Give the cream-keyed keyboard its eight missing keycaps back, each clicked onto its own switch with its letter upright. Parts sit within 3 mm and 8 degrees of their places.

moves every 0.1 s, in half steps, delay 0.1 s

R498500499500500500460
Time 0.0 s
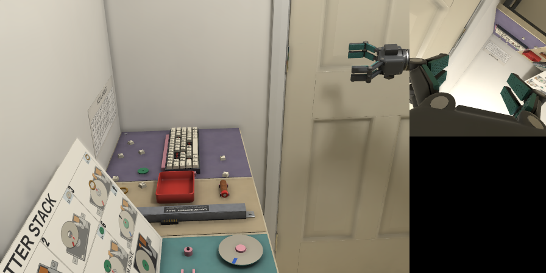C525 R607574548403507523481534408112e769622509

R489498496504498497460
R470496493507494495460
R444494485514490492460
R425494479521488487460
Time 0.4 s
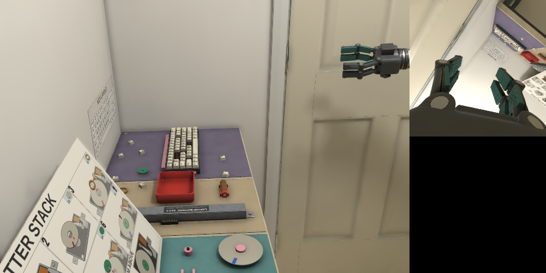C525 R602574547402508520484538409066e767619513

R412494470525484484470
R402496462528482483500
R401500457530482482500
R406504455532482483500
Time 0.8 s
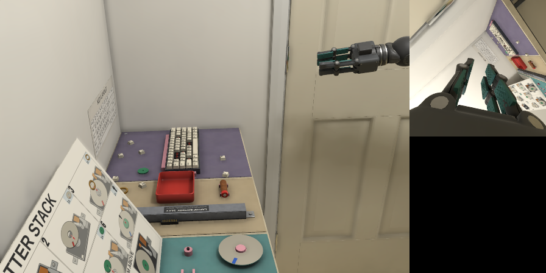C525 R583573540402517511501556417028e756601533

R411508454532480483500
R415512451532480483500
R418516450532482483500
R420520447534480484500
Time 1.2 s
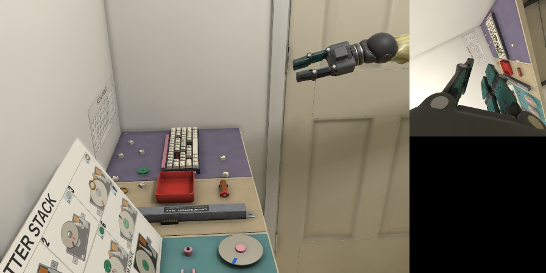C525 R563576530404527502520574435028e739576551

R422524443536480484500
R423528444539478483500
R427534442542476482500
R430540441545476481500e373402515
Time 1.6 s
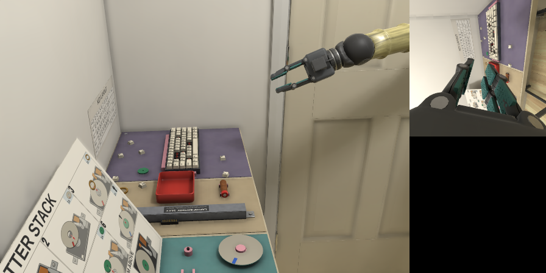C525 R546582518408539496538585463028e715549560

R430546441549474481500e368430512
R431554439553470479500e367452509
R438560443555468478500e365446497
R446560450558466477500e365424480
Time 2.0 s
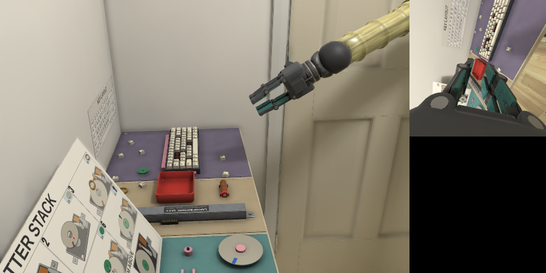C525 R531593506416554495554584506028e686533563

R452558455560464478500
R458558463562464479500
R465554476563464477500
R469546485563464477500
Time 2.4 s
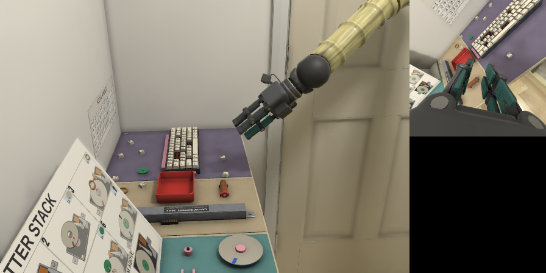C525 R521607497426568502556560557028e657515556

R474536490557466479500e397418425
R477528496552468481500e409430425
R481518501545474484500e423438428
R485510503537478486500e438448434
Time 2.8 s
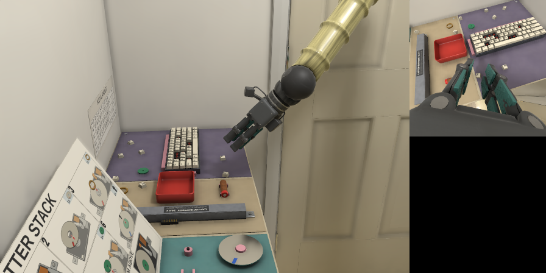C525 R515615496435574516541517589028e630494536

R488506500529484489500e455460445
R493502501520490493500e469472460
R496500503509494496500
R497498501504498497500
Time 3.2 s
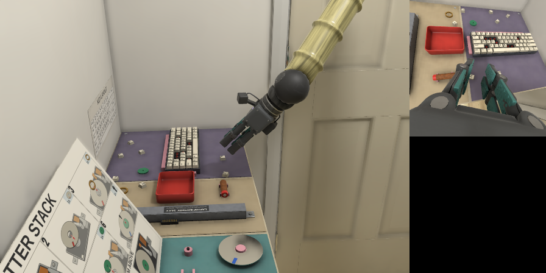C525 R513616497438575521533500594028e624488527

hold
R501500498
hold
hold
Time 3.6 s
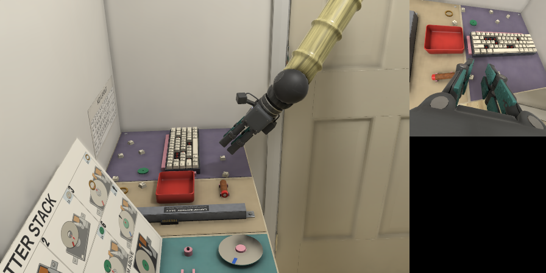C525 R513616496438576522533500594028e623488527

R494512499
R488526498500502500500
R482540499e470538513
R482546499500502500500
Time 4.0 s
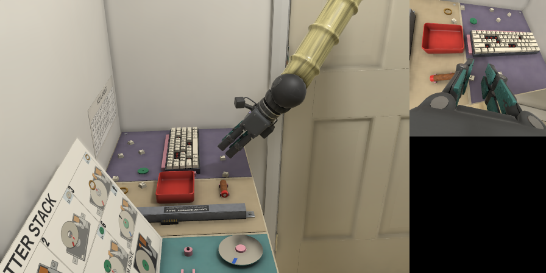C525 R511621496439576522534500594028e619492528

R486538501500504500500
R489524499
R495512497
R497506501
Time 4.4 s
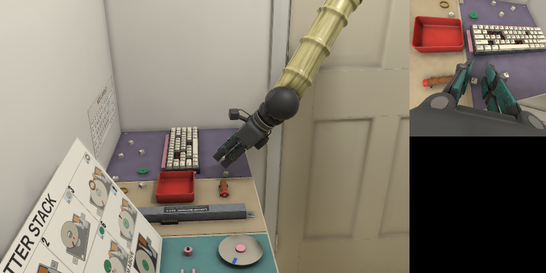C525 R508627496439576523536500593028e614497529

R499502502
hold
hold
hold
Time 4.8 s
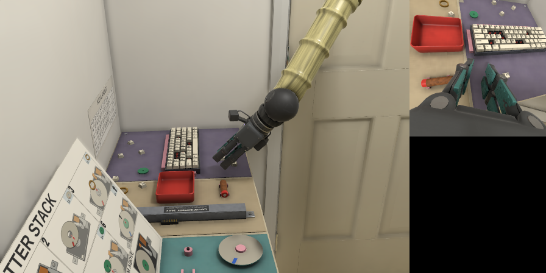C525 R508627496439576523536500593028e614497529

hold
R502500508500498500500
R508500518500494500500
R517498532500490500500
R522498544500488500500
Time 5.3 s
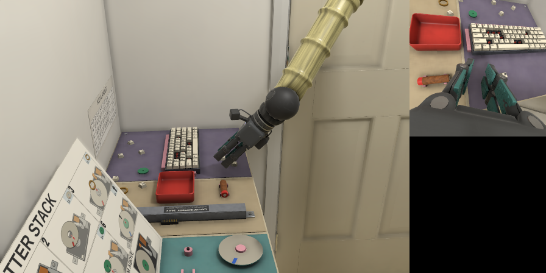C525 R510628499438576522533500594028e616498530

R521498541500488500500e547506530
R517500532500490500500e538508526
R510500524500494500500e525502513
R506500517500496500500e516500509
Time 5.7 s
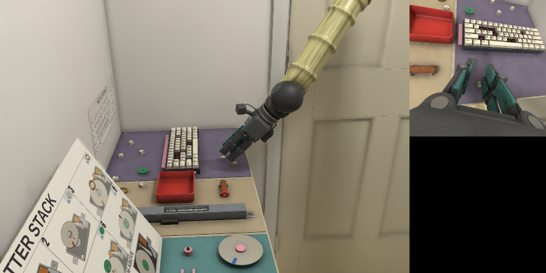C525 R514627508437576516525500597028e626498537

R503498506500496500500
R503498504
hold
hold
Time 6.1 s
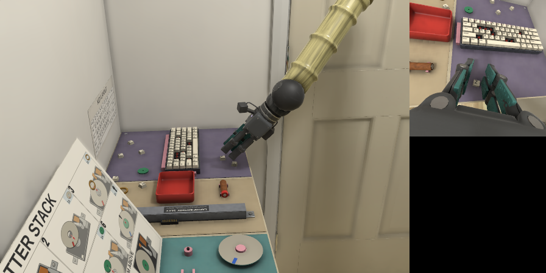C525 R514627510436576515523500597028e627498537

hold
R500508504
R499518511
R498524512
R499526511
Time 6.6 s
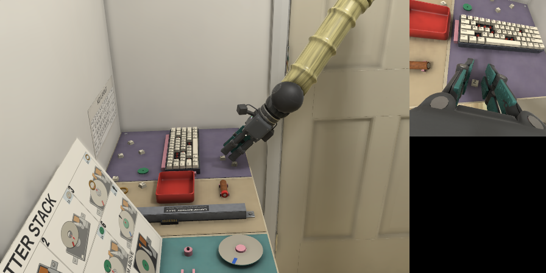C525 R514630511436576515523500597028e627500538

R502522505
R501516503
R500510500
R498506499
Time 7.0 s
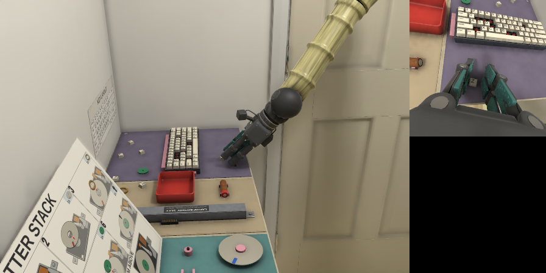C525 R514634512436576515523500597028e626504540

hold
R500500500
R501500498500500500482
hold
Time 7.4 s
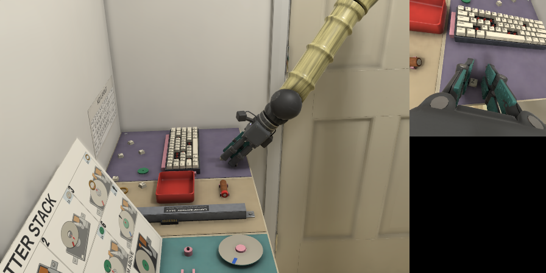C525 R514635512436576515523500597028e626505541

hold
hold
hold
R500498500500500500494
hold
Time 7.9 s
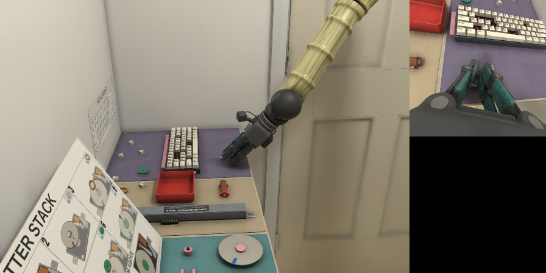C525 R514635512436576515523500597015e626505541

R500500500
hold
R500498500
R498488499
R496474498500498500500
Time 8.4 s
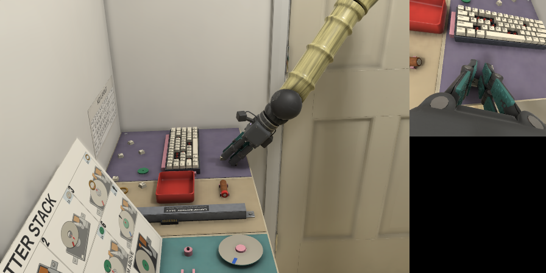C525 R514635512436576515523500597015e626505541

R494454499500496500500e512460479
R487440499500496500500e508448468
R468450501501492498500e488450459
R444468499501488498500e465464456
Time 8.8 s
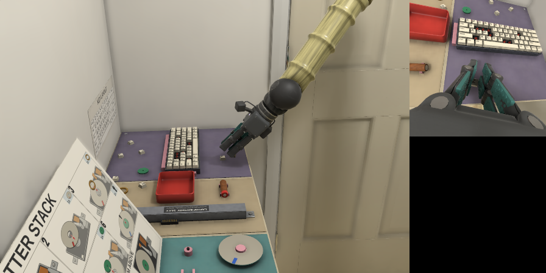C525 R512626512436575513521500598015e628497536

R418486500500484500500e440480451
R405496503500480500500e423492449
R408500502500480500500e425500450
R420502500502484501500e434506454
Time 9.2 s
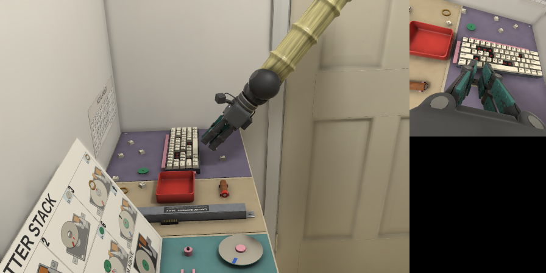C525 R493622513435576504507500600015e611491522

R441508499501488503500e450512470
R459512500499492502500e466518488
R474514502500494500500e481520501
R486514501500496500500e488516505
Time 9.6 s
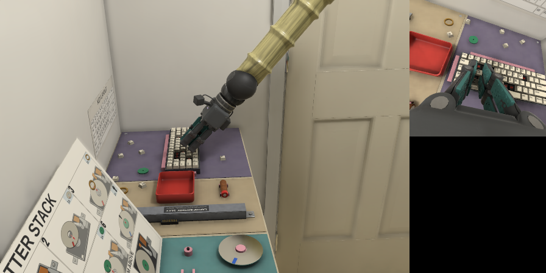C525 R482623513435576499499500600015e603493517

R494508499e496510507
R498504499e500506504
Re501504503
hold
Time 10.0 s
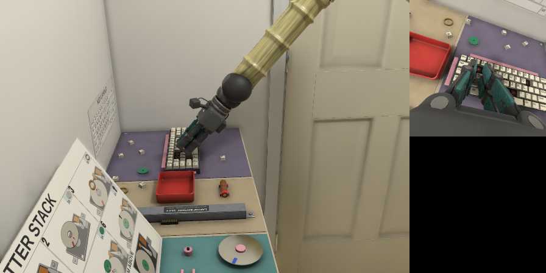C525 R480625513435576498497500600015e601495517

hold
hold
R500504500
R499510502
R499514502
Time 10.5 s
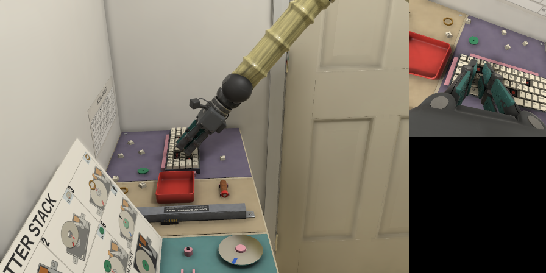C525 R480626513435576498497500600015e601496518

R499512502
R500506500
R500502500500500500510
R500502500500500500506
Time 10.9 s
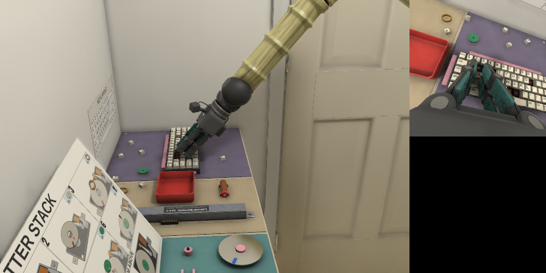C525 R480628514435576498497500600015e601498520

hold
hold
R501498498
R499496497
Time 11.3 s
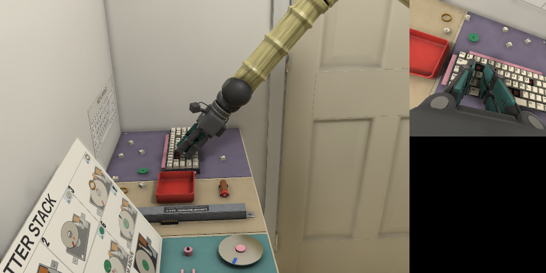C525 R480629514435576498497500600021e601499520

R498492499
hold
R500496500
hold
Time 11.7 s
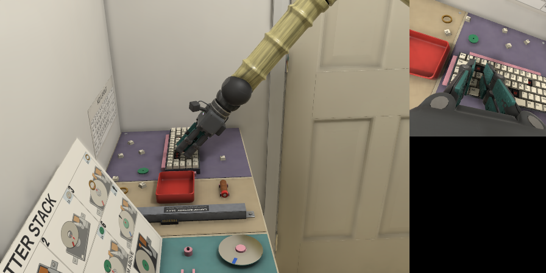C525 R480628514435576498497500600021e601498519

hold
hold
R500498500500500500479
hold
hold
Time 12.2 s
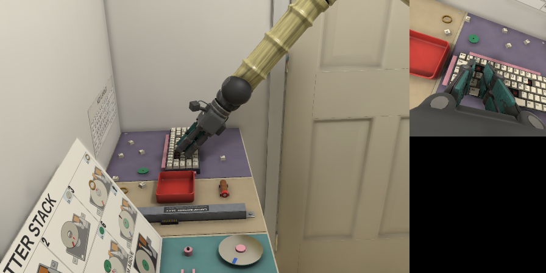C525 R480627514435576498497500600015e601497519

hold
R501502498
R501506498
R498510499
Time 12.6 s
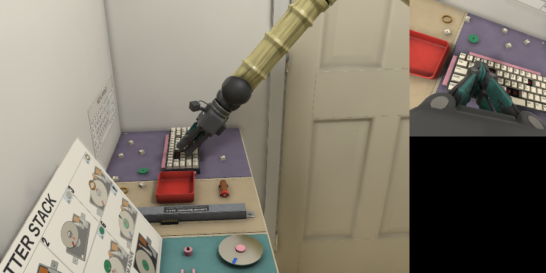C525 R480628513435576498497500600000e601497519

R498512499
R501512498
R501514498
hold
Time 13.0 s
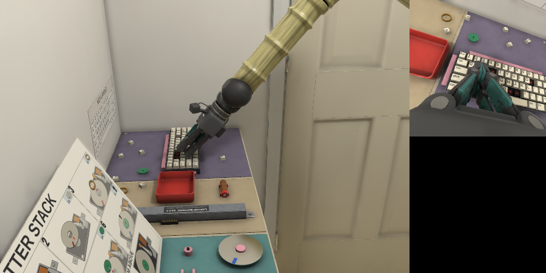C525 R480629513434575498498500600000e601499520

hold
hold
hold
R499502497
R497488496500500500522
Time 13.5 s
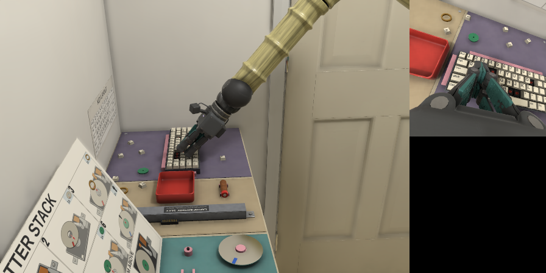C525 R480629513434575498497500600000e601500521

R491468491500496500500
R485454485500492500500
R473464474502482501500
R460486460501472503500
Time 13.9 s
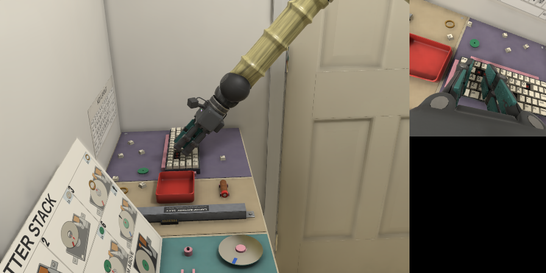C525 R478623512434575496494500600028e600494515

R444498449499460502500
R432500437499450502500
R426500427498446504500
R428500431498448504500
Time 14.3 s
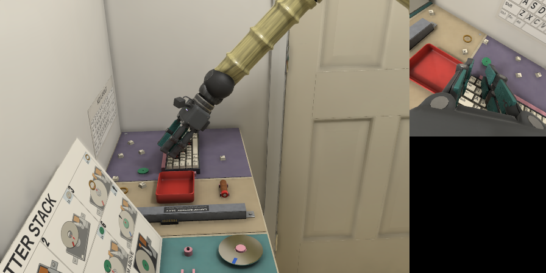C525 R466622501437574477466500594028e591497508

R440506444498454504500e445556479
R450512454498462504500e453556486
R465522467498474504500e464552494
R480528482498484504500
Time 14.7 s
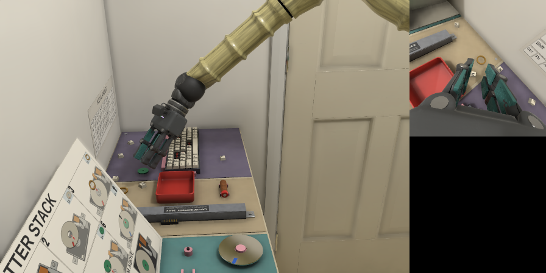C525 R452623488448573456435500576028e578509503

R491524491499492502500
R496516495
R498510495500498500500
hold
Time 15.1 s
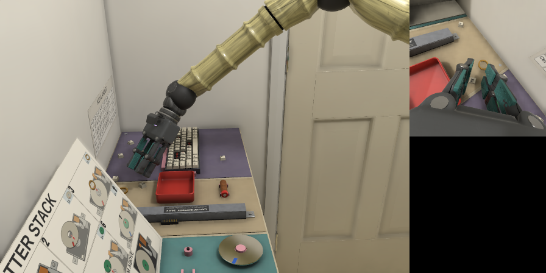C525 R449628485451572451430500571028e575516503

hold
R500500500
hold
R500500500
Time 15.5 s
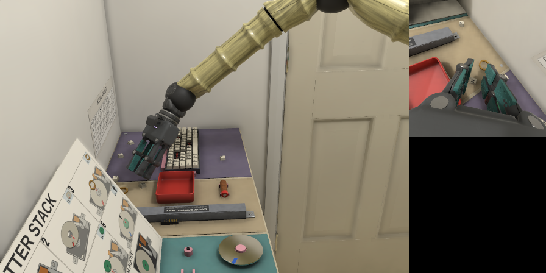C525 R449629485451572451429500570028e574516503

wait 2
R497508496500502500500
R493520492500504500500
R495524493
R497520496
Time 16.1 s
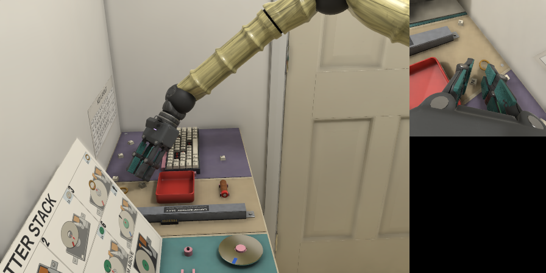C525 R449631484451572451430500571028e573518502

R500514500
R500508500
hold
hold
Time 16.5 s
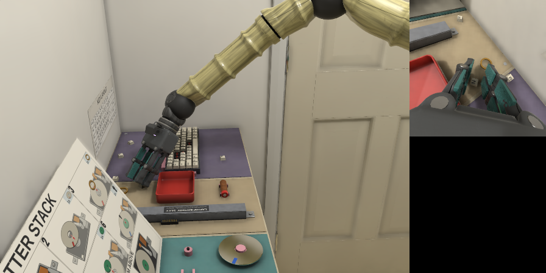C525 R448634484450572451430500572028e573520503

R500498500500502500482
R500500500
hold
hold
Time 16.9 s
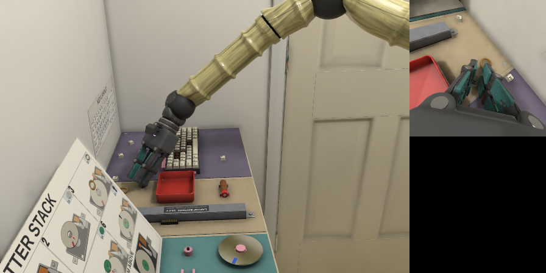C525 R448634484450572452431500572013e573520503

hold
R500500500500500500496
R500500500500500500504
hold
hold
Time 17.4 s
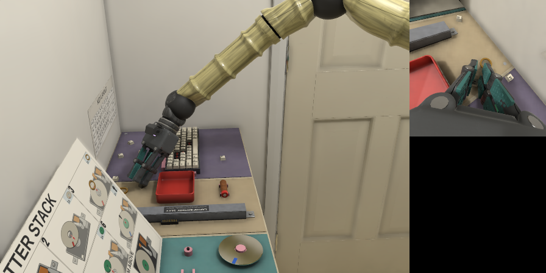C525 R448634484450572452431500572013e573520503

R500488500500504500500
R502472501500508500500
R504450505500516500500
R507442508500524500500
R510452519500532500500
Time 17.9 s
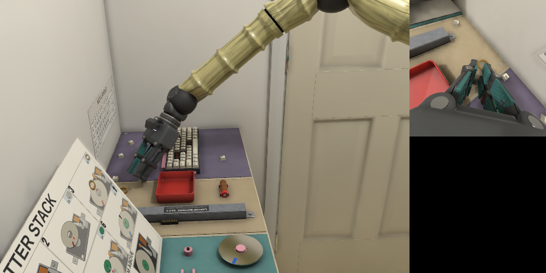C525 R449627485446572457438500579013e577511502

R516474529500540500500e528448495
R524488543500552500500e531454501
R529496550500560500500e532462508
R534498555502562501500
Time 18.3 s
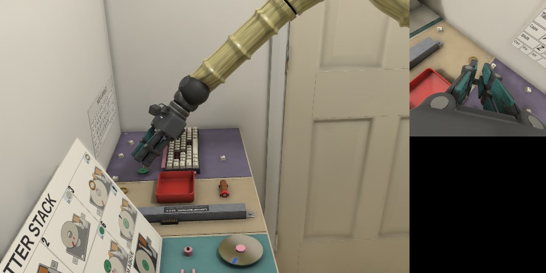C525 R452622491436572474463501593013e582503502

R533500557500564500500
R533502557500566500500e513482498
R532500554501566498500e505482487
R532498554501564498500e494482474
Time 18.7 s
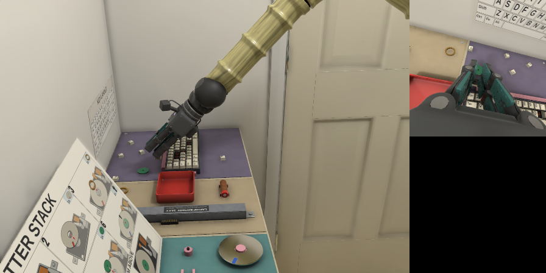C525 R459622504431572507510501599013e587498505

R534500555500564500500e484484462
R534500555502566501500e478488456
R535500553503566499500e476494457
R534498555501566498500
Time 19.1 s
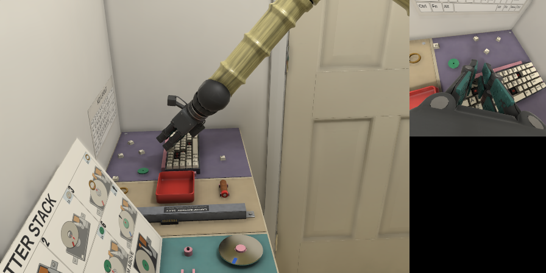C525 R467622516442572538556501583013e585495499

R532498554500566500500
R532500554500564500500
R531502551501562498500
R529504543501556498500
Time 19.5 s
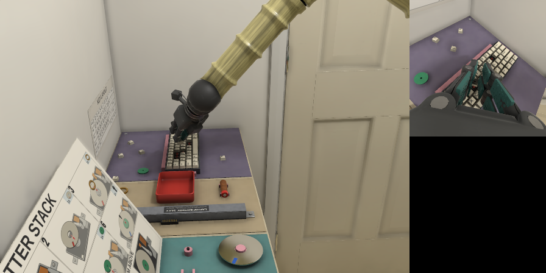C525 R475621528467572561588501547013e581497494

R522508535500546500500
R514510524500536500500
R508514514500526500500
R504512509503518499500
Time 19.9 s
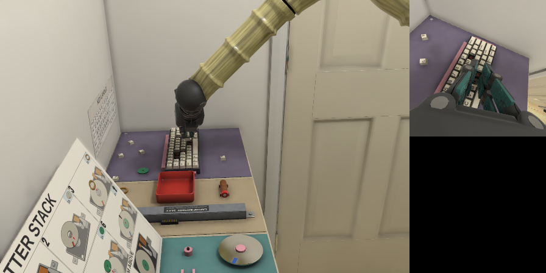C525 R480623536491572569599500513013e577503494

R502510505503512499500
R501504503500506500500
R502502501
hold
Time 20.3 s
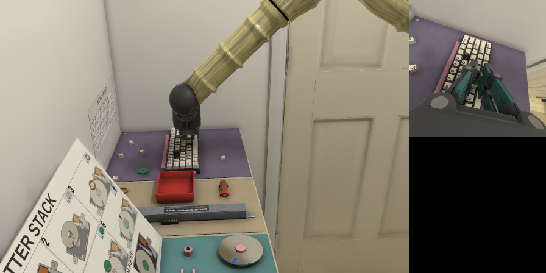C525 R480625538498572570600500503013e574506493

hold
hold
R502504501
R502510501
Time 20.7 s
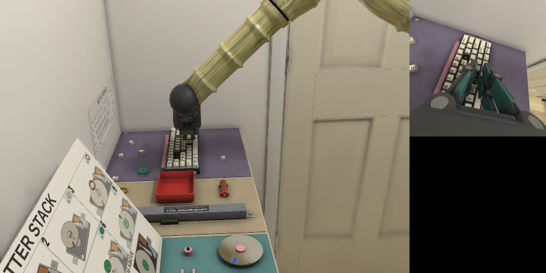C525 R481625538498572570600500503013e574506493

R502514501
R501512498
R501508498
R500504500500502500510
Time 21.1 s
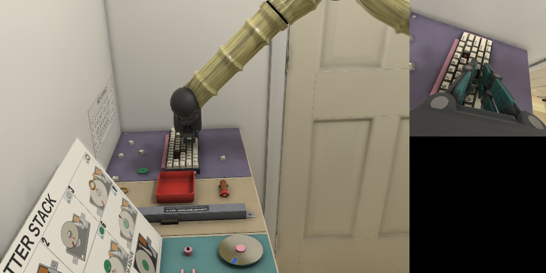C525 R481628538498572570600500503013e573508494

R500502500500502500508
hold
hold
hold
R500496500
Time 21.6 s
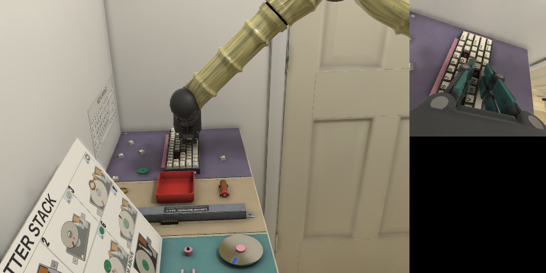C525 R481628538499572570600500502021e573509494

R501492503
hold
R501496503
hold
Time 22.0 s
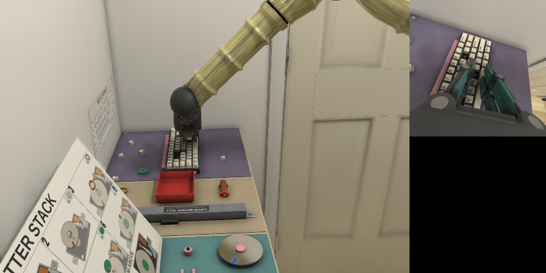C525 R481627539499572570600500502021e573508494

R499500502
hold
hold
R500498500500500500479
hold
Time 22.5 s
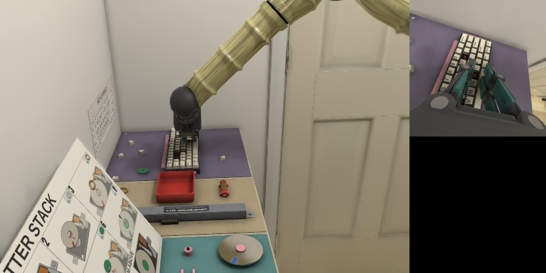C525 R481627539499572570600500502021e573508494

hold
hold
R501502498
R501504498
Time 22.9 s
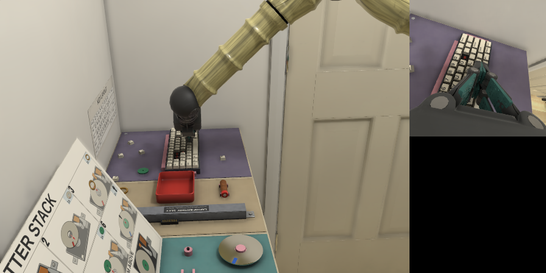C525 R481627539499572570600500502000e573508494

R500508500
R500508500
R500504500500498500500
R500500500500490500500e505488496
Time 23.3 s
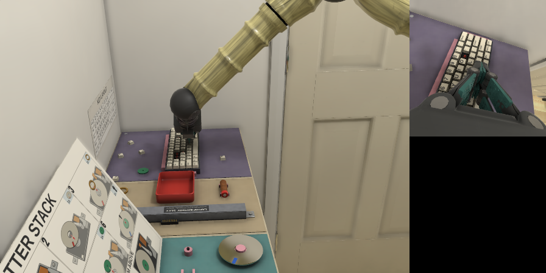C525 R481629539498572570600500503000e573509494

R500502500500482500500
R498504499500486500500
R500508500
R500510500
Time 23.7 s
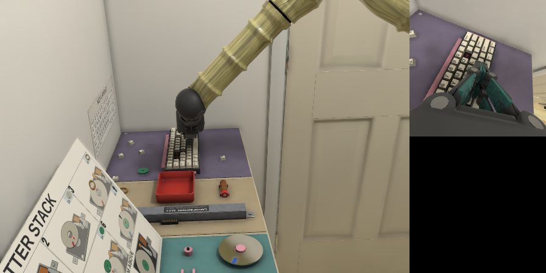C525 R481629539492572569599500512000e574507494

R500512500
R500512500
hold
hold
R501498498
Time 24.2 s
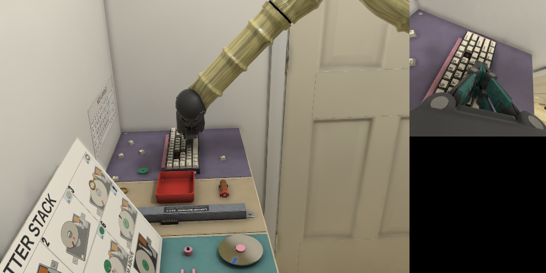C525 R481629539492572569599500512000e574507494

R504482497500500500522
R515464490
R529452480497502501500
R556468465
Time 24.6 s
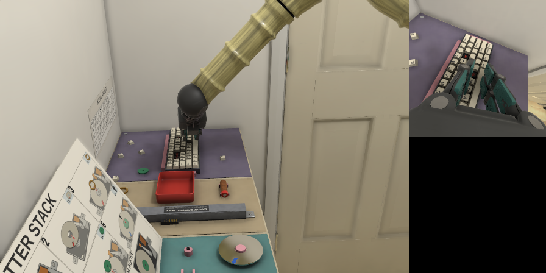C525 R483624537492572569599500512028e576503494

R576488453496502498500
R583502448496504498500e529450484
R578506449496504500500e525458484
R560518462496504500500e513478489
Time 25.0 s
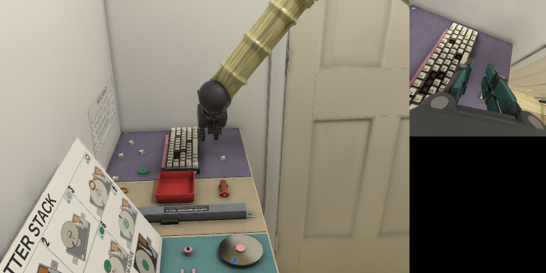C525 R500622527493573568600500510028e584491492

R539528476e500498496
R521530487e494508499
R511522492e491510500
R505512496e493508501
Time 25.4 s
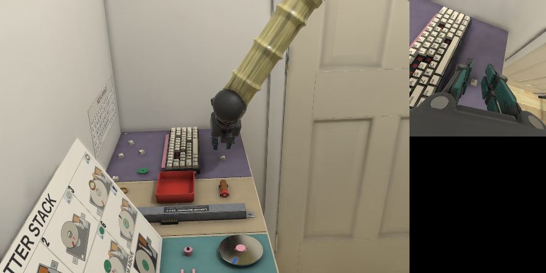C525 R507627523494574567600501509028e585489490

R501506498e496504500
R500504500
hold
hold
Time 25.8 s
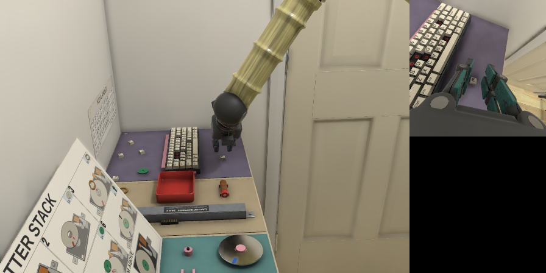C525 R508629522494574566600500508028e584490490

R500510504498502499500
R501522507498504499500
R501526507
R500522504
R500514500
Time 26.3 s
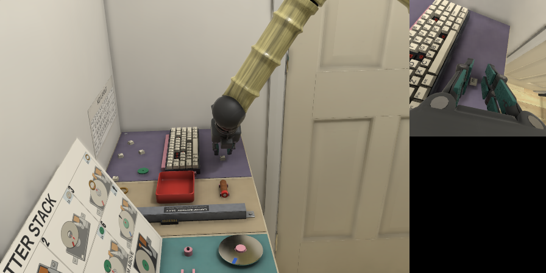C525 R508632524496575566600500507028e582493491

R500508500
hold
hold
R501498498502500501482
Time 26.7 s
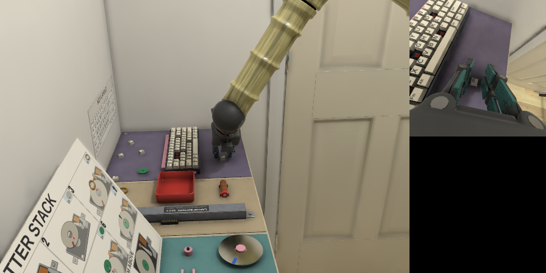C525 R508635524496575566600500507028e581494491

hold
hold
R500500500
hold
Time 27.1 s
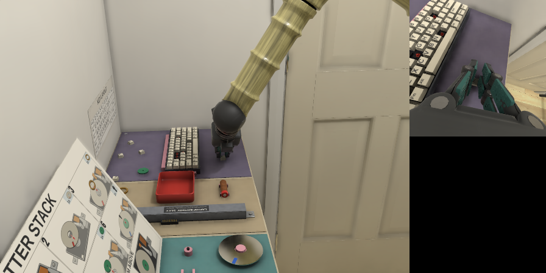C525 R508634524495575567600500507014e581494491

hold
R498488499500498500495
R496472500500494500500
R494452499500490500500
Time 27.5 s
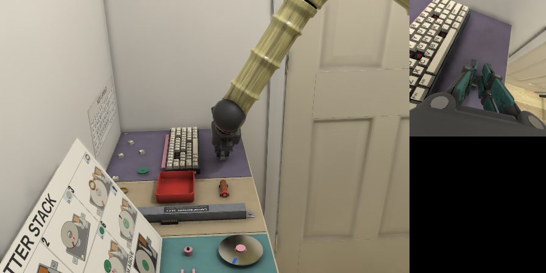C525 R507632524494575566600500509014e583492491

R492442498500484500500
R482452499500472500500
R470470497500462500500
R457488495500452500500
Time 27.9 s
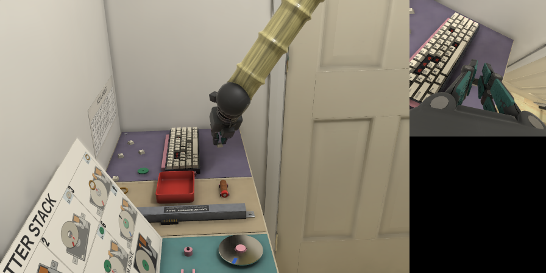C525 R504622523483575565597500525014e588486492

R448496494500442500500
R444498494500436500500
R444500494500434500500
R444500494499434502500
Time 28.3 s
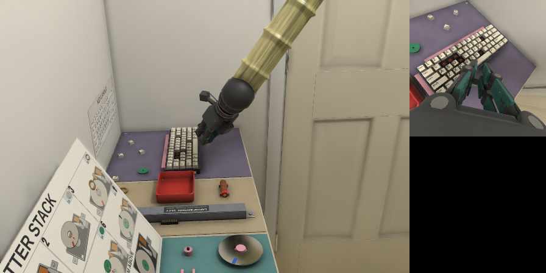C525 R493622522458575551577499563014e592485496

R444500494499434502500
R446500495500434500500
R448500494500436500500
R454500493499444502500
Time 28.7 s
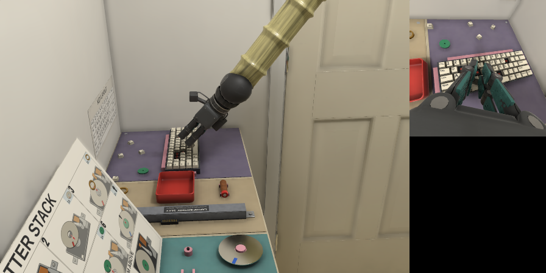C525 R480622520439575526538499593014e596488505

R462502495499454502500
R471508498499464502500
R478514499500472500500
R485514499500480500500
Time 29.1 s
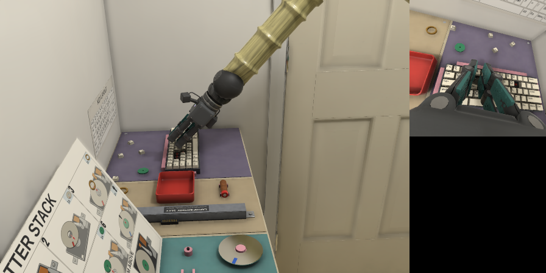C525 R472623519434575503504500600014e595495511

R490512497500488500500
R494506499499494502500
R497502501
R500502500500498500500
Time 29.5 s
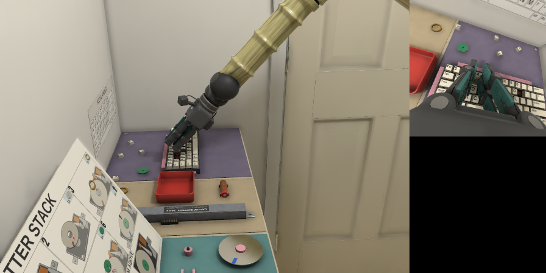C525 R471625519433575499498500600014e595498513

hold
hold
hold
R501506498
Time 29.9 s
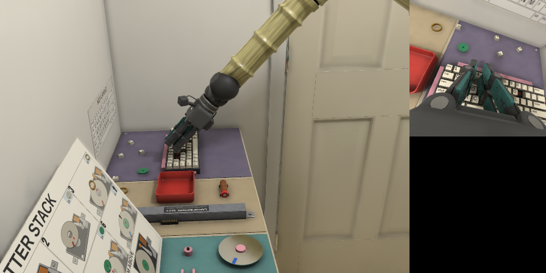C525 R471625519434575498497500600014e595498514

R501510498500502500500
R500512500
R500512500
R500508500
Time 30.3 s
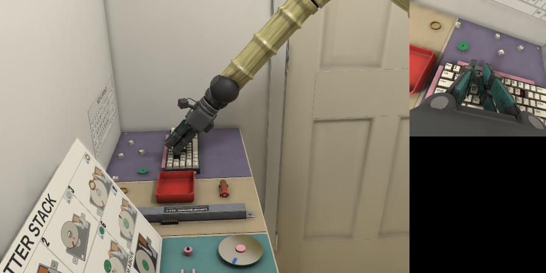C525 R471628519434575499498500600014e594499514

R500504500500500500510
R500500500500500500507
hold
hold
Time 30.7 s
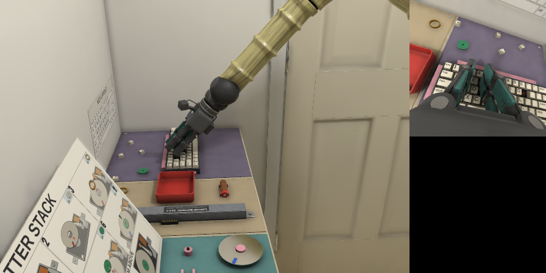C525 R471629519434575499498500600021e594501515

hold
R498496499
R498494499
R496494498
R496496498
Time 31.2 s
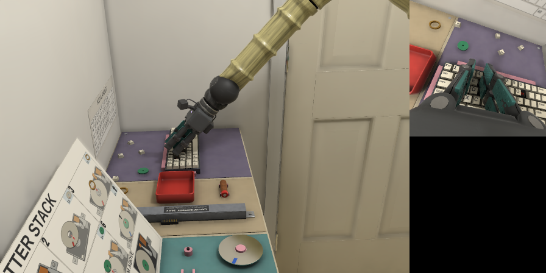C525 R470628519434575499498500600021e594500515

hold
hold
hold
R500498500500500500479
hold
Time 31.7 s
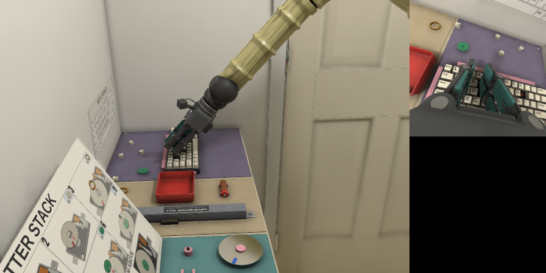C525 R470628519434575499498500600021e594500514

hold
hold
R498502499
R498506499
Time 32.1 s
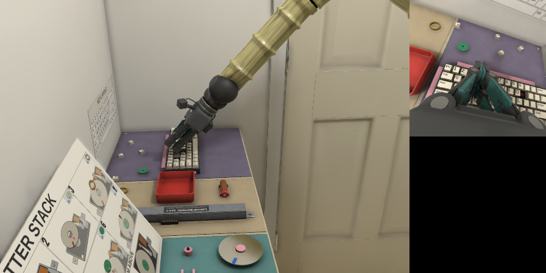C525 R470627519434575499498500600000e594500514

R501510498
R501512498
R500512500
R500514500
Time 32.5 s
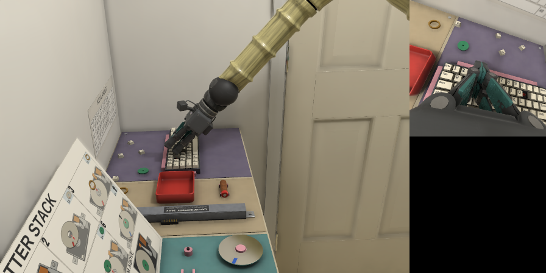C525 R470629519433575499498500600000e594501515

hold
hold
R500512500
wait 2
R498502499
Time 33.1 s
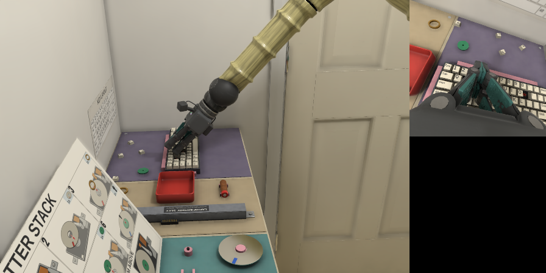C525 R470629519433574499498500600000e594502516

R497488496500500500518
R495468488500498500500
R490454476502494501500
R481464455502486501500
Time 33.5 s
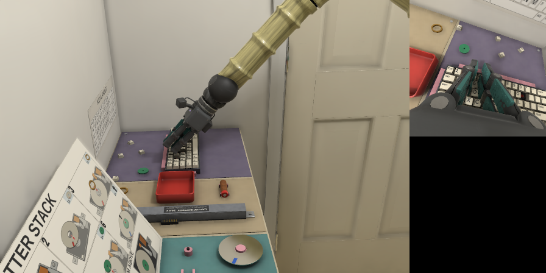C525 R469623516433574498496500600024e594497512

R469486435500480500500
R459498416499474502500
R451500398500468504500e466520479
R449498390500464504500e460524473
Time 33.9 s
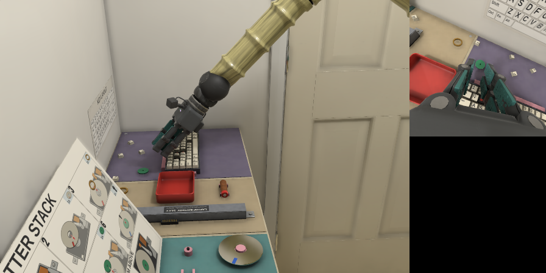C525 R462622502434574487480500598024e590497508

R446498386498462504500e458528472
R448500387498462504500e456532469
R448502387498464504500
R448500387498464504500
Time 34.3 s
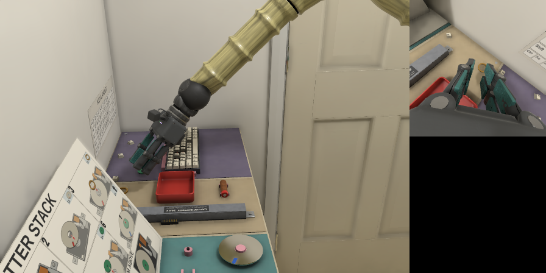C525 R449622474439572466451500587024e577505497

R448498387498464504500
R450498392495464504500
R454500397495466504500e452548455
R460508414498472504500
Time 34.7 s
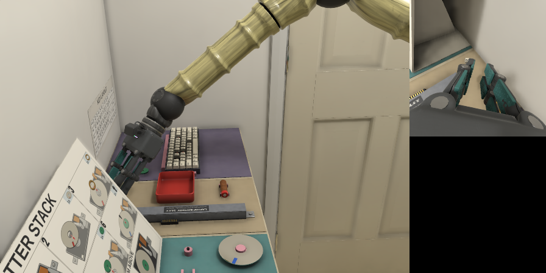C525 R439622452448570451431500573024e569512490

R468512430498476504500
R479522454497482501500
R488526475497488501500
R493524487499492502500
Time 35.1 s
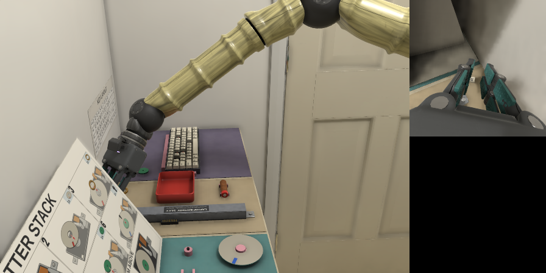C525 R433626439457569441420501560024e560524481

R497518494499496502500
R498510499499498502500
R500506500
hold
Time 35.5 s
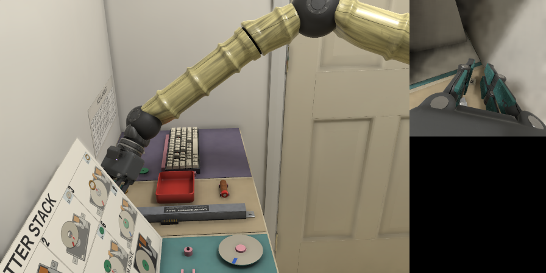C525 R432629438458568440418500558024e559527482

hold
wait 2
R498510495500498500500
R499520490
R499524490500498500500
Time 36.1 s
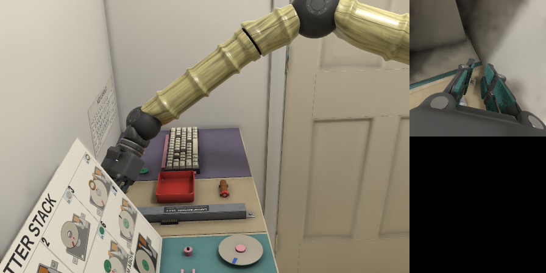C525 R432630437458568440418500557024e558529481

R498520495
R501514498
R500506500
R500502500
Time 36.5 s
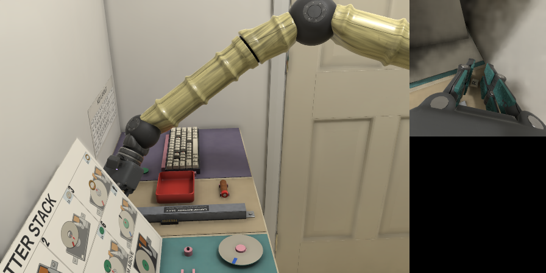C525 R432634436459568439417500556024e558532481

hold
R500500500500500500486
hold
hold
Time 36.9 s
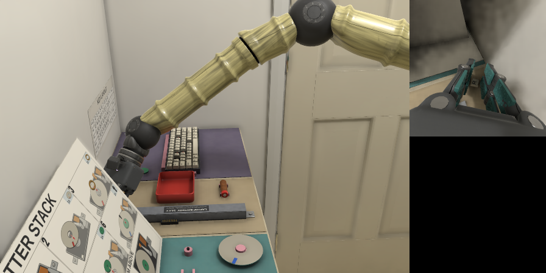C525 R432634436459568439417500556023e558532481

hold
hold
R500500500500500500495
hold
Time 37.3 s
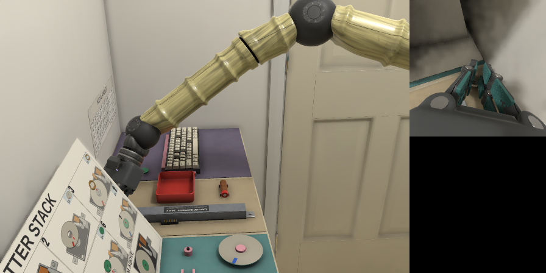C525 R432634436459568439417500556014e558532481

hold
R500486500500504500500
R502472501500510500500
R504450505500518500500
R506442510500524500500
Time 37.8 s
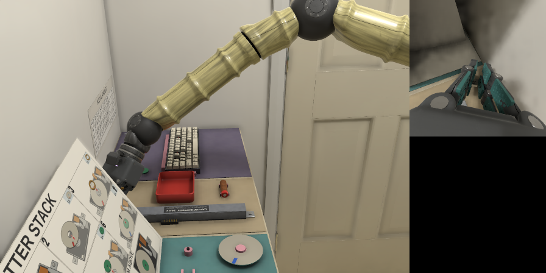C525 R432630436455568442421500561014e559529482

R511452526501530498500
R519472540501538498500
R526488560500548500500
R532496575500556500500
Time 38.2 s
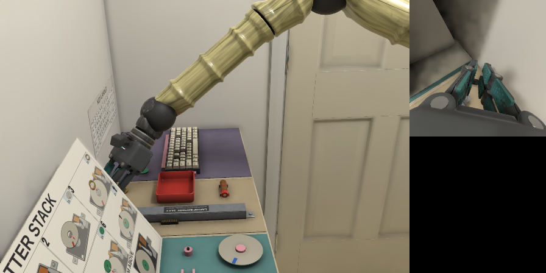C525 R435622443442568455439500579014e565515483

R537500582500562500500
R538500585500564500500
R538500585500564500500e529472523
R538502585501564498500e521478512
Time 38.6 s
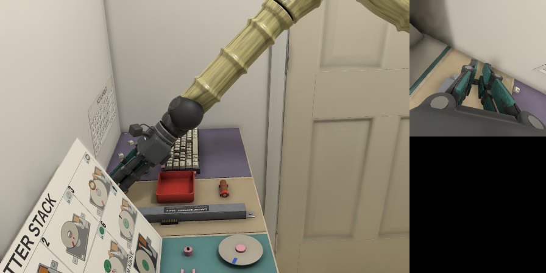C525 R443621462428568486482501598014e573506492

R538500585501564498500e513478498
R538500585501564498500
R538500585503564499500
R538502585503566499500e495488472
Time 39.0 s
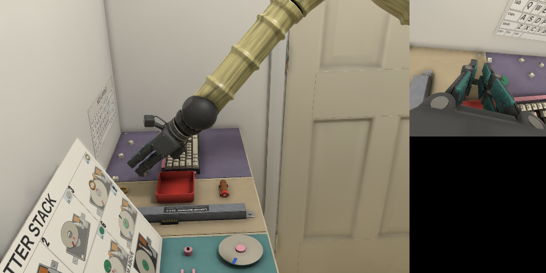C525 R452621481430568521529501596014e577501493

R538502585500566500500
R538502585500566500500
R538500585501566498500
R539500583501566498500
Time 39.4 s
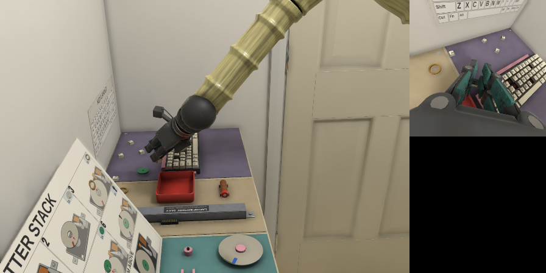C525 R460622500448568552571501570014e576500489

R537502582500564500500
R536502579500560500500
R530504567503554499500
R520508550503546499500
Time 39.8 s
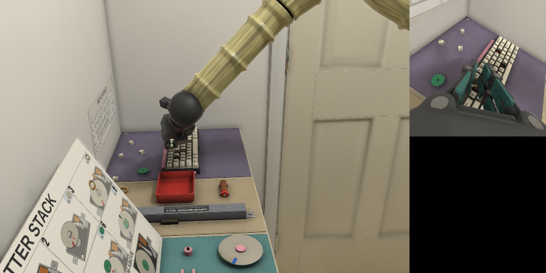C525 R469622518477568569595500531014e574504489

R512512532500536500500
R508514518500526500500
R504510509500518500500
R500506504500510500500
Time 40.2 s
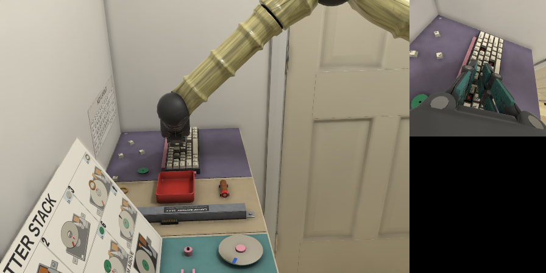C525 R472624524496568573600500505014e569512489

R499506502500506500500
hold
hold
R500498500
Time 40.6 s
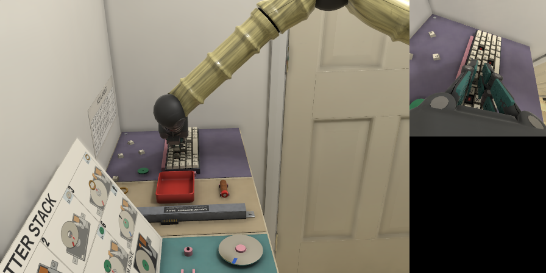C525 R472625525498568573600500503014e568513489

hold
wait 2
R501504498
R501510498
R500514500
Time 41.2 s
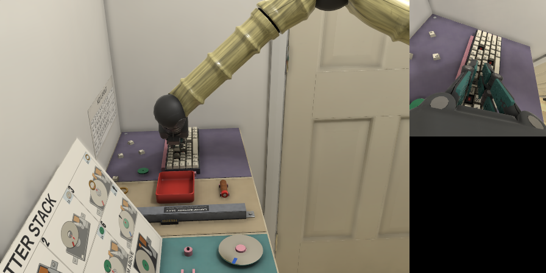C525 R472626525498568573600500503014e568513489

R500512500
R501508498
R501504498500500500510
R500502500500500500507
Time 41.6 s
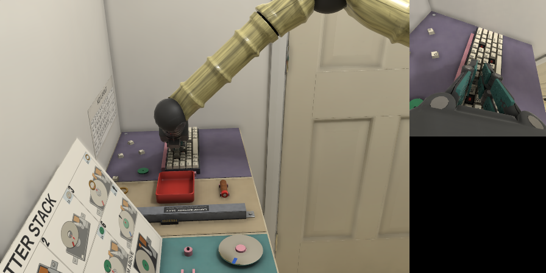C525 R472628525498568573600500503014e567515489

hold
hold
R501498498
R500494500
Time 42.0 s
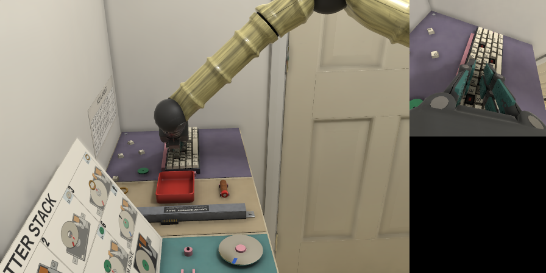C525 R472628525498568573600500503021e567515489

R499492502
R501494503
R501498503
hold
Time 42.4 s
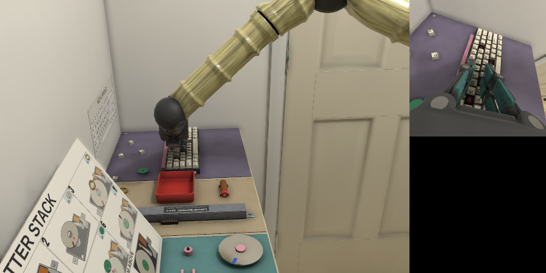C525 R472627525498568573600500503021e568514489

hold
R500498500
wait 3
R500500500500500500479
hold
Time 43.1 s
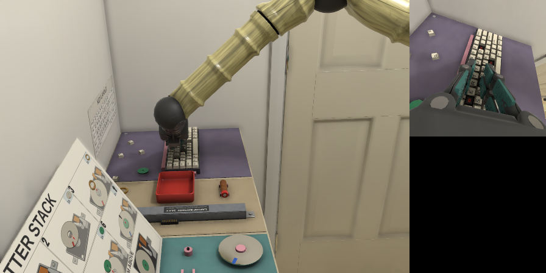C525 R472627525498568573600500503021e568514489

hold
hold
R500502500
R500504500
R500508500
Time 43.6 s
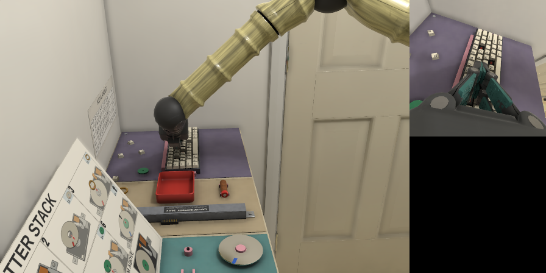C525 R472628525498568573600500503000e568515489

R501512498
R501512498
R500512500
R500514500
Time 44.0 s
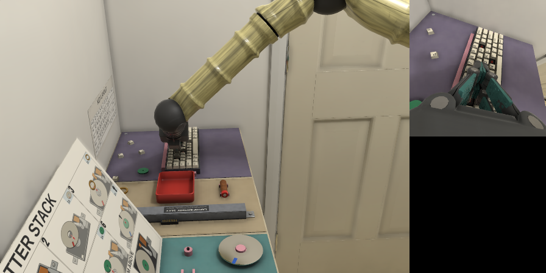C525 R472629525498568573600500503000e567515489

hold
hold
hold
R499500502
R496486503500500500522
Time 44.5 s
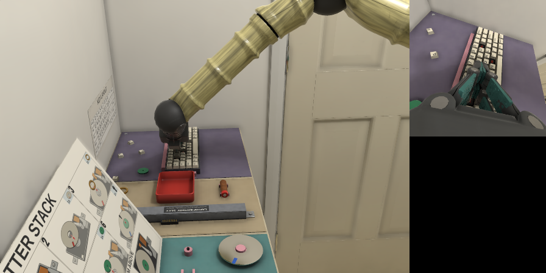C525 R472629525498568573600500503000e567516489

R489466508500496500500
R479454513500490500500
R462466527498482499500
R442488543498470499500
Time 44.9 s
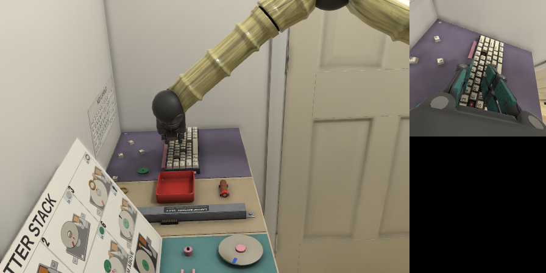C525 R467622529493568573599500510028e569514491

R420500559497458501500e503526531
R407500565496450500500
R400498570497446501500
R402502570497446501500
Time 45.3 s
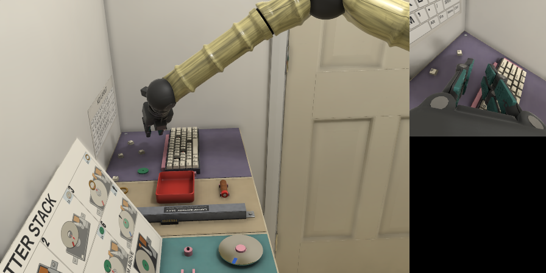C525 R447621542470571564590499543028e570523500

R414506560498452499500
R430510548499460502500
R452518533499472502500
R471526520499482502500
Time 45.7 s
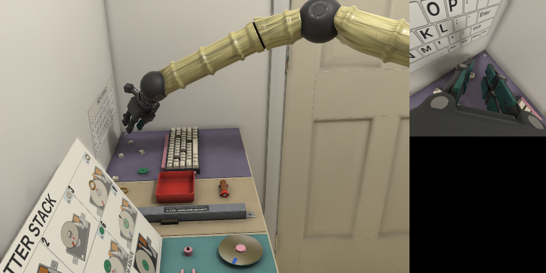C525 R432623552455572552575500566028e569535506

R485526510501488503500
R493520505
R497510501
R496506498500498500500
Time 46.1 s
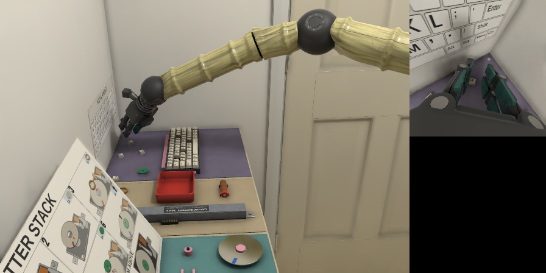C525 R429628555451572549571500571028e568544508

hold
hold
hold
R497510501
R495520502
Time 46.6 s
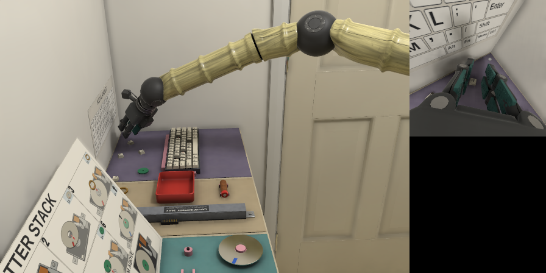C525 R429629555450572549570500571028e568544508

R495526502
R496520503
R499512502
R500508500
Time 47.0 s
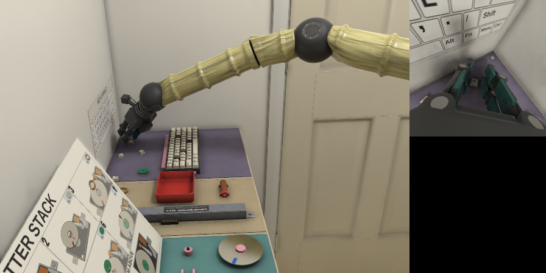C525 R428634555451572549570500571028e567549508

hold
R500500500500502500500
hold
R501500498500500500482
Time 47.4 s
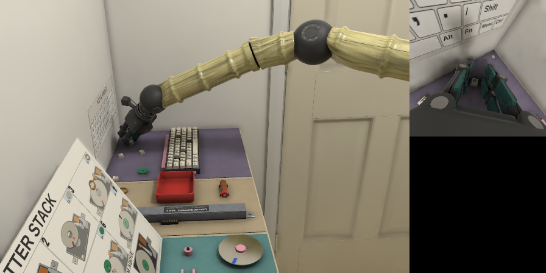C525 R428635555451572549571500571028e567550507

hold
R500498500
hold
hold
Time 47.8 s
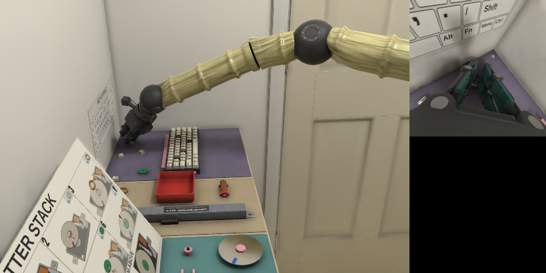C525 R428635555451572549571500571015e567550507

R500500500500500500494
R500500500500500500504
hold
hold
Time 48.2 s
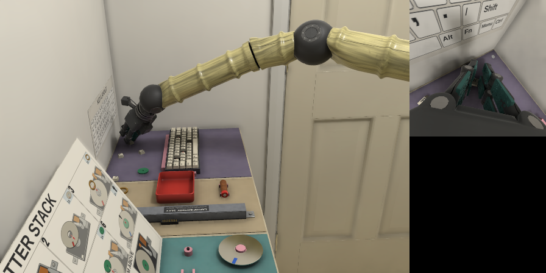C525 R428635555451572549571500571015e567550507

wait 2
R501488498
R502474496500498500500
R506452494500494500500
R510442490500490500500
R521448479500484500500
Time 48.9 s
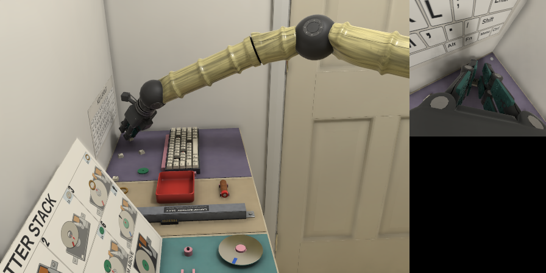C525 R428630555450572548569500572015e568545509

R535468465500478500500e542424528
R554486448500472500500
R570494431498464499500
R583498420499458497500
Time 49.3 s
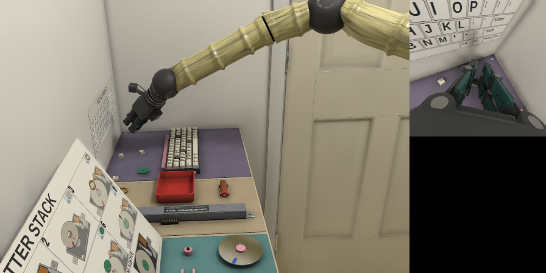C525 R436622547442571540557500582015e577529514

R587500416499456497500
R586502415498456499500
R581504419498458499500e572464544
R573504430496462498500e559476537
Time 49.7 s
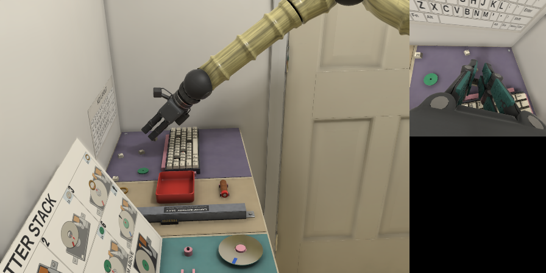C525 R454621530433571521528499596015e593513523

R561506442497468496500e544480524
R545510456499476497500e527486513
R529516468500482500500e514494508
R518516480500486500500e507498504
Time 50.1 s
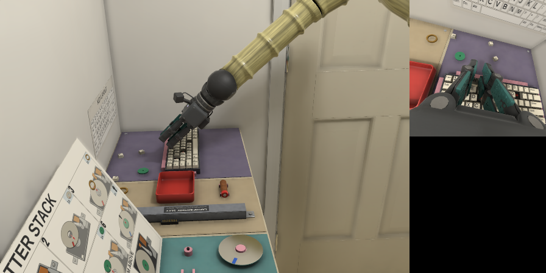C525 R468622517430572504505500600015e604510530

R510514490498490499500e501502503
R506510494e500502500
R502504496500498500500
hold
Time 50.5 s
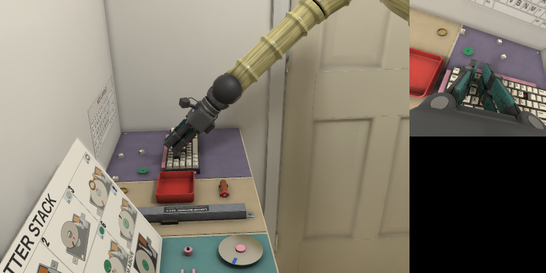C525 R471625514430572498498501600015e605510531

R500500500
hold
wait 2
R501504498
R500510500500498500500
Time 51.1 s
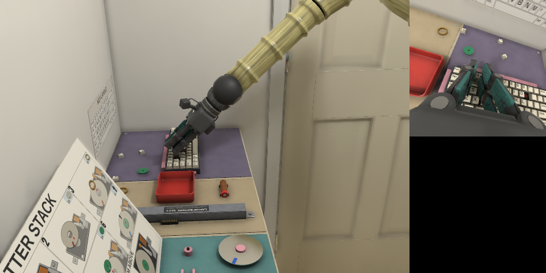C525 R471625514430572498498500600015e605510531

R500514500
R500512500
R501508498
R500504500500500500510
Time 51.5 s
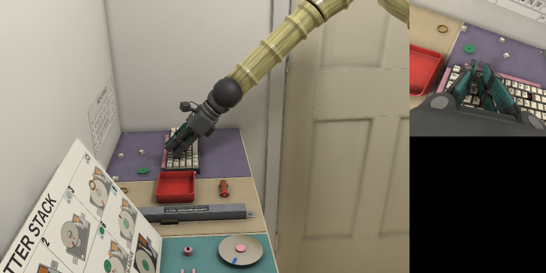C525 R471628514430572497497500600015e604512532

R500502500500500500506
hold
hold
hold
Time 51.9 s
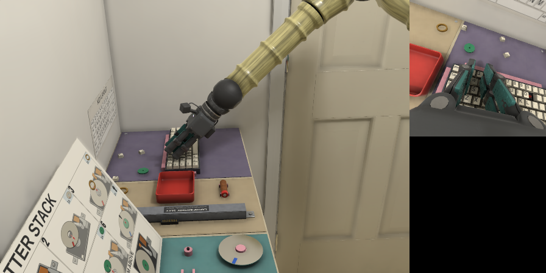C525 R471629514430572497497500600021e604513533

R500496500
R498492499
R496492498
R496496498
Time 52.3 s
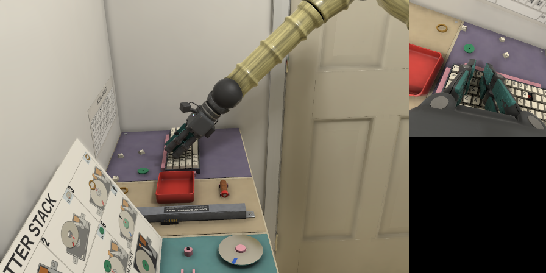C525 R471628514430572497497500600021e604512532

hold
hold
hold
R501500498500500500479
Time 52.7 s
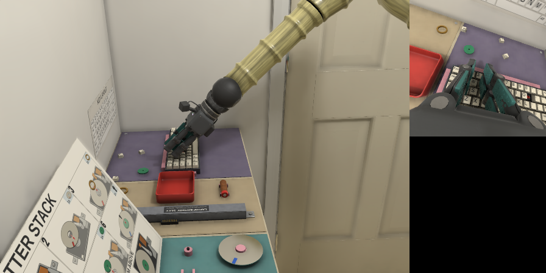C525 R470627514430572497497500600021e604512531

hold
hold
R498498499
R498500499
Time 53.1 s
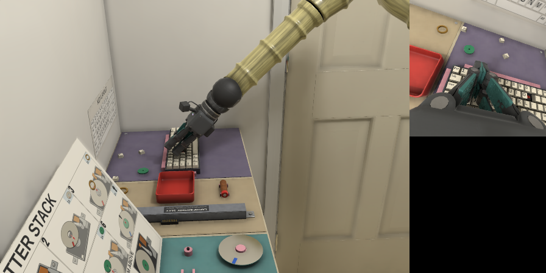C525 R470627514430572497497500600000e604512531

R500504500
R500510500
R500512500
R501512498
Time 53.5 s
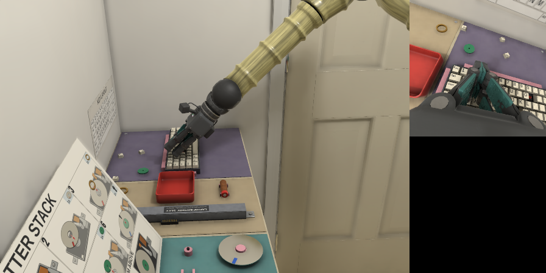C525 R470629514430572497497500600000e604513532

R501514498
hold
hold
hold
hold
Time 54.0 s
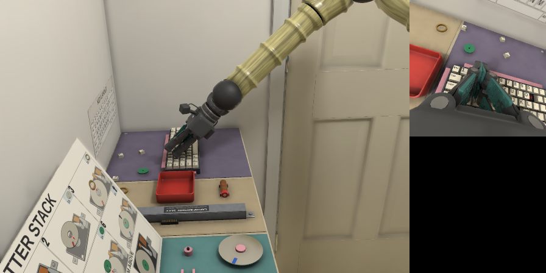C525 R470629514430571498497500600000e604515533

R498500499
R497488501501500498522e494480485
R494476503500498500500e488462468
R490468506500496500500e472438439
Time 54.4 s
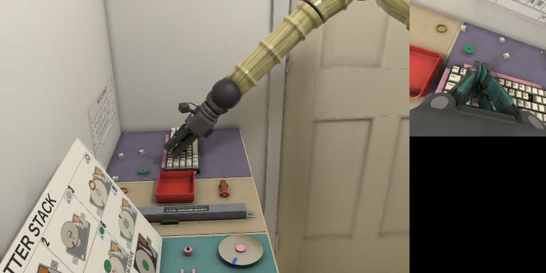C525 R470628514431572497497500600010e603513532

R487468507500494500500e453422403
R481476510502492501500e433426377
R474486518502486501500
R470494522500484500500
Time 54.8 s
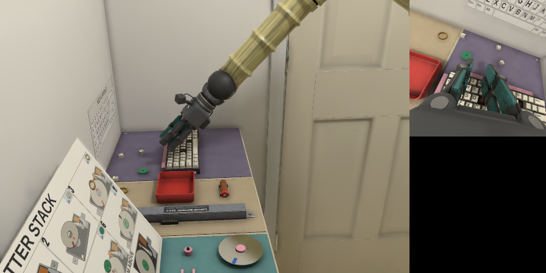C525 R466622517430571493491500600028e594498513

R470498525500482500500
R455500537501474503500
R433500552500462504500e444578499
R424506559500456504500e441604511
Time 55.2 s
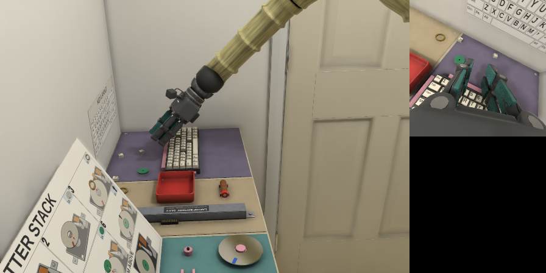C525 R457621524432570480472500596028e582500499

R431510555500458504500e450620525
R450516545498468504500
R467524530498480504500
R480528516500490504500
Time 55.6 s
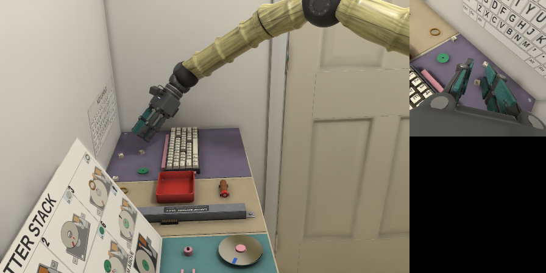C525 R443625535440569460445501584028e569529504

R489522508501496503500
R496514503501498503500
R499508502
R500506500500500500500
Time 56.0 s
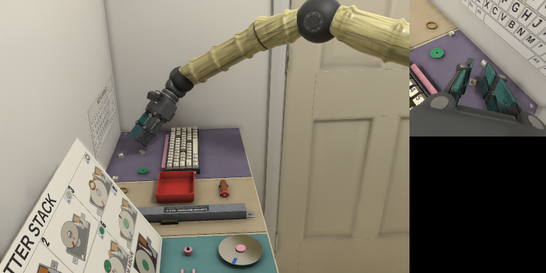C525 R442628536440568458443500582028e568535505

hold
hold
hold
hold
R496508498500504500500
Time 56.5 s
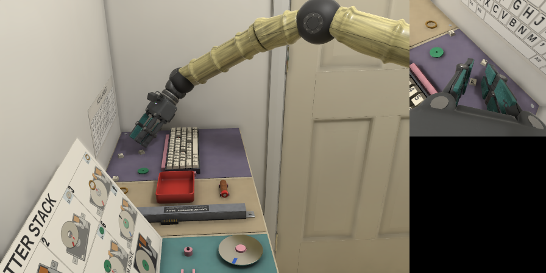C525 R441629536440568458443500582028e568536505

R492518493500508500500
R493522492
R496520495500504500500
R498514499
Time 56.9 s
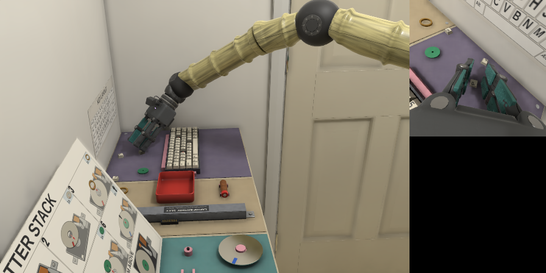C525 R440633535438568461446500584028e567537504

R500508500
hold
hold
R501500498500500500482
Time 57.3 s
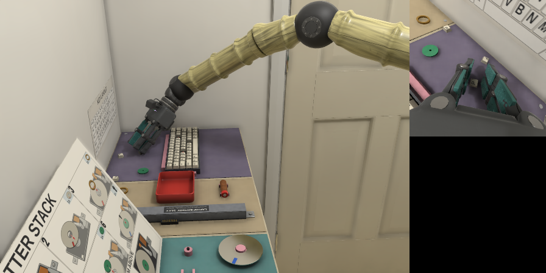C525 R440634535438568461447500585028e567538505

hold
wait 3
R500498500500500500495
hold
hold
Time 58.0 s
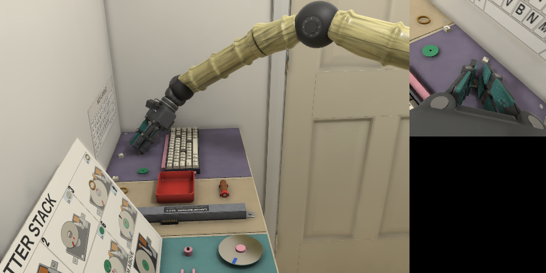C525 R440634535438568461447500585014e567538505

hold
R500488500500502500500
R502474501500506500500
R504454500500514500500e508446486
R506442501500520500500e513428480
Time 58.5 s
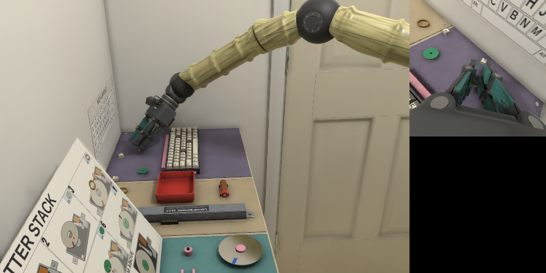C525 R440631536437568463450500586014e568535504

R511450506502528501500e515424481
R516468509500536500500
R522486514500546500500
R527494517500554500500
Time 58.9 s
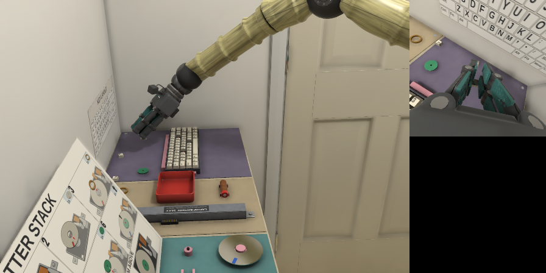C525 R443622537429568479472500596014e572519501

R530498516500560500500
R529498518501558498500e524456497
R526502514501548498500e530476521
R521504512501538498500e547502564
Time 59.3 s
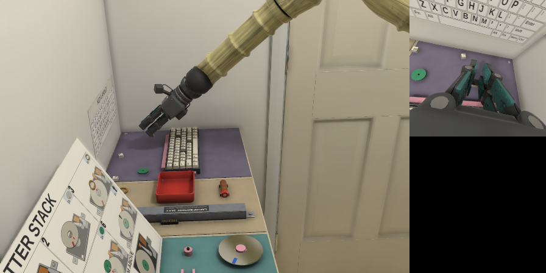C525 R449621541427568511514500599014e578507501

R519502511498534499500e552520583
R519498515497536501500e538518560
R523496513500546500500e517510528
R526496514502556501500e494500494
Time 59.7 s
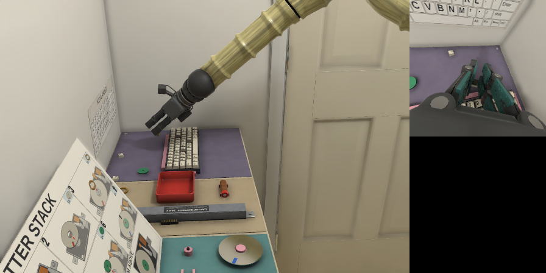C525 R455622544435569534547501589014e588510515

R530498516502560501500
R532500517500560500500
R532500517500562500500
R530500516501562498500
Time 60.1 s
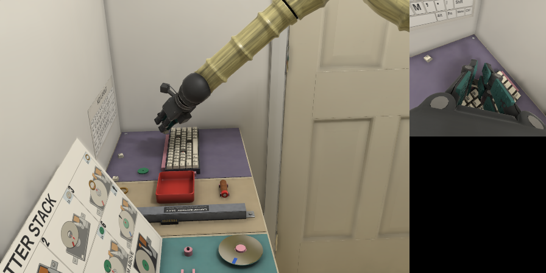C525 R461622548453568556577501564014e584509511

R531500515501560498500
R529502514501554498500
R525506513500546500500
R519508511500538500500
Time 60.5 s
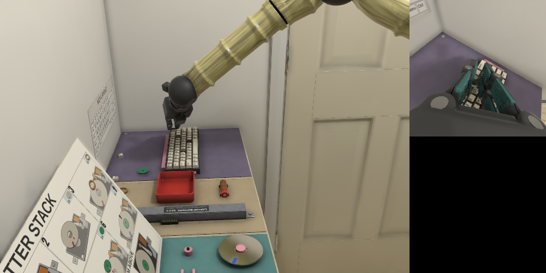C525 R468622552483568571597500523014e576514504

R512510507500530500500
R509512505501522498500
R505510503501514498500
R504508502500508500500
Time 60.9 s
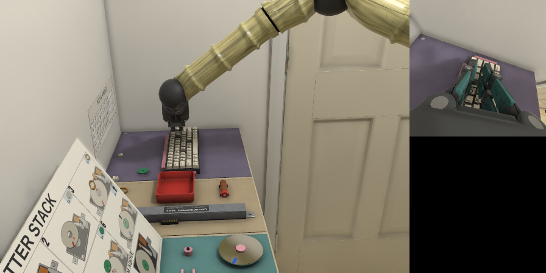C525 R470624553496568573600500506014e573518502

R504506502500506500500
hold
hold
hold
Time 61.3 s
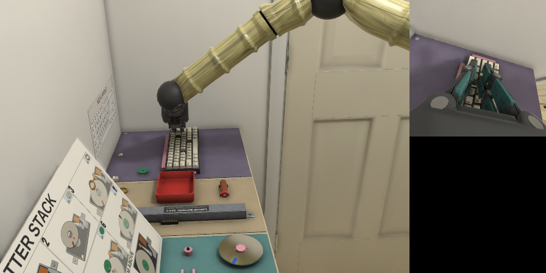C525 R471625553499568573600499502014e572520502

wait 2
R498506499
R498510499
R501512498
R501510498
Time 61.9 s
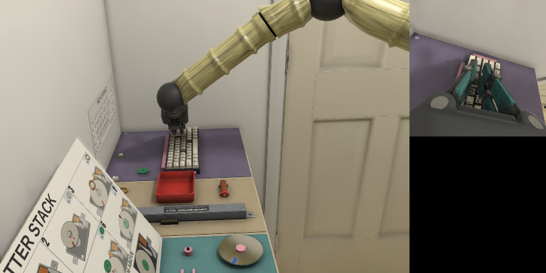C525 R471627553499568573600500502014e571521501

R500508500
R500504500500498500510
R501502498500498500507
hold
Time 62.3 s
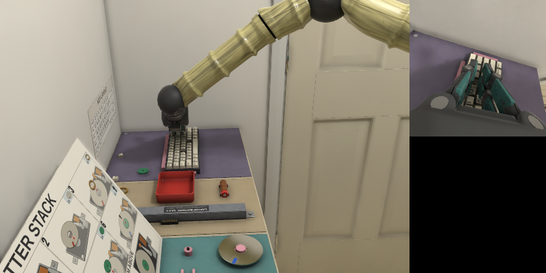C525 R471628553498568573600500503017e571522502

hold
hold
R500496500
R500494500
R499494502
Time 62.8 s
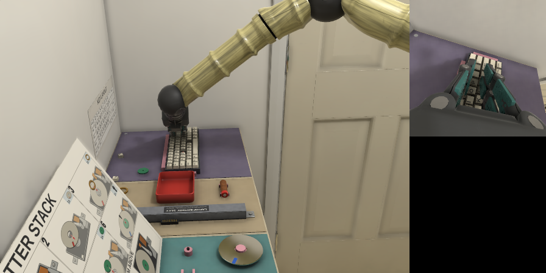C525 R471628553498568573600500503021e571521502

R499496502
hold
hold
R502498501502500501479
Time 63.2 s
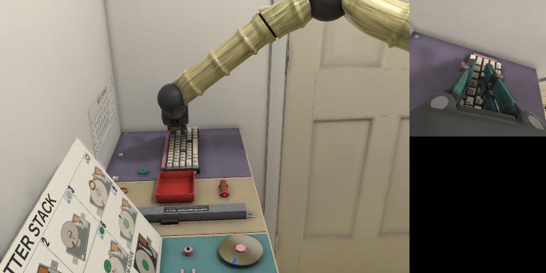C525 R471627554498568573600500503021e571521502

hold
hold
hold
hold
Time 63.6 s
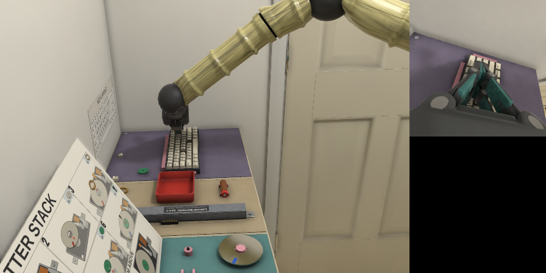C525 R471627554498568574600500503000e571521502

hold
R499502497
R499506497
R500508500
R500512500
R500512500
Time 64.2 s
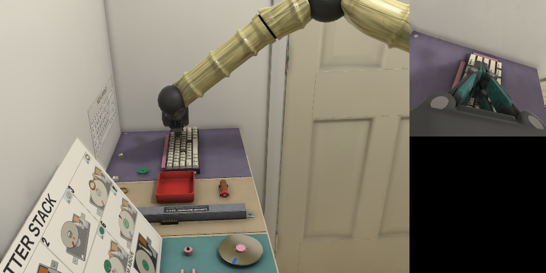C525 R471629554498568574600500503000e571522502

R501512498
hold
R500512500498500499500
hold
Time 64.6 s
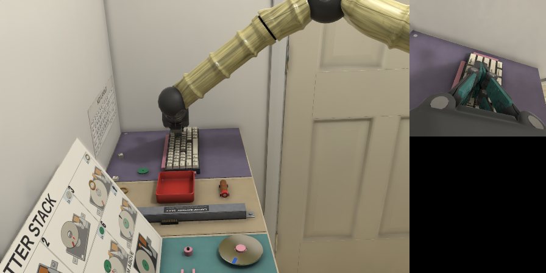C525 R471629554497567574600500503000e571522502

hold
R500500500
R496486498498500499518
R488466493
R478454486499496502500
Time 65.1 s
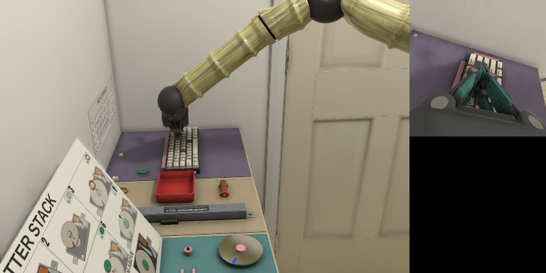C525 R470627554498568573600500503008e571521501

R454466475499490502500
R432486465498486499500
R409500454498482499500
R396502448498480499500
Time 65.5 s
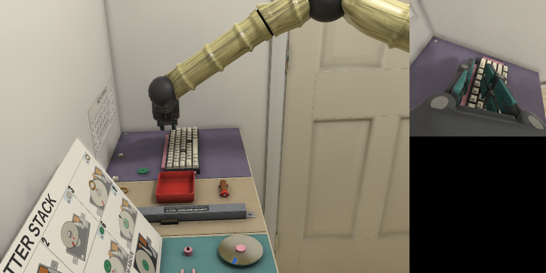C525 R461621548493569572600500510024e569522499

R394498444497478501500
R397500446497478501500
R410506455497480501500
R427514462499484502500
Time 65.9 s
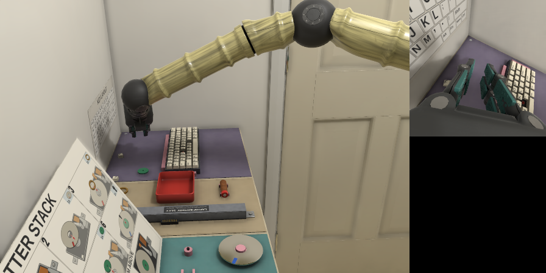C525 R438621537483571568597499525024e560537490

R450520475499488502500
R469526485499492502500
R483524493
R493518496502498501500
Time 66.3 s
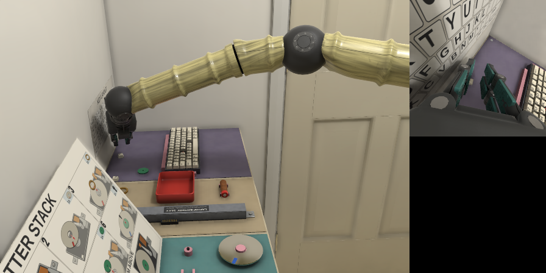C525 R426626531477572565594500533024e554550483

R496510498502498501500
hold
R500502500
hold
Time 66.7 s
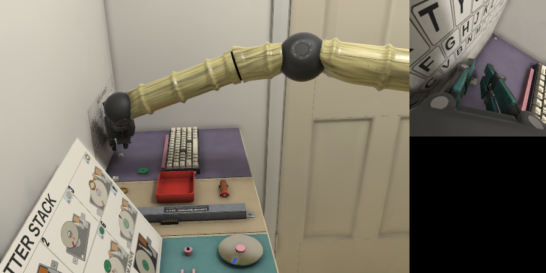C525 R425629530476572566594500534024e553553482

hold
hold
R510490499
R519480499500498500504e515448515
R529466498500494500500e524422522
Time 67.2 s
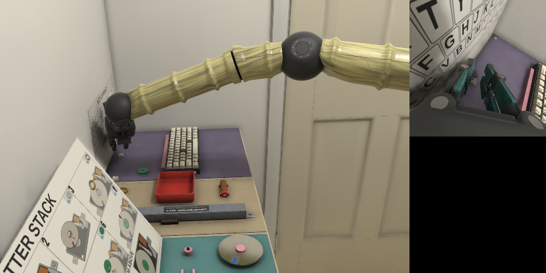C525 R426628530476572566594500534024e555547483

R534464489500490500500
R522474476498478499500
R506488464498466499500
R495498451498452499500
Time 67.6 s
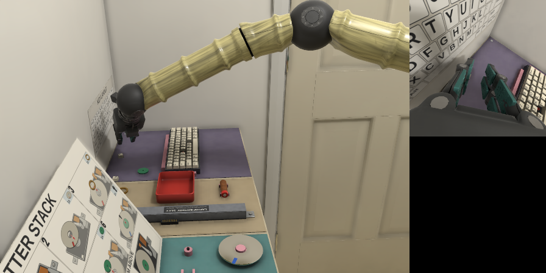C525 R431622527470571563590500543028e560534488

R491500442501442498500
R490498435500436500500
R489498432498434499500
R489500432498434499500
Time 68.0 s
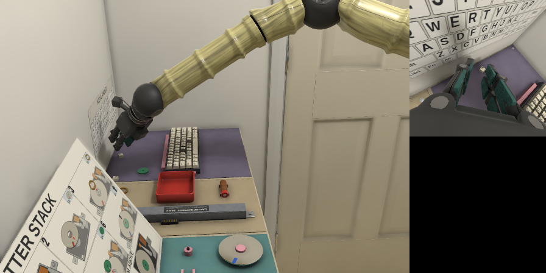C525 R430622515447571546565500576028e566523494

R489500437498436499500
R491502442500442500500
R493508450499450502500
R495518463497462501500
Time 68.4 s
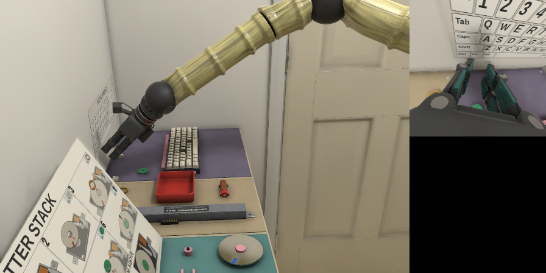C525 R428622501433572518524499597028e572524505

R497528476498472499500
R498528487499482502500
R498524492499490502500
R500514496
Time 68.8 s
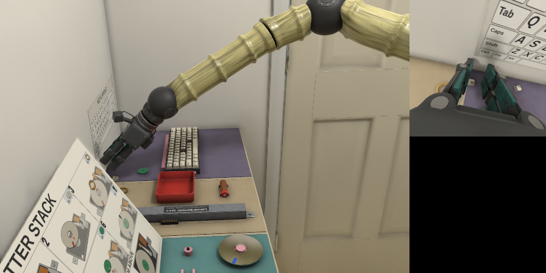C525 R427627495430572502503500600028e574532512

R502506496500498500500
R501502498
hold
hold
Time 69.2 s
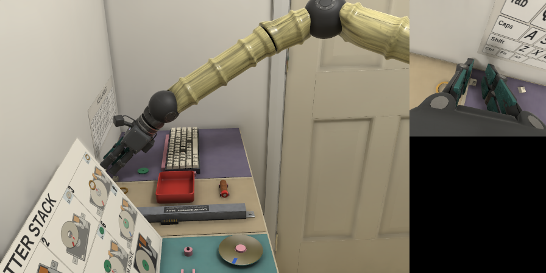C525 R428629494430572500500500600028e574534513

hold
R496508500
R494520499500498500500
R494526499
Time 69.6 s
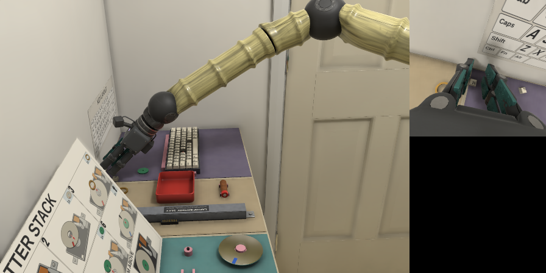C525 R427631494430572500499500600028e573536513

R496522500
R498512499
R500506500
R500504500
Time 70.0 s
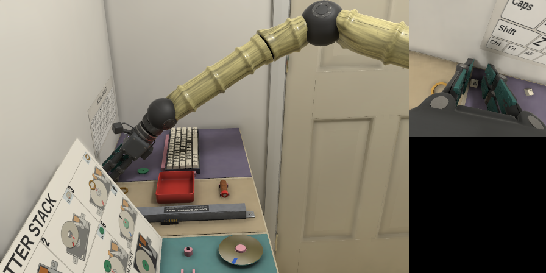C525 R426634494430572500499500600028e572539512

hold
hold
R501498498500500500482
hold
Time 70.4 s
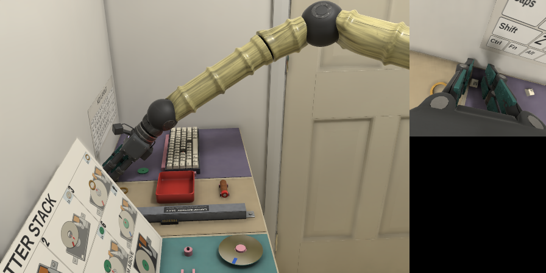C525 R426635494430572500499500600025e572539512

R500500500
hold
hold
R500500500500500500495
hold
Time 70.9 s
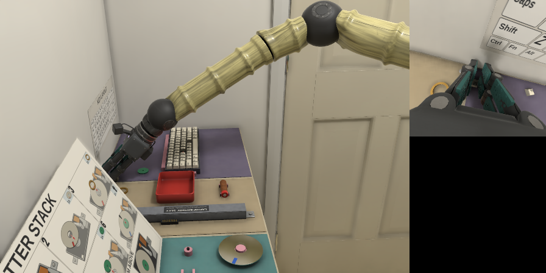C525 R426634494430572500499500600014e572539512

hold
R507488499
R516474500e510470503
R526454503e519450506
R534442505500504500500e527438508
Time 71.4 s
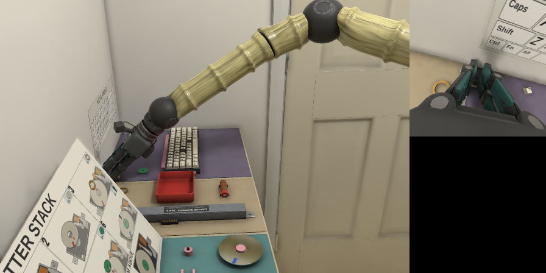C525 R428632494430572500499500600014e574535513

R530450516500512500500e522438498
R526468528499522497500e510444482
R520486547499536497500e498450467
R518496567500548500500e489462462
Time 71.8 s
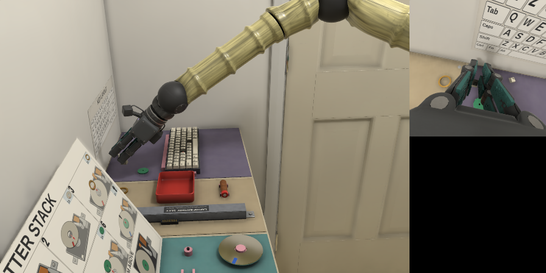C525 R434622498430572506508500600014e578522512

R519498581502558501500e487478465
R520498588500564500500e482492470
R521500591501566498500
R520500584501564498500
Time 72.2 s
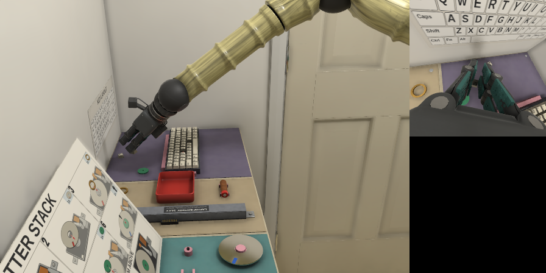C525 R439622518441572536553501585014e575517504

R519504574502556501500
R516512562502548501500
R513526543501536498500
R508534527501524498500
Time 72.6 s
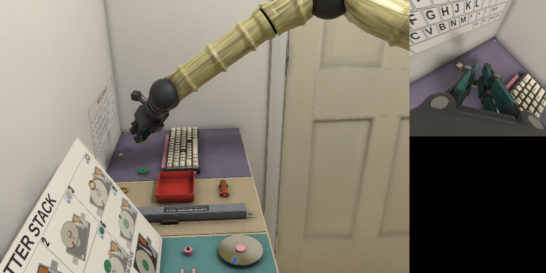C525 R443623532457572555579501561014e571521501

R504532514502514501500
R503522506
R503512504500502500500
R501506503
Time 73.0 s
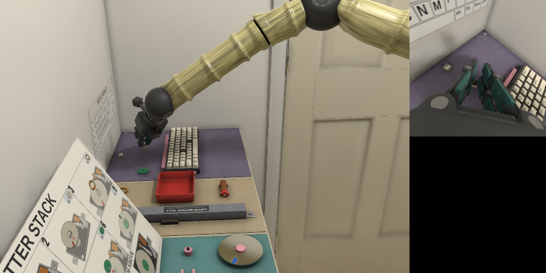C525 R444629536464572560586500551014e568527500

R500502500500502500500
hold
hold
hold
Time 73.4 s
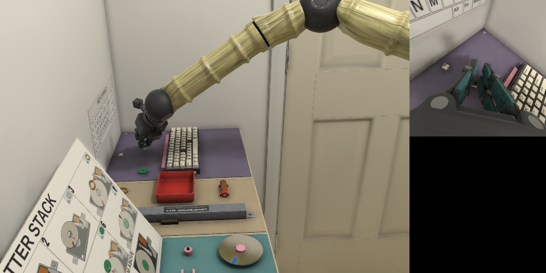C525 R444630536465572560587500550014e568527500

hold
R501508498
R501516498
R501518498
R500514500
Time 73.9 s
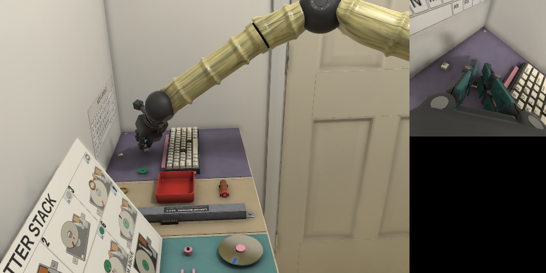C525 R444632536465572560587500550014e567528500

R501510498
R501506498500500500512
hold
hold
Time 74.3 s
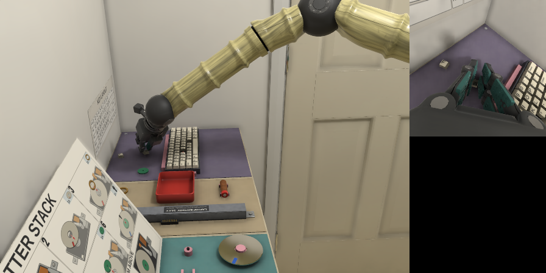C525 R444634536465572560587500550017e567530499

R500500500
R500498500
R502490496
R503482495
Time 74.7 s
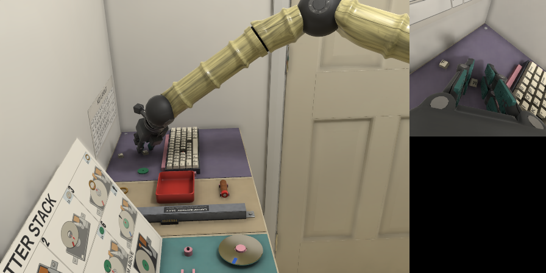C525 R444634536465572560587500550026e567530499

R504478493
R503480495
R501486498
R501492498
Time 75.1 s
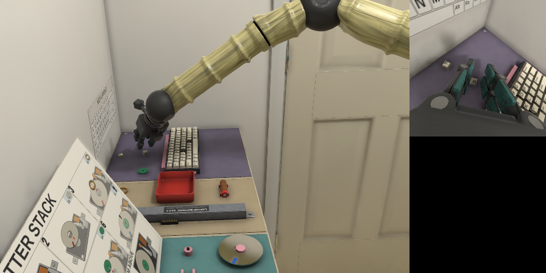C525 R445630535465572560587500550026e568527499

hold
hold
hold
R499500502493500496503
R498500504486500492500
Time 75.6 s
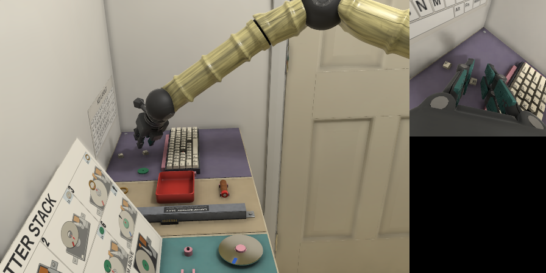C525 R445629535465572560587500550026e568526499

R497498505481500489500
R495500504479500488500
R496500503482502490500
R497500501488500493500
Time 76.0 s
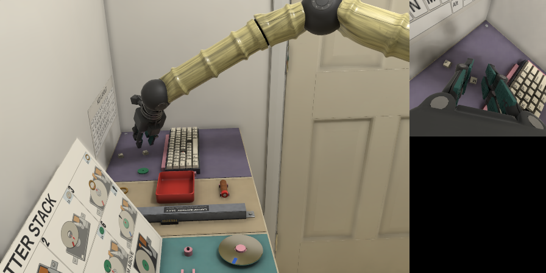C525 R444629536471581550587500550029e569531505

R499498502493500496500
R499500502496500498500
hold
hold
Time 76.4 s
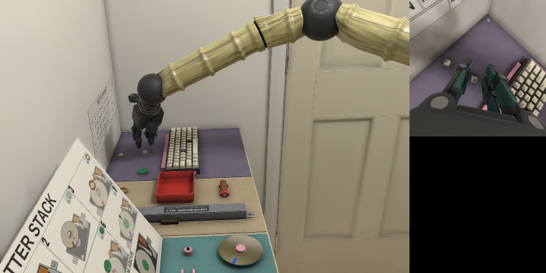C525 R443629536474585545587500549029e569534506

hold
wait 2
R498510504
R499518506
R499522506
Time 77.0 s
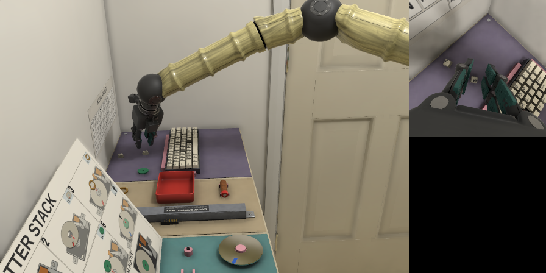C525 R443631537474586545587500549029e569536506

R498520504
R500514500
R500508500
hold
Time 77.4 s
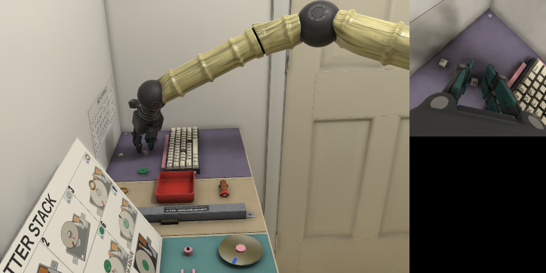C525 R443635537474586545587500549029e568538506

hold
R499500497500500500481
hold
hold
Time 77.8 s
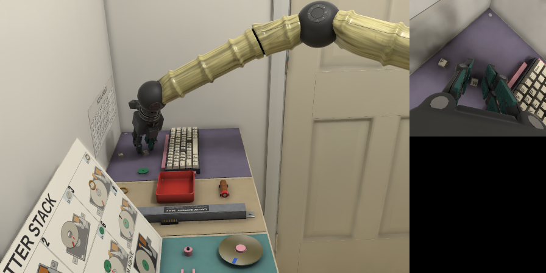C525 R443635537474586545587500549024e568538506

R500498500
hold
hold
R500500500500500500495
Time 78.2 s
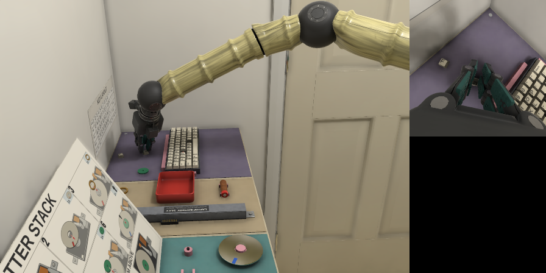C525 R443635537474586545587500549014e568538506

hold
hold
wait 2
R503486499500504500500
R504470500500508500500
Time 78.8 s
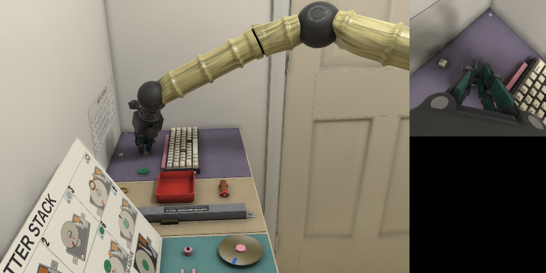C525 R443635537475586545587500549014e568538506

R506450501500516500500
R511442501500522500500
R519454503500532500500e492474477
R528472504499542497500
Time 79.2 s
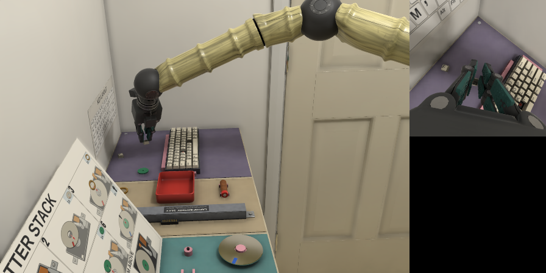C525 R446623538482586549594501533014e568532504

R537488504499552497500
R542498507500562500500
R546502507500564500500
R547500505501564498500
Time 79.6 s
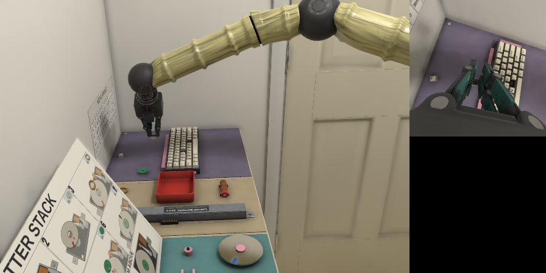C525 R453622539501586551600501496014e566532500

R547500505501566498500
R547502505501566498500
R545502504499566497500
R546502503498566499500
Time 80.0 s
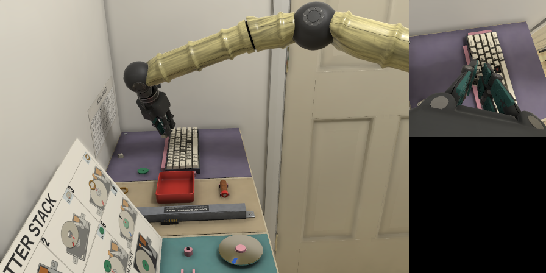C525 R465622541528586543583500444014e563540497

R546500503500566500500
R545502504501566498500
R544502503499564497500
R543502501499562497500e505524512
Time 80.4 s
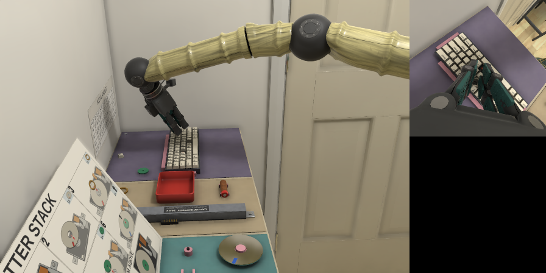C525 R473622541544586527552500414014e562545499

R538502501500554500500e506512517
R531504501500546500500e510510519
R522510501498536499500
R515514501498528499500
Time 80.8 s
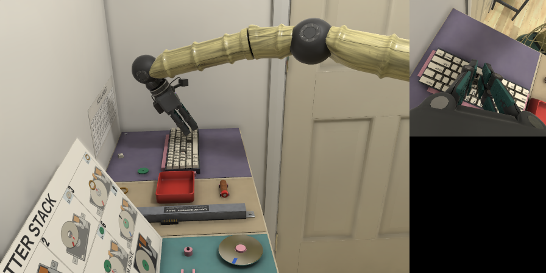C525 R481622542551586509516500401014e564548502

R510516499500518500500
R507508499500512500500
R504504500
R502502501500504500500
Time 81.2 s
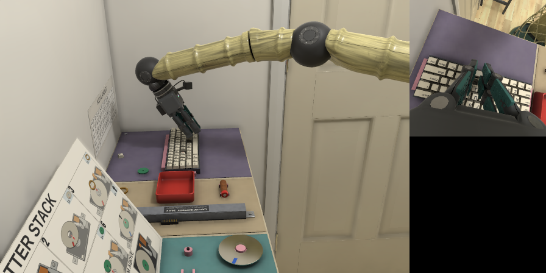C525 R483625542552586501503500400014e565551505

hold
hold
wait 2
R502506501
R502512501
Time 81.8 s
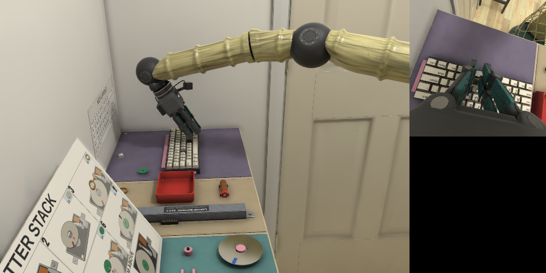C525 R483625542552586501502500400014e565551505

R500514500
R501512498
R501508498
R500504500500498500510
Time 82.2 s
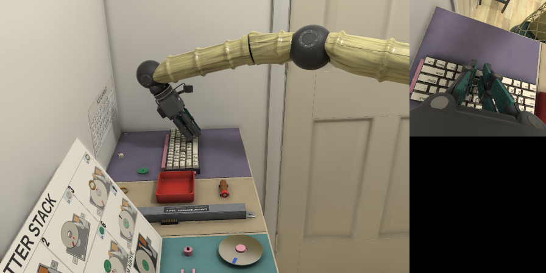C525 R483628542552586501502500400014e565553505

R500502500500498500507
hold
hold
hold
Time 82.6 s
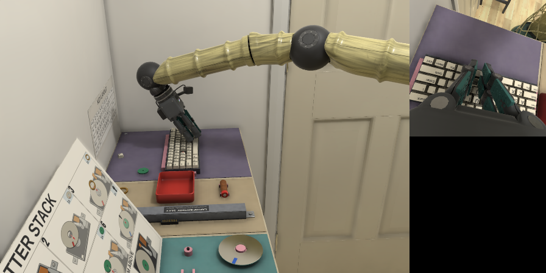C525 R483629542552586501503500400014e565553505

hold
hold
R501496498
R501492498
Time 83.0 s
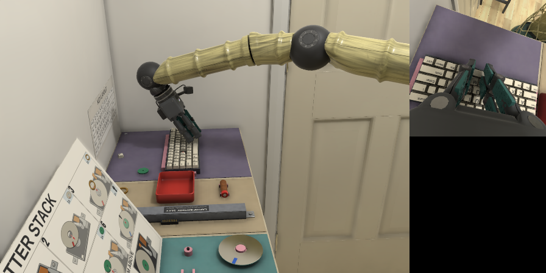C525 R483629542552586501503500400021e565553505

R503492499
R504496500
hold
hold
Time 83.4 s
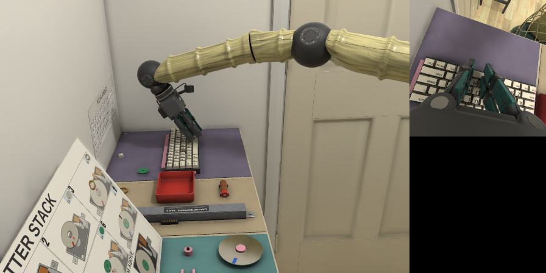C525 R484628542552586501503500400021e566551506

hold
hold
R500498500500500500479
hold
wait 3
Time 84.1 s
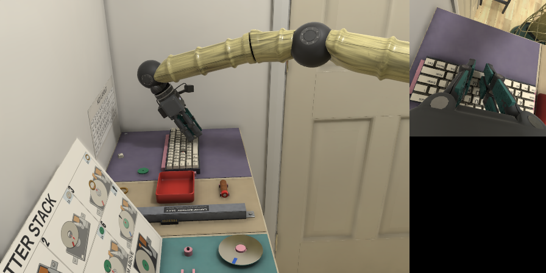C525 R483628542552586501503500400015e566551506

hold
hold
R501504498
R501508498
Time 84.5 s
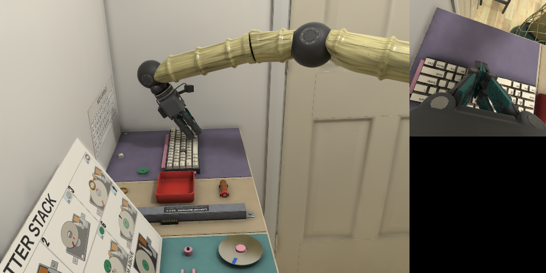C525 R484628542552586501503500400000e566551506

R500510500
R500512500
R498512499
R500512500
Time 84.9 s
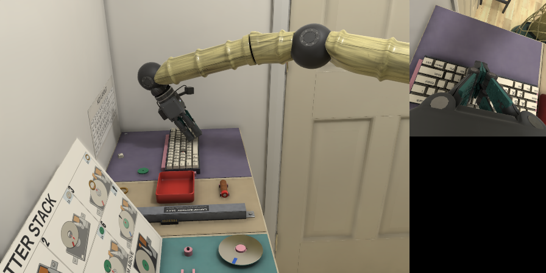C525 R484629542552586501503500400000e565552506

R500512500
hold
hold
R500498496
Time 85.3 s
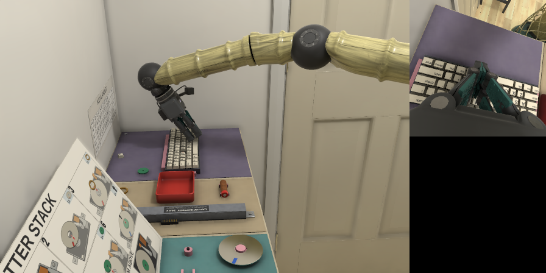C525 R484630542552586501503500400000e565553506

R501484494500500500518
R499462490500498500500
R497448489500494500500
R491460488501484498500
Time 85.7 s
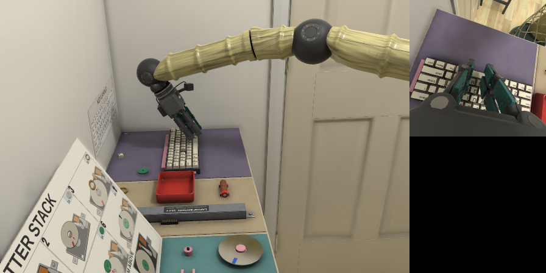C525 R483623540552586503505500400024e566547506

R483478489500472496500
R475488488502458492500
R468490487503448490500
R463490484505440491500
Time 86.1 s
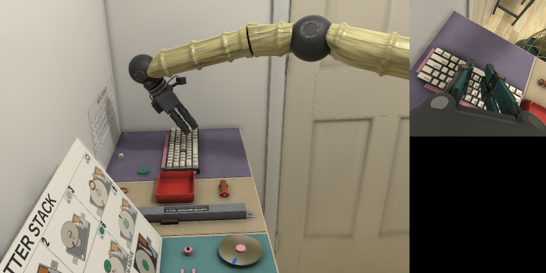C525 R479620538553584516529500404024e564546501

R461492483505436491500
R461492483507436492500e490460465
R460492482507436495500
R458490481507436495500
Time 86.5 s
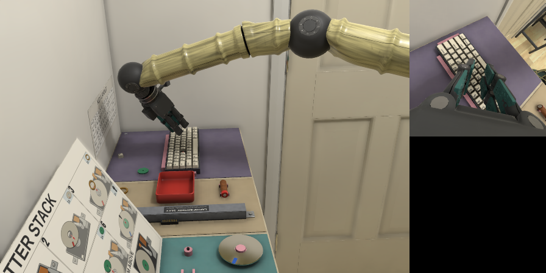C525 R470618535544579543570500429024e560542493

R452494483507436495500
R441500488509436496500
R430502491510436499500
R418506491509436500500
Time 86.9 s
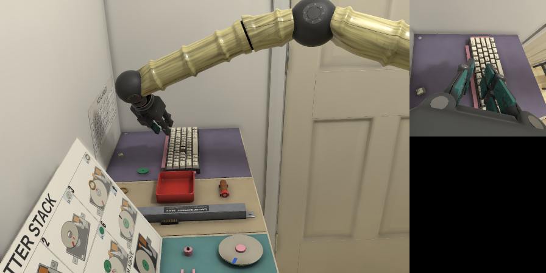C525 R457617531517574565597499475024e560533487

R413510496509438500500
R418512496509442500500
R426512498508448502500
R432516499505458503500
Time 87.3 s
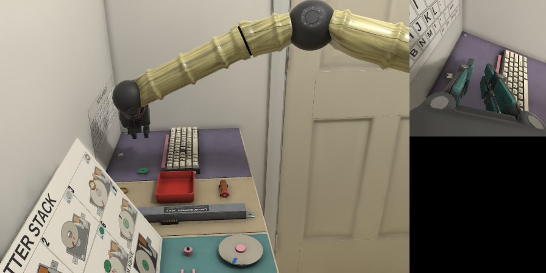C525 R441619530491570571599499514024e558535485

R439526499504470505500
R451534498503482504500
R462532499501492503500
R477524501
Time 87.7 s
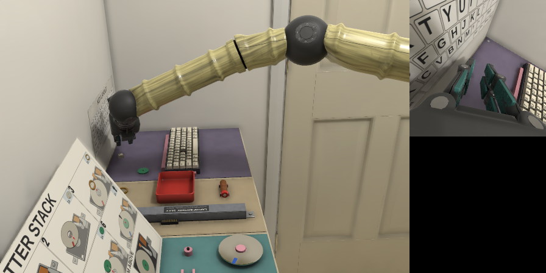C525 R428625530477568569594499533024e555543483

R486518501
R491510500
R496506500
hold
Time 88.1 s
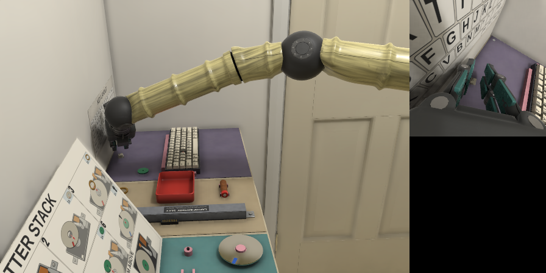C525 R425629530476568569594500533024e553552481

R500500500500498500500
hold
hold
hold
R498508504500502500500
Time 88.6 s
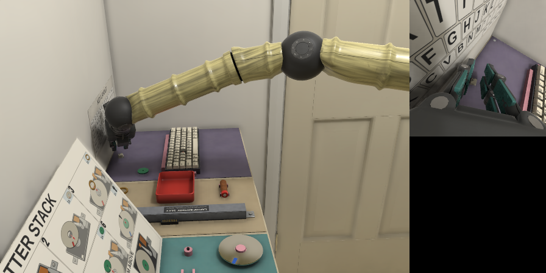C525 R425629530475568569594500534024e553552481

R499518506500504500500
R497526505
R498522504500502500500
R501514503
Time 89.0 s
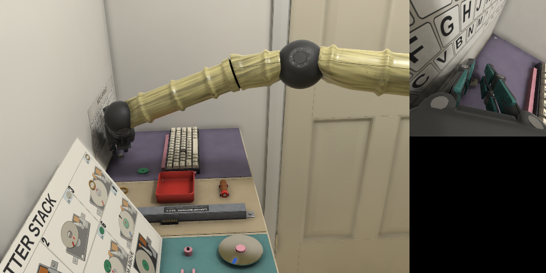C525 R424633531477568569595500532024e552557480

R502508501
R500502500
hold
R500498500500500500486
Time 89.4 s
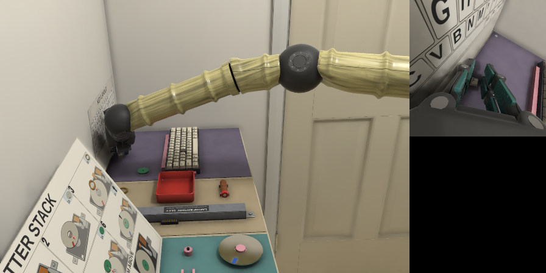C525 R424635531477568569595500532024e552559479

hold
hold
hold
hold
R501500498502500501496
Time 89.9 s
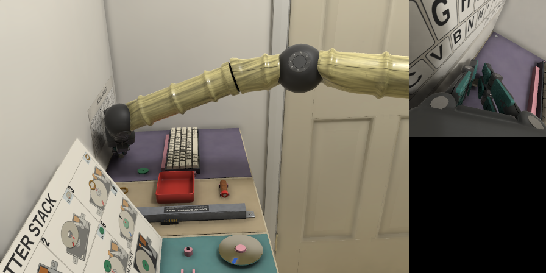C525 R424634531477568569595500532014e552559479

R501500498502500501504
R500500500500500500500
R500500500
R501492498
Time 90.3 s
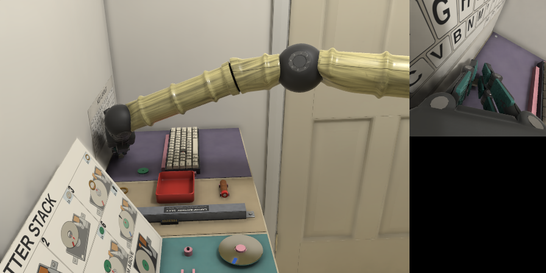C525 R424634531477568570595500531013e552559479

R501480498500496500500
R504462500500492500500
R512442500500488500500e521416525
R522442498498480499500e533394536
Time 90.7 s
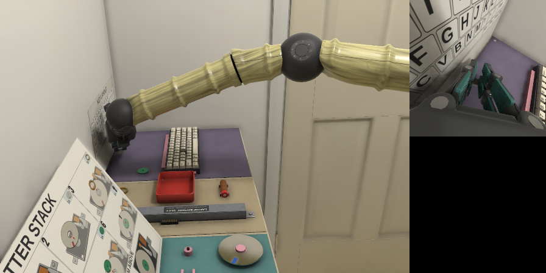C525 R425629531474568569593500535013e553553482

R537460495498470499500
R553482495498462499500
R567494494498454499500
R576498490498448499500
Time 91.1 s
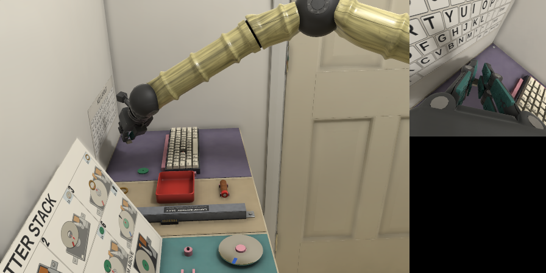C525 R435621530458567561582500557013e563528491

R586500488498442499500
R595502489499436497500
R598502488499434497500e609452601
R595502489498436499500e615478611
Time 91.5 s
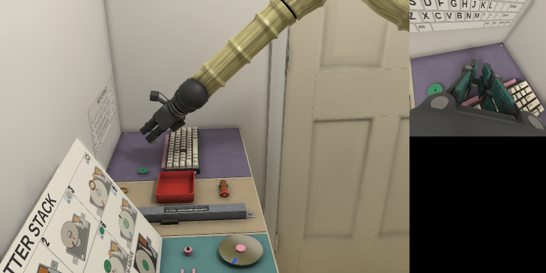C525 R457621527434567533544499590013e588506513

R584504492498444499500e605494596
R569506490498452499500e583502573
R550510491498462499500e559506551
R534512496499472497500e538510535
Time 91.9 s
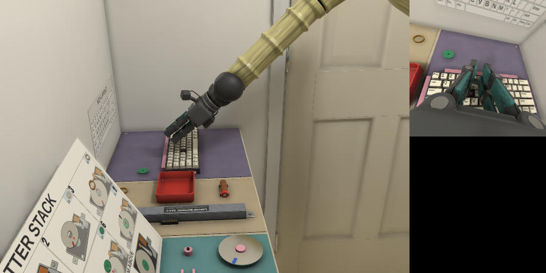C525 R473622525427568507509500600013e607506530

R521514500501480498500e521512523
R512514500500486500500e510510515
R505510498
R503504499500498500500
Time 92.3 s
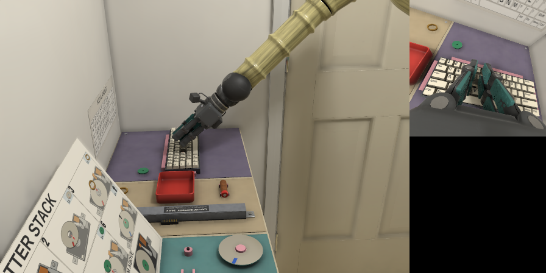C525 R476625525427568499498500600013e610507533

R500502500
hold
hold
hold
R500504500500498500500
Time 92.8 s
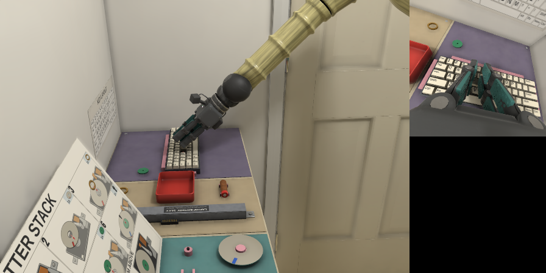C525 R476625525427568498498500600013e610508534

R500510500500496500500
R502514501
R502514501
R500510500
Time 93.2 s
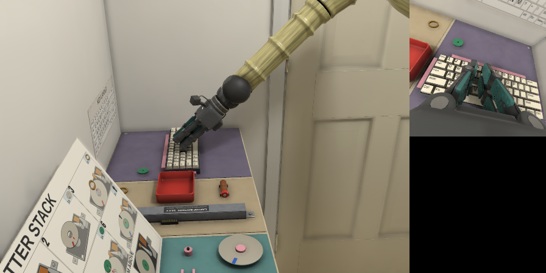C525 R476627525427568497496500600013e610510535

R500504500500500500510
R500500500500500500507
hold
hold
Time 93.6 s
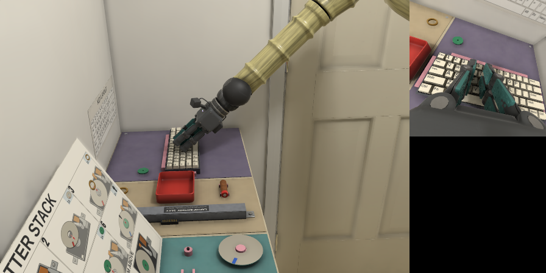C525 R476628525427568497496500600023e610511536

hold
R499496497
R496492498
R496494500
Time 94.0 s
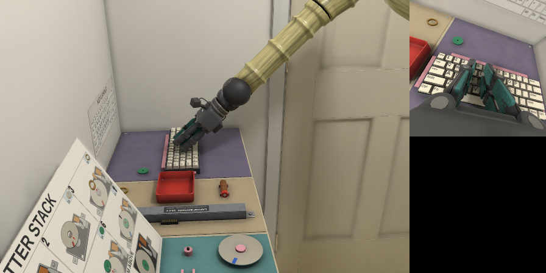C525 R476628525427568497496500600021e610511535

R494496499
hold
hold
hold
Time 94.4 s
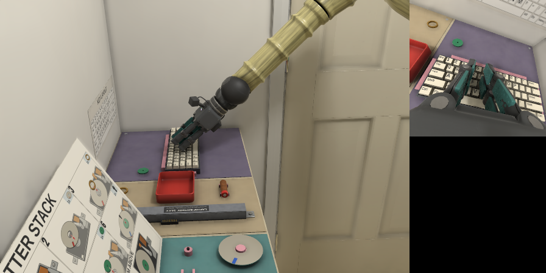C525 R475627525427568497496500600021e609510534

R500500500500500500479
hold
hold
hold
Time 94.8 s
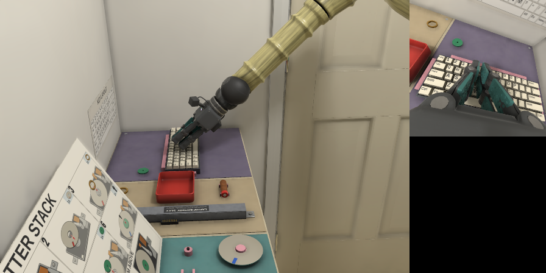C525 R475627525427568497496500600000e609510534

hold
R499504497
R499508497
R500508500
R500504500500502500500
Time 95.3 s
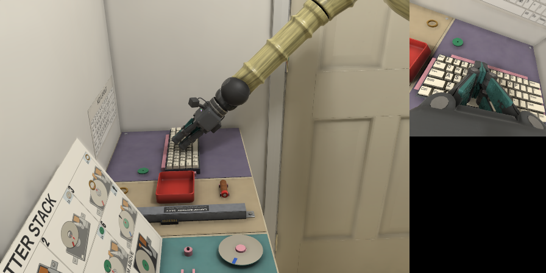C525 R475628525427568497496500600000e609511535

R501502498500508500500
R501502498500514500500
R500504500500510500500
R500508500500504500500
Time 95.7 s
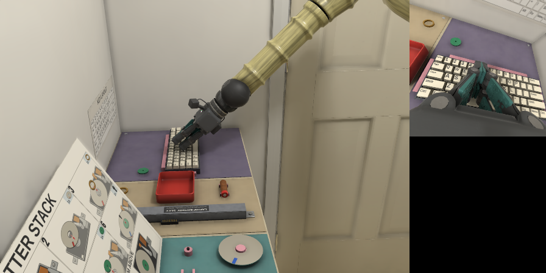C525 R475629525427568501502500600000e609512535

R500512500
R500514500
hold
hold
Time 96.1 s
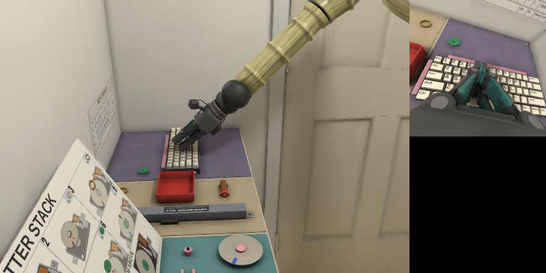C525 R475629525426568503504500600000e609513536

hold
R501500498
R503486499501500498540
R515460497500500500540
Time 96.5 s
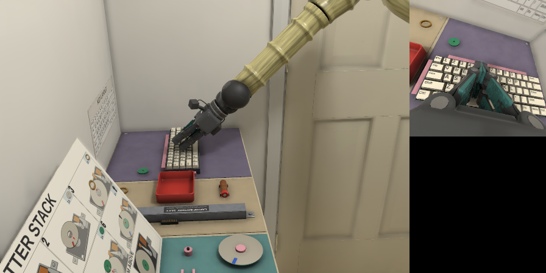C525 R475629525427568503504500600000e609511535

R533438493500500500540
R559430492500500500536
R578434491e575436500
R577442492e575442500
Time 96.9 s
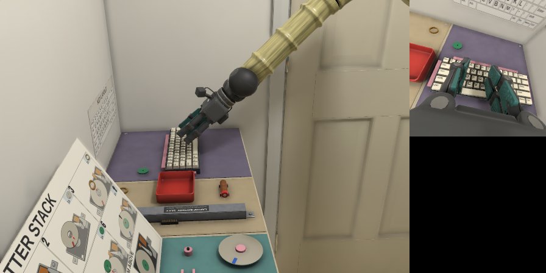C525 R485616524426568503504500600056e622498535

R567450494e566446493
R552460492e550456489
R540470494e536466488
R525480496e521474491
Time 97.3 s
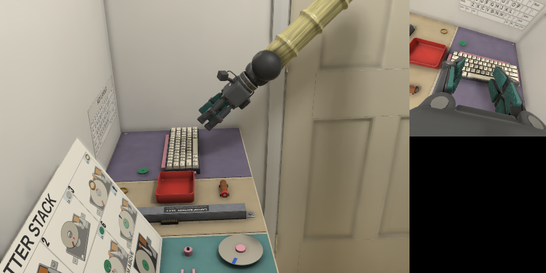C525 R499606523426568503504500600060e634490534

R515488497e513482493
R508494498e507490495
R505496498e503494495
Re502496496
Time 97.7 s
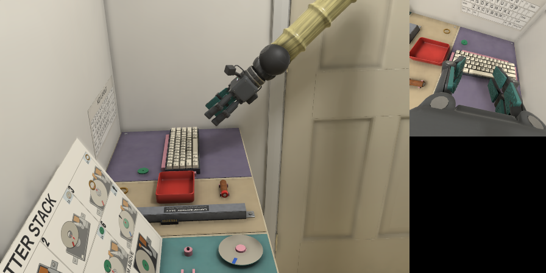C525 R502603522427568503504500600060e636488533

hold
hold
hold
hold
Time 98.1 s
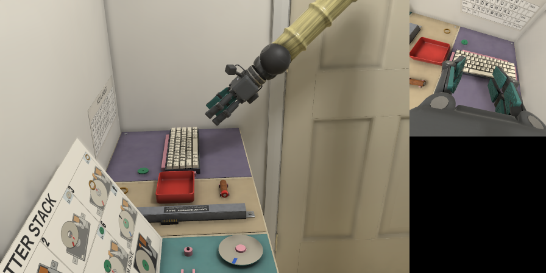C525 R502603522427568503504500600060e636487533

hold
hold
hold
hold
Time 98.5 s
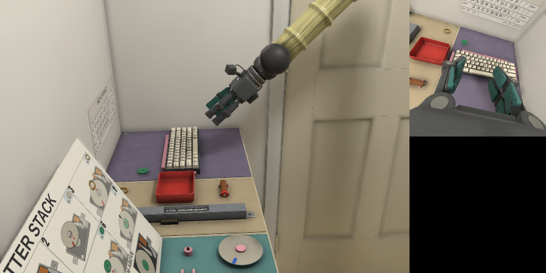C525 R502603522427568503504500600060e636487533

done
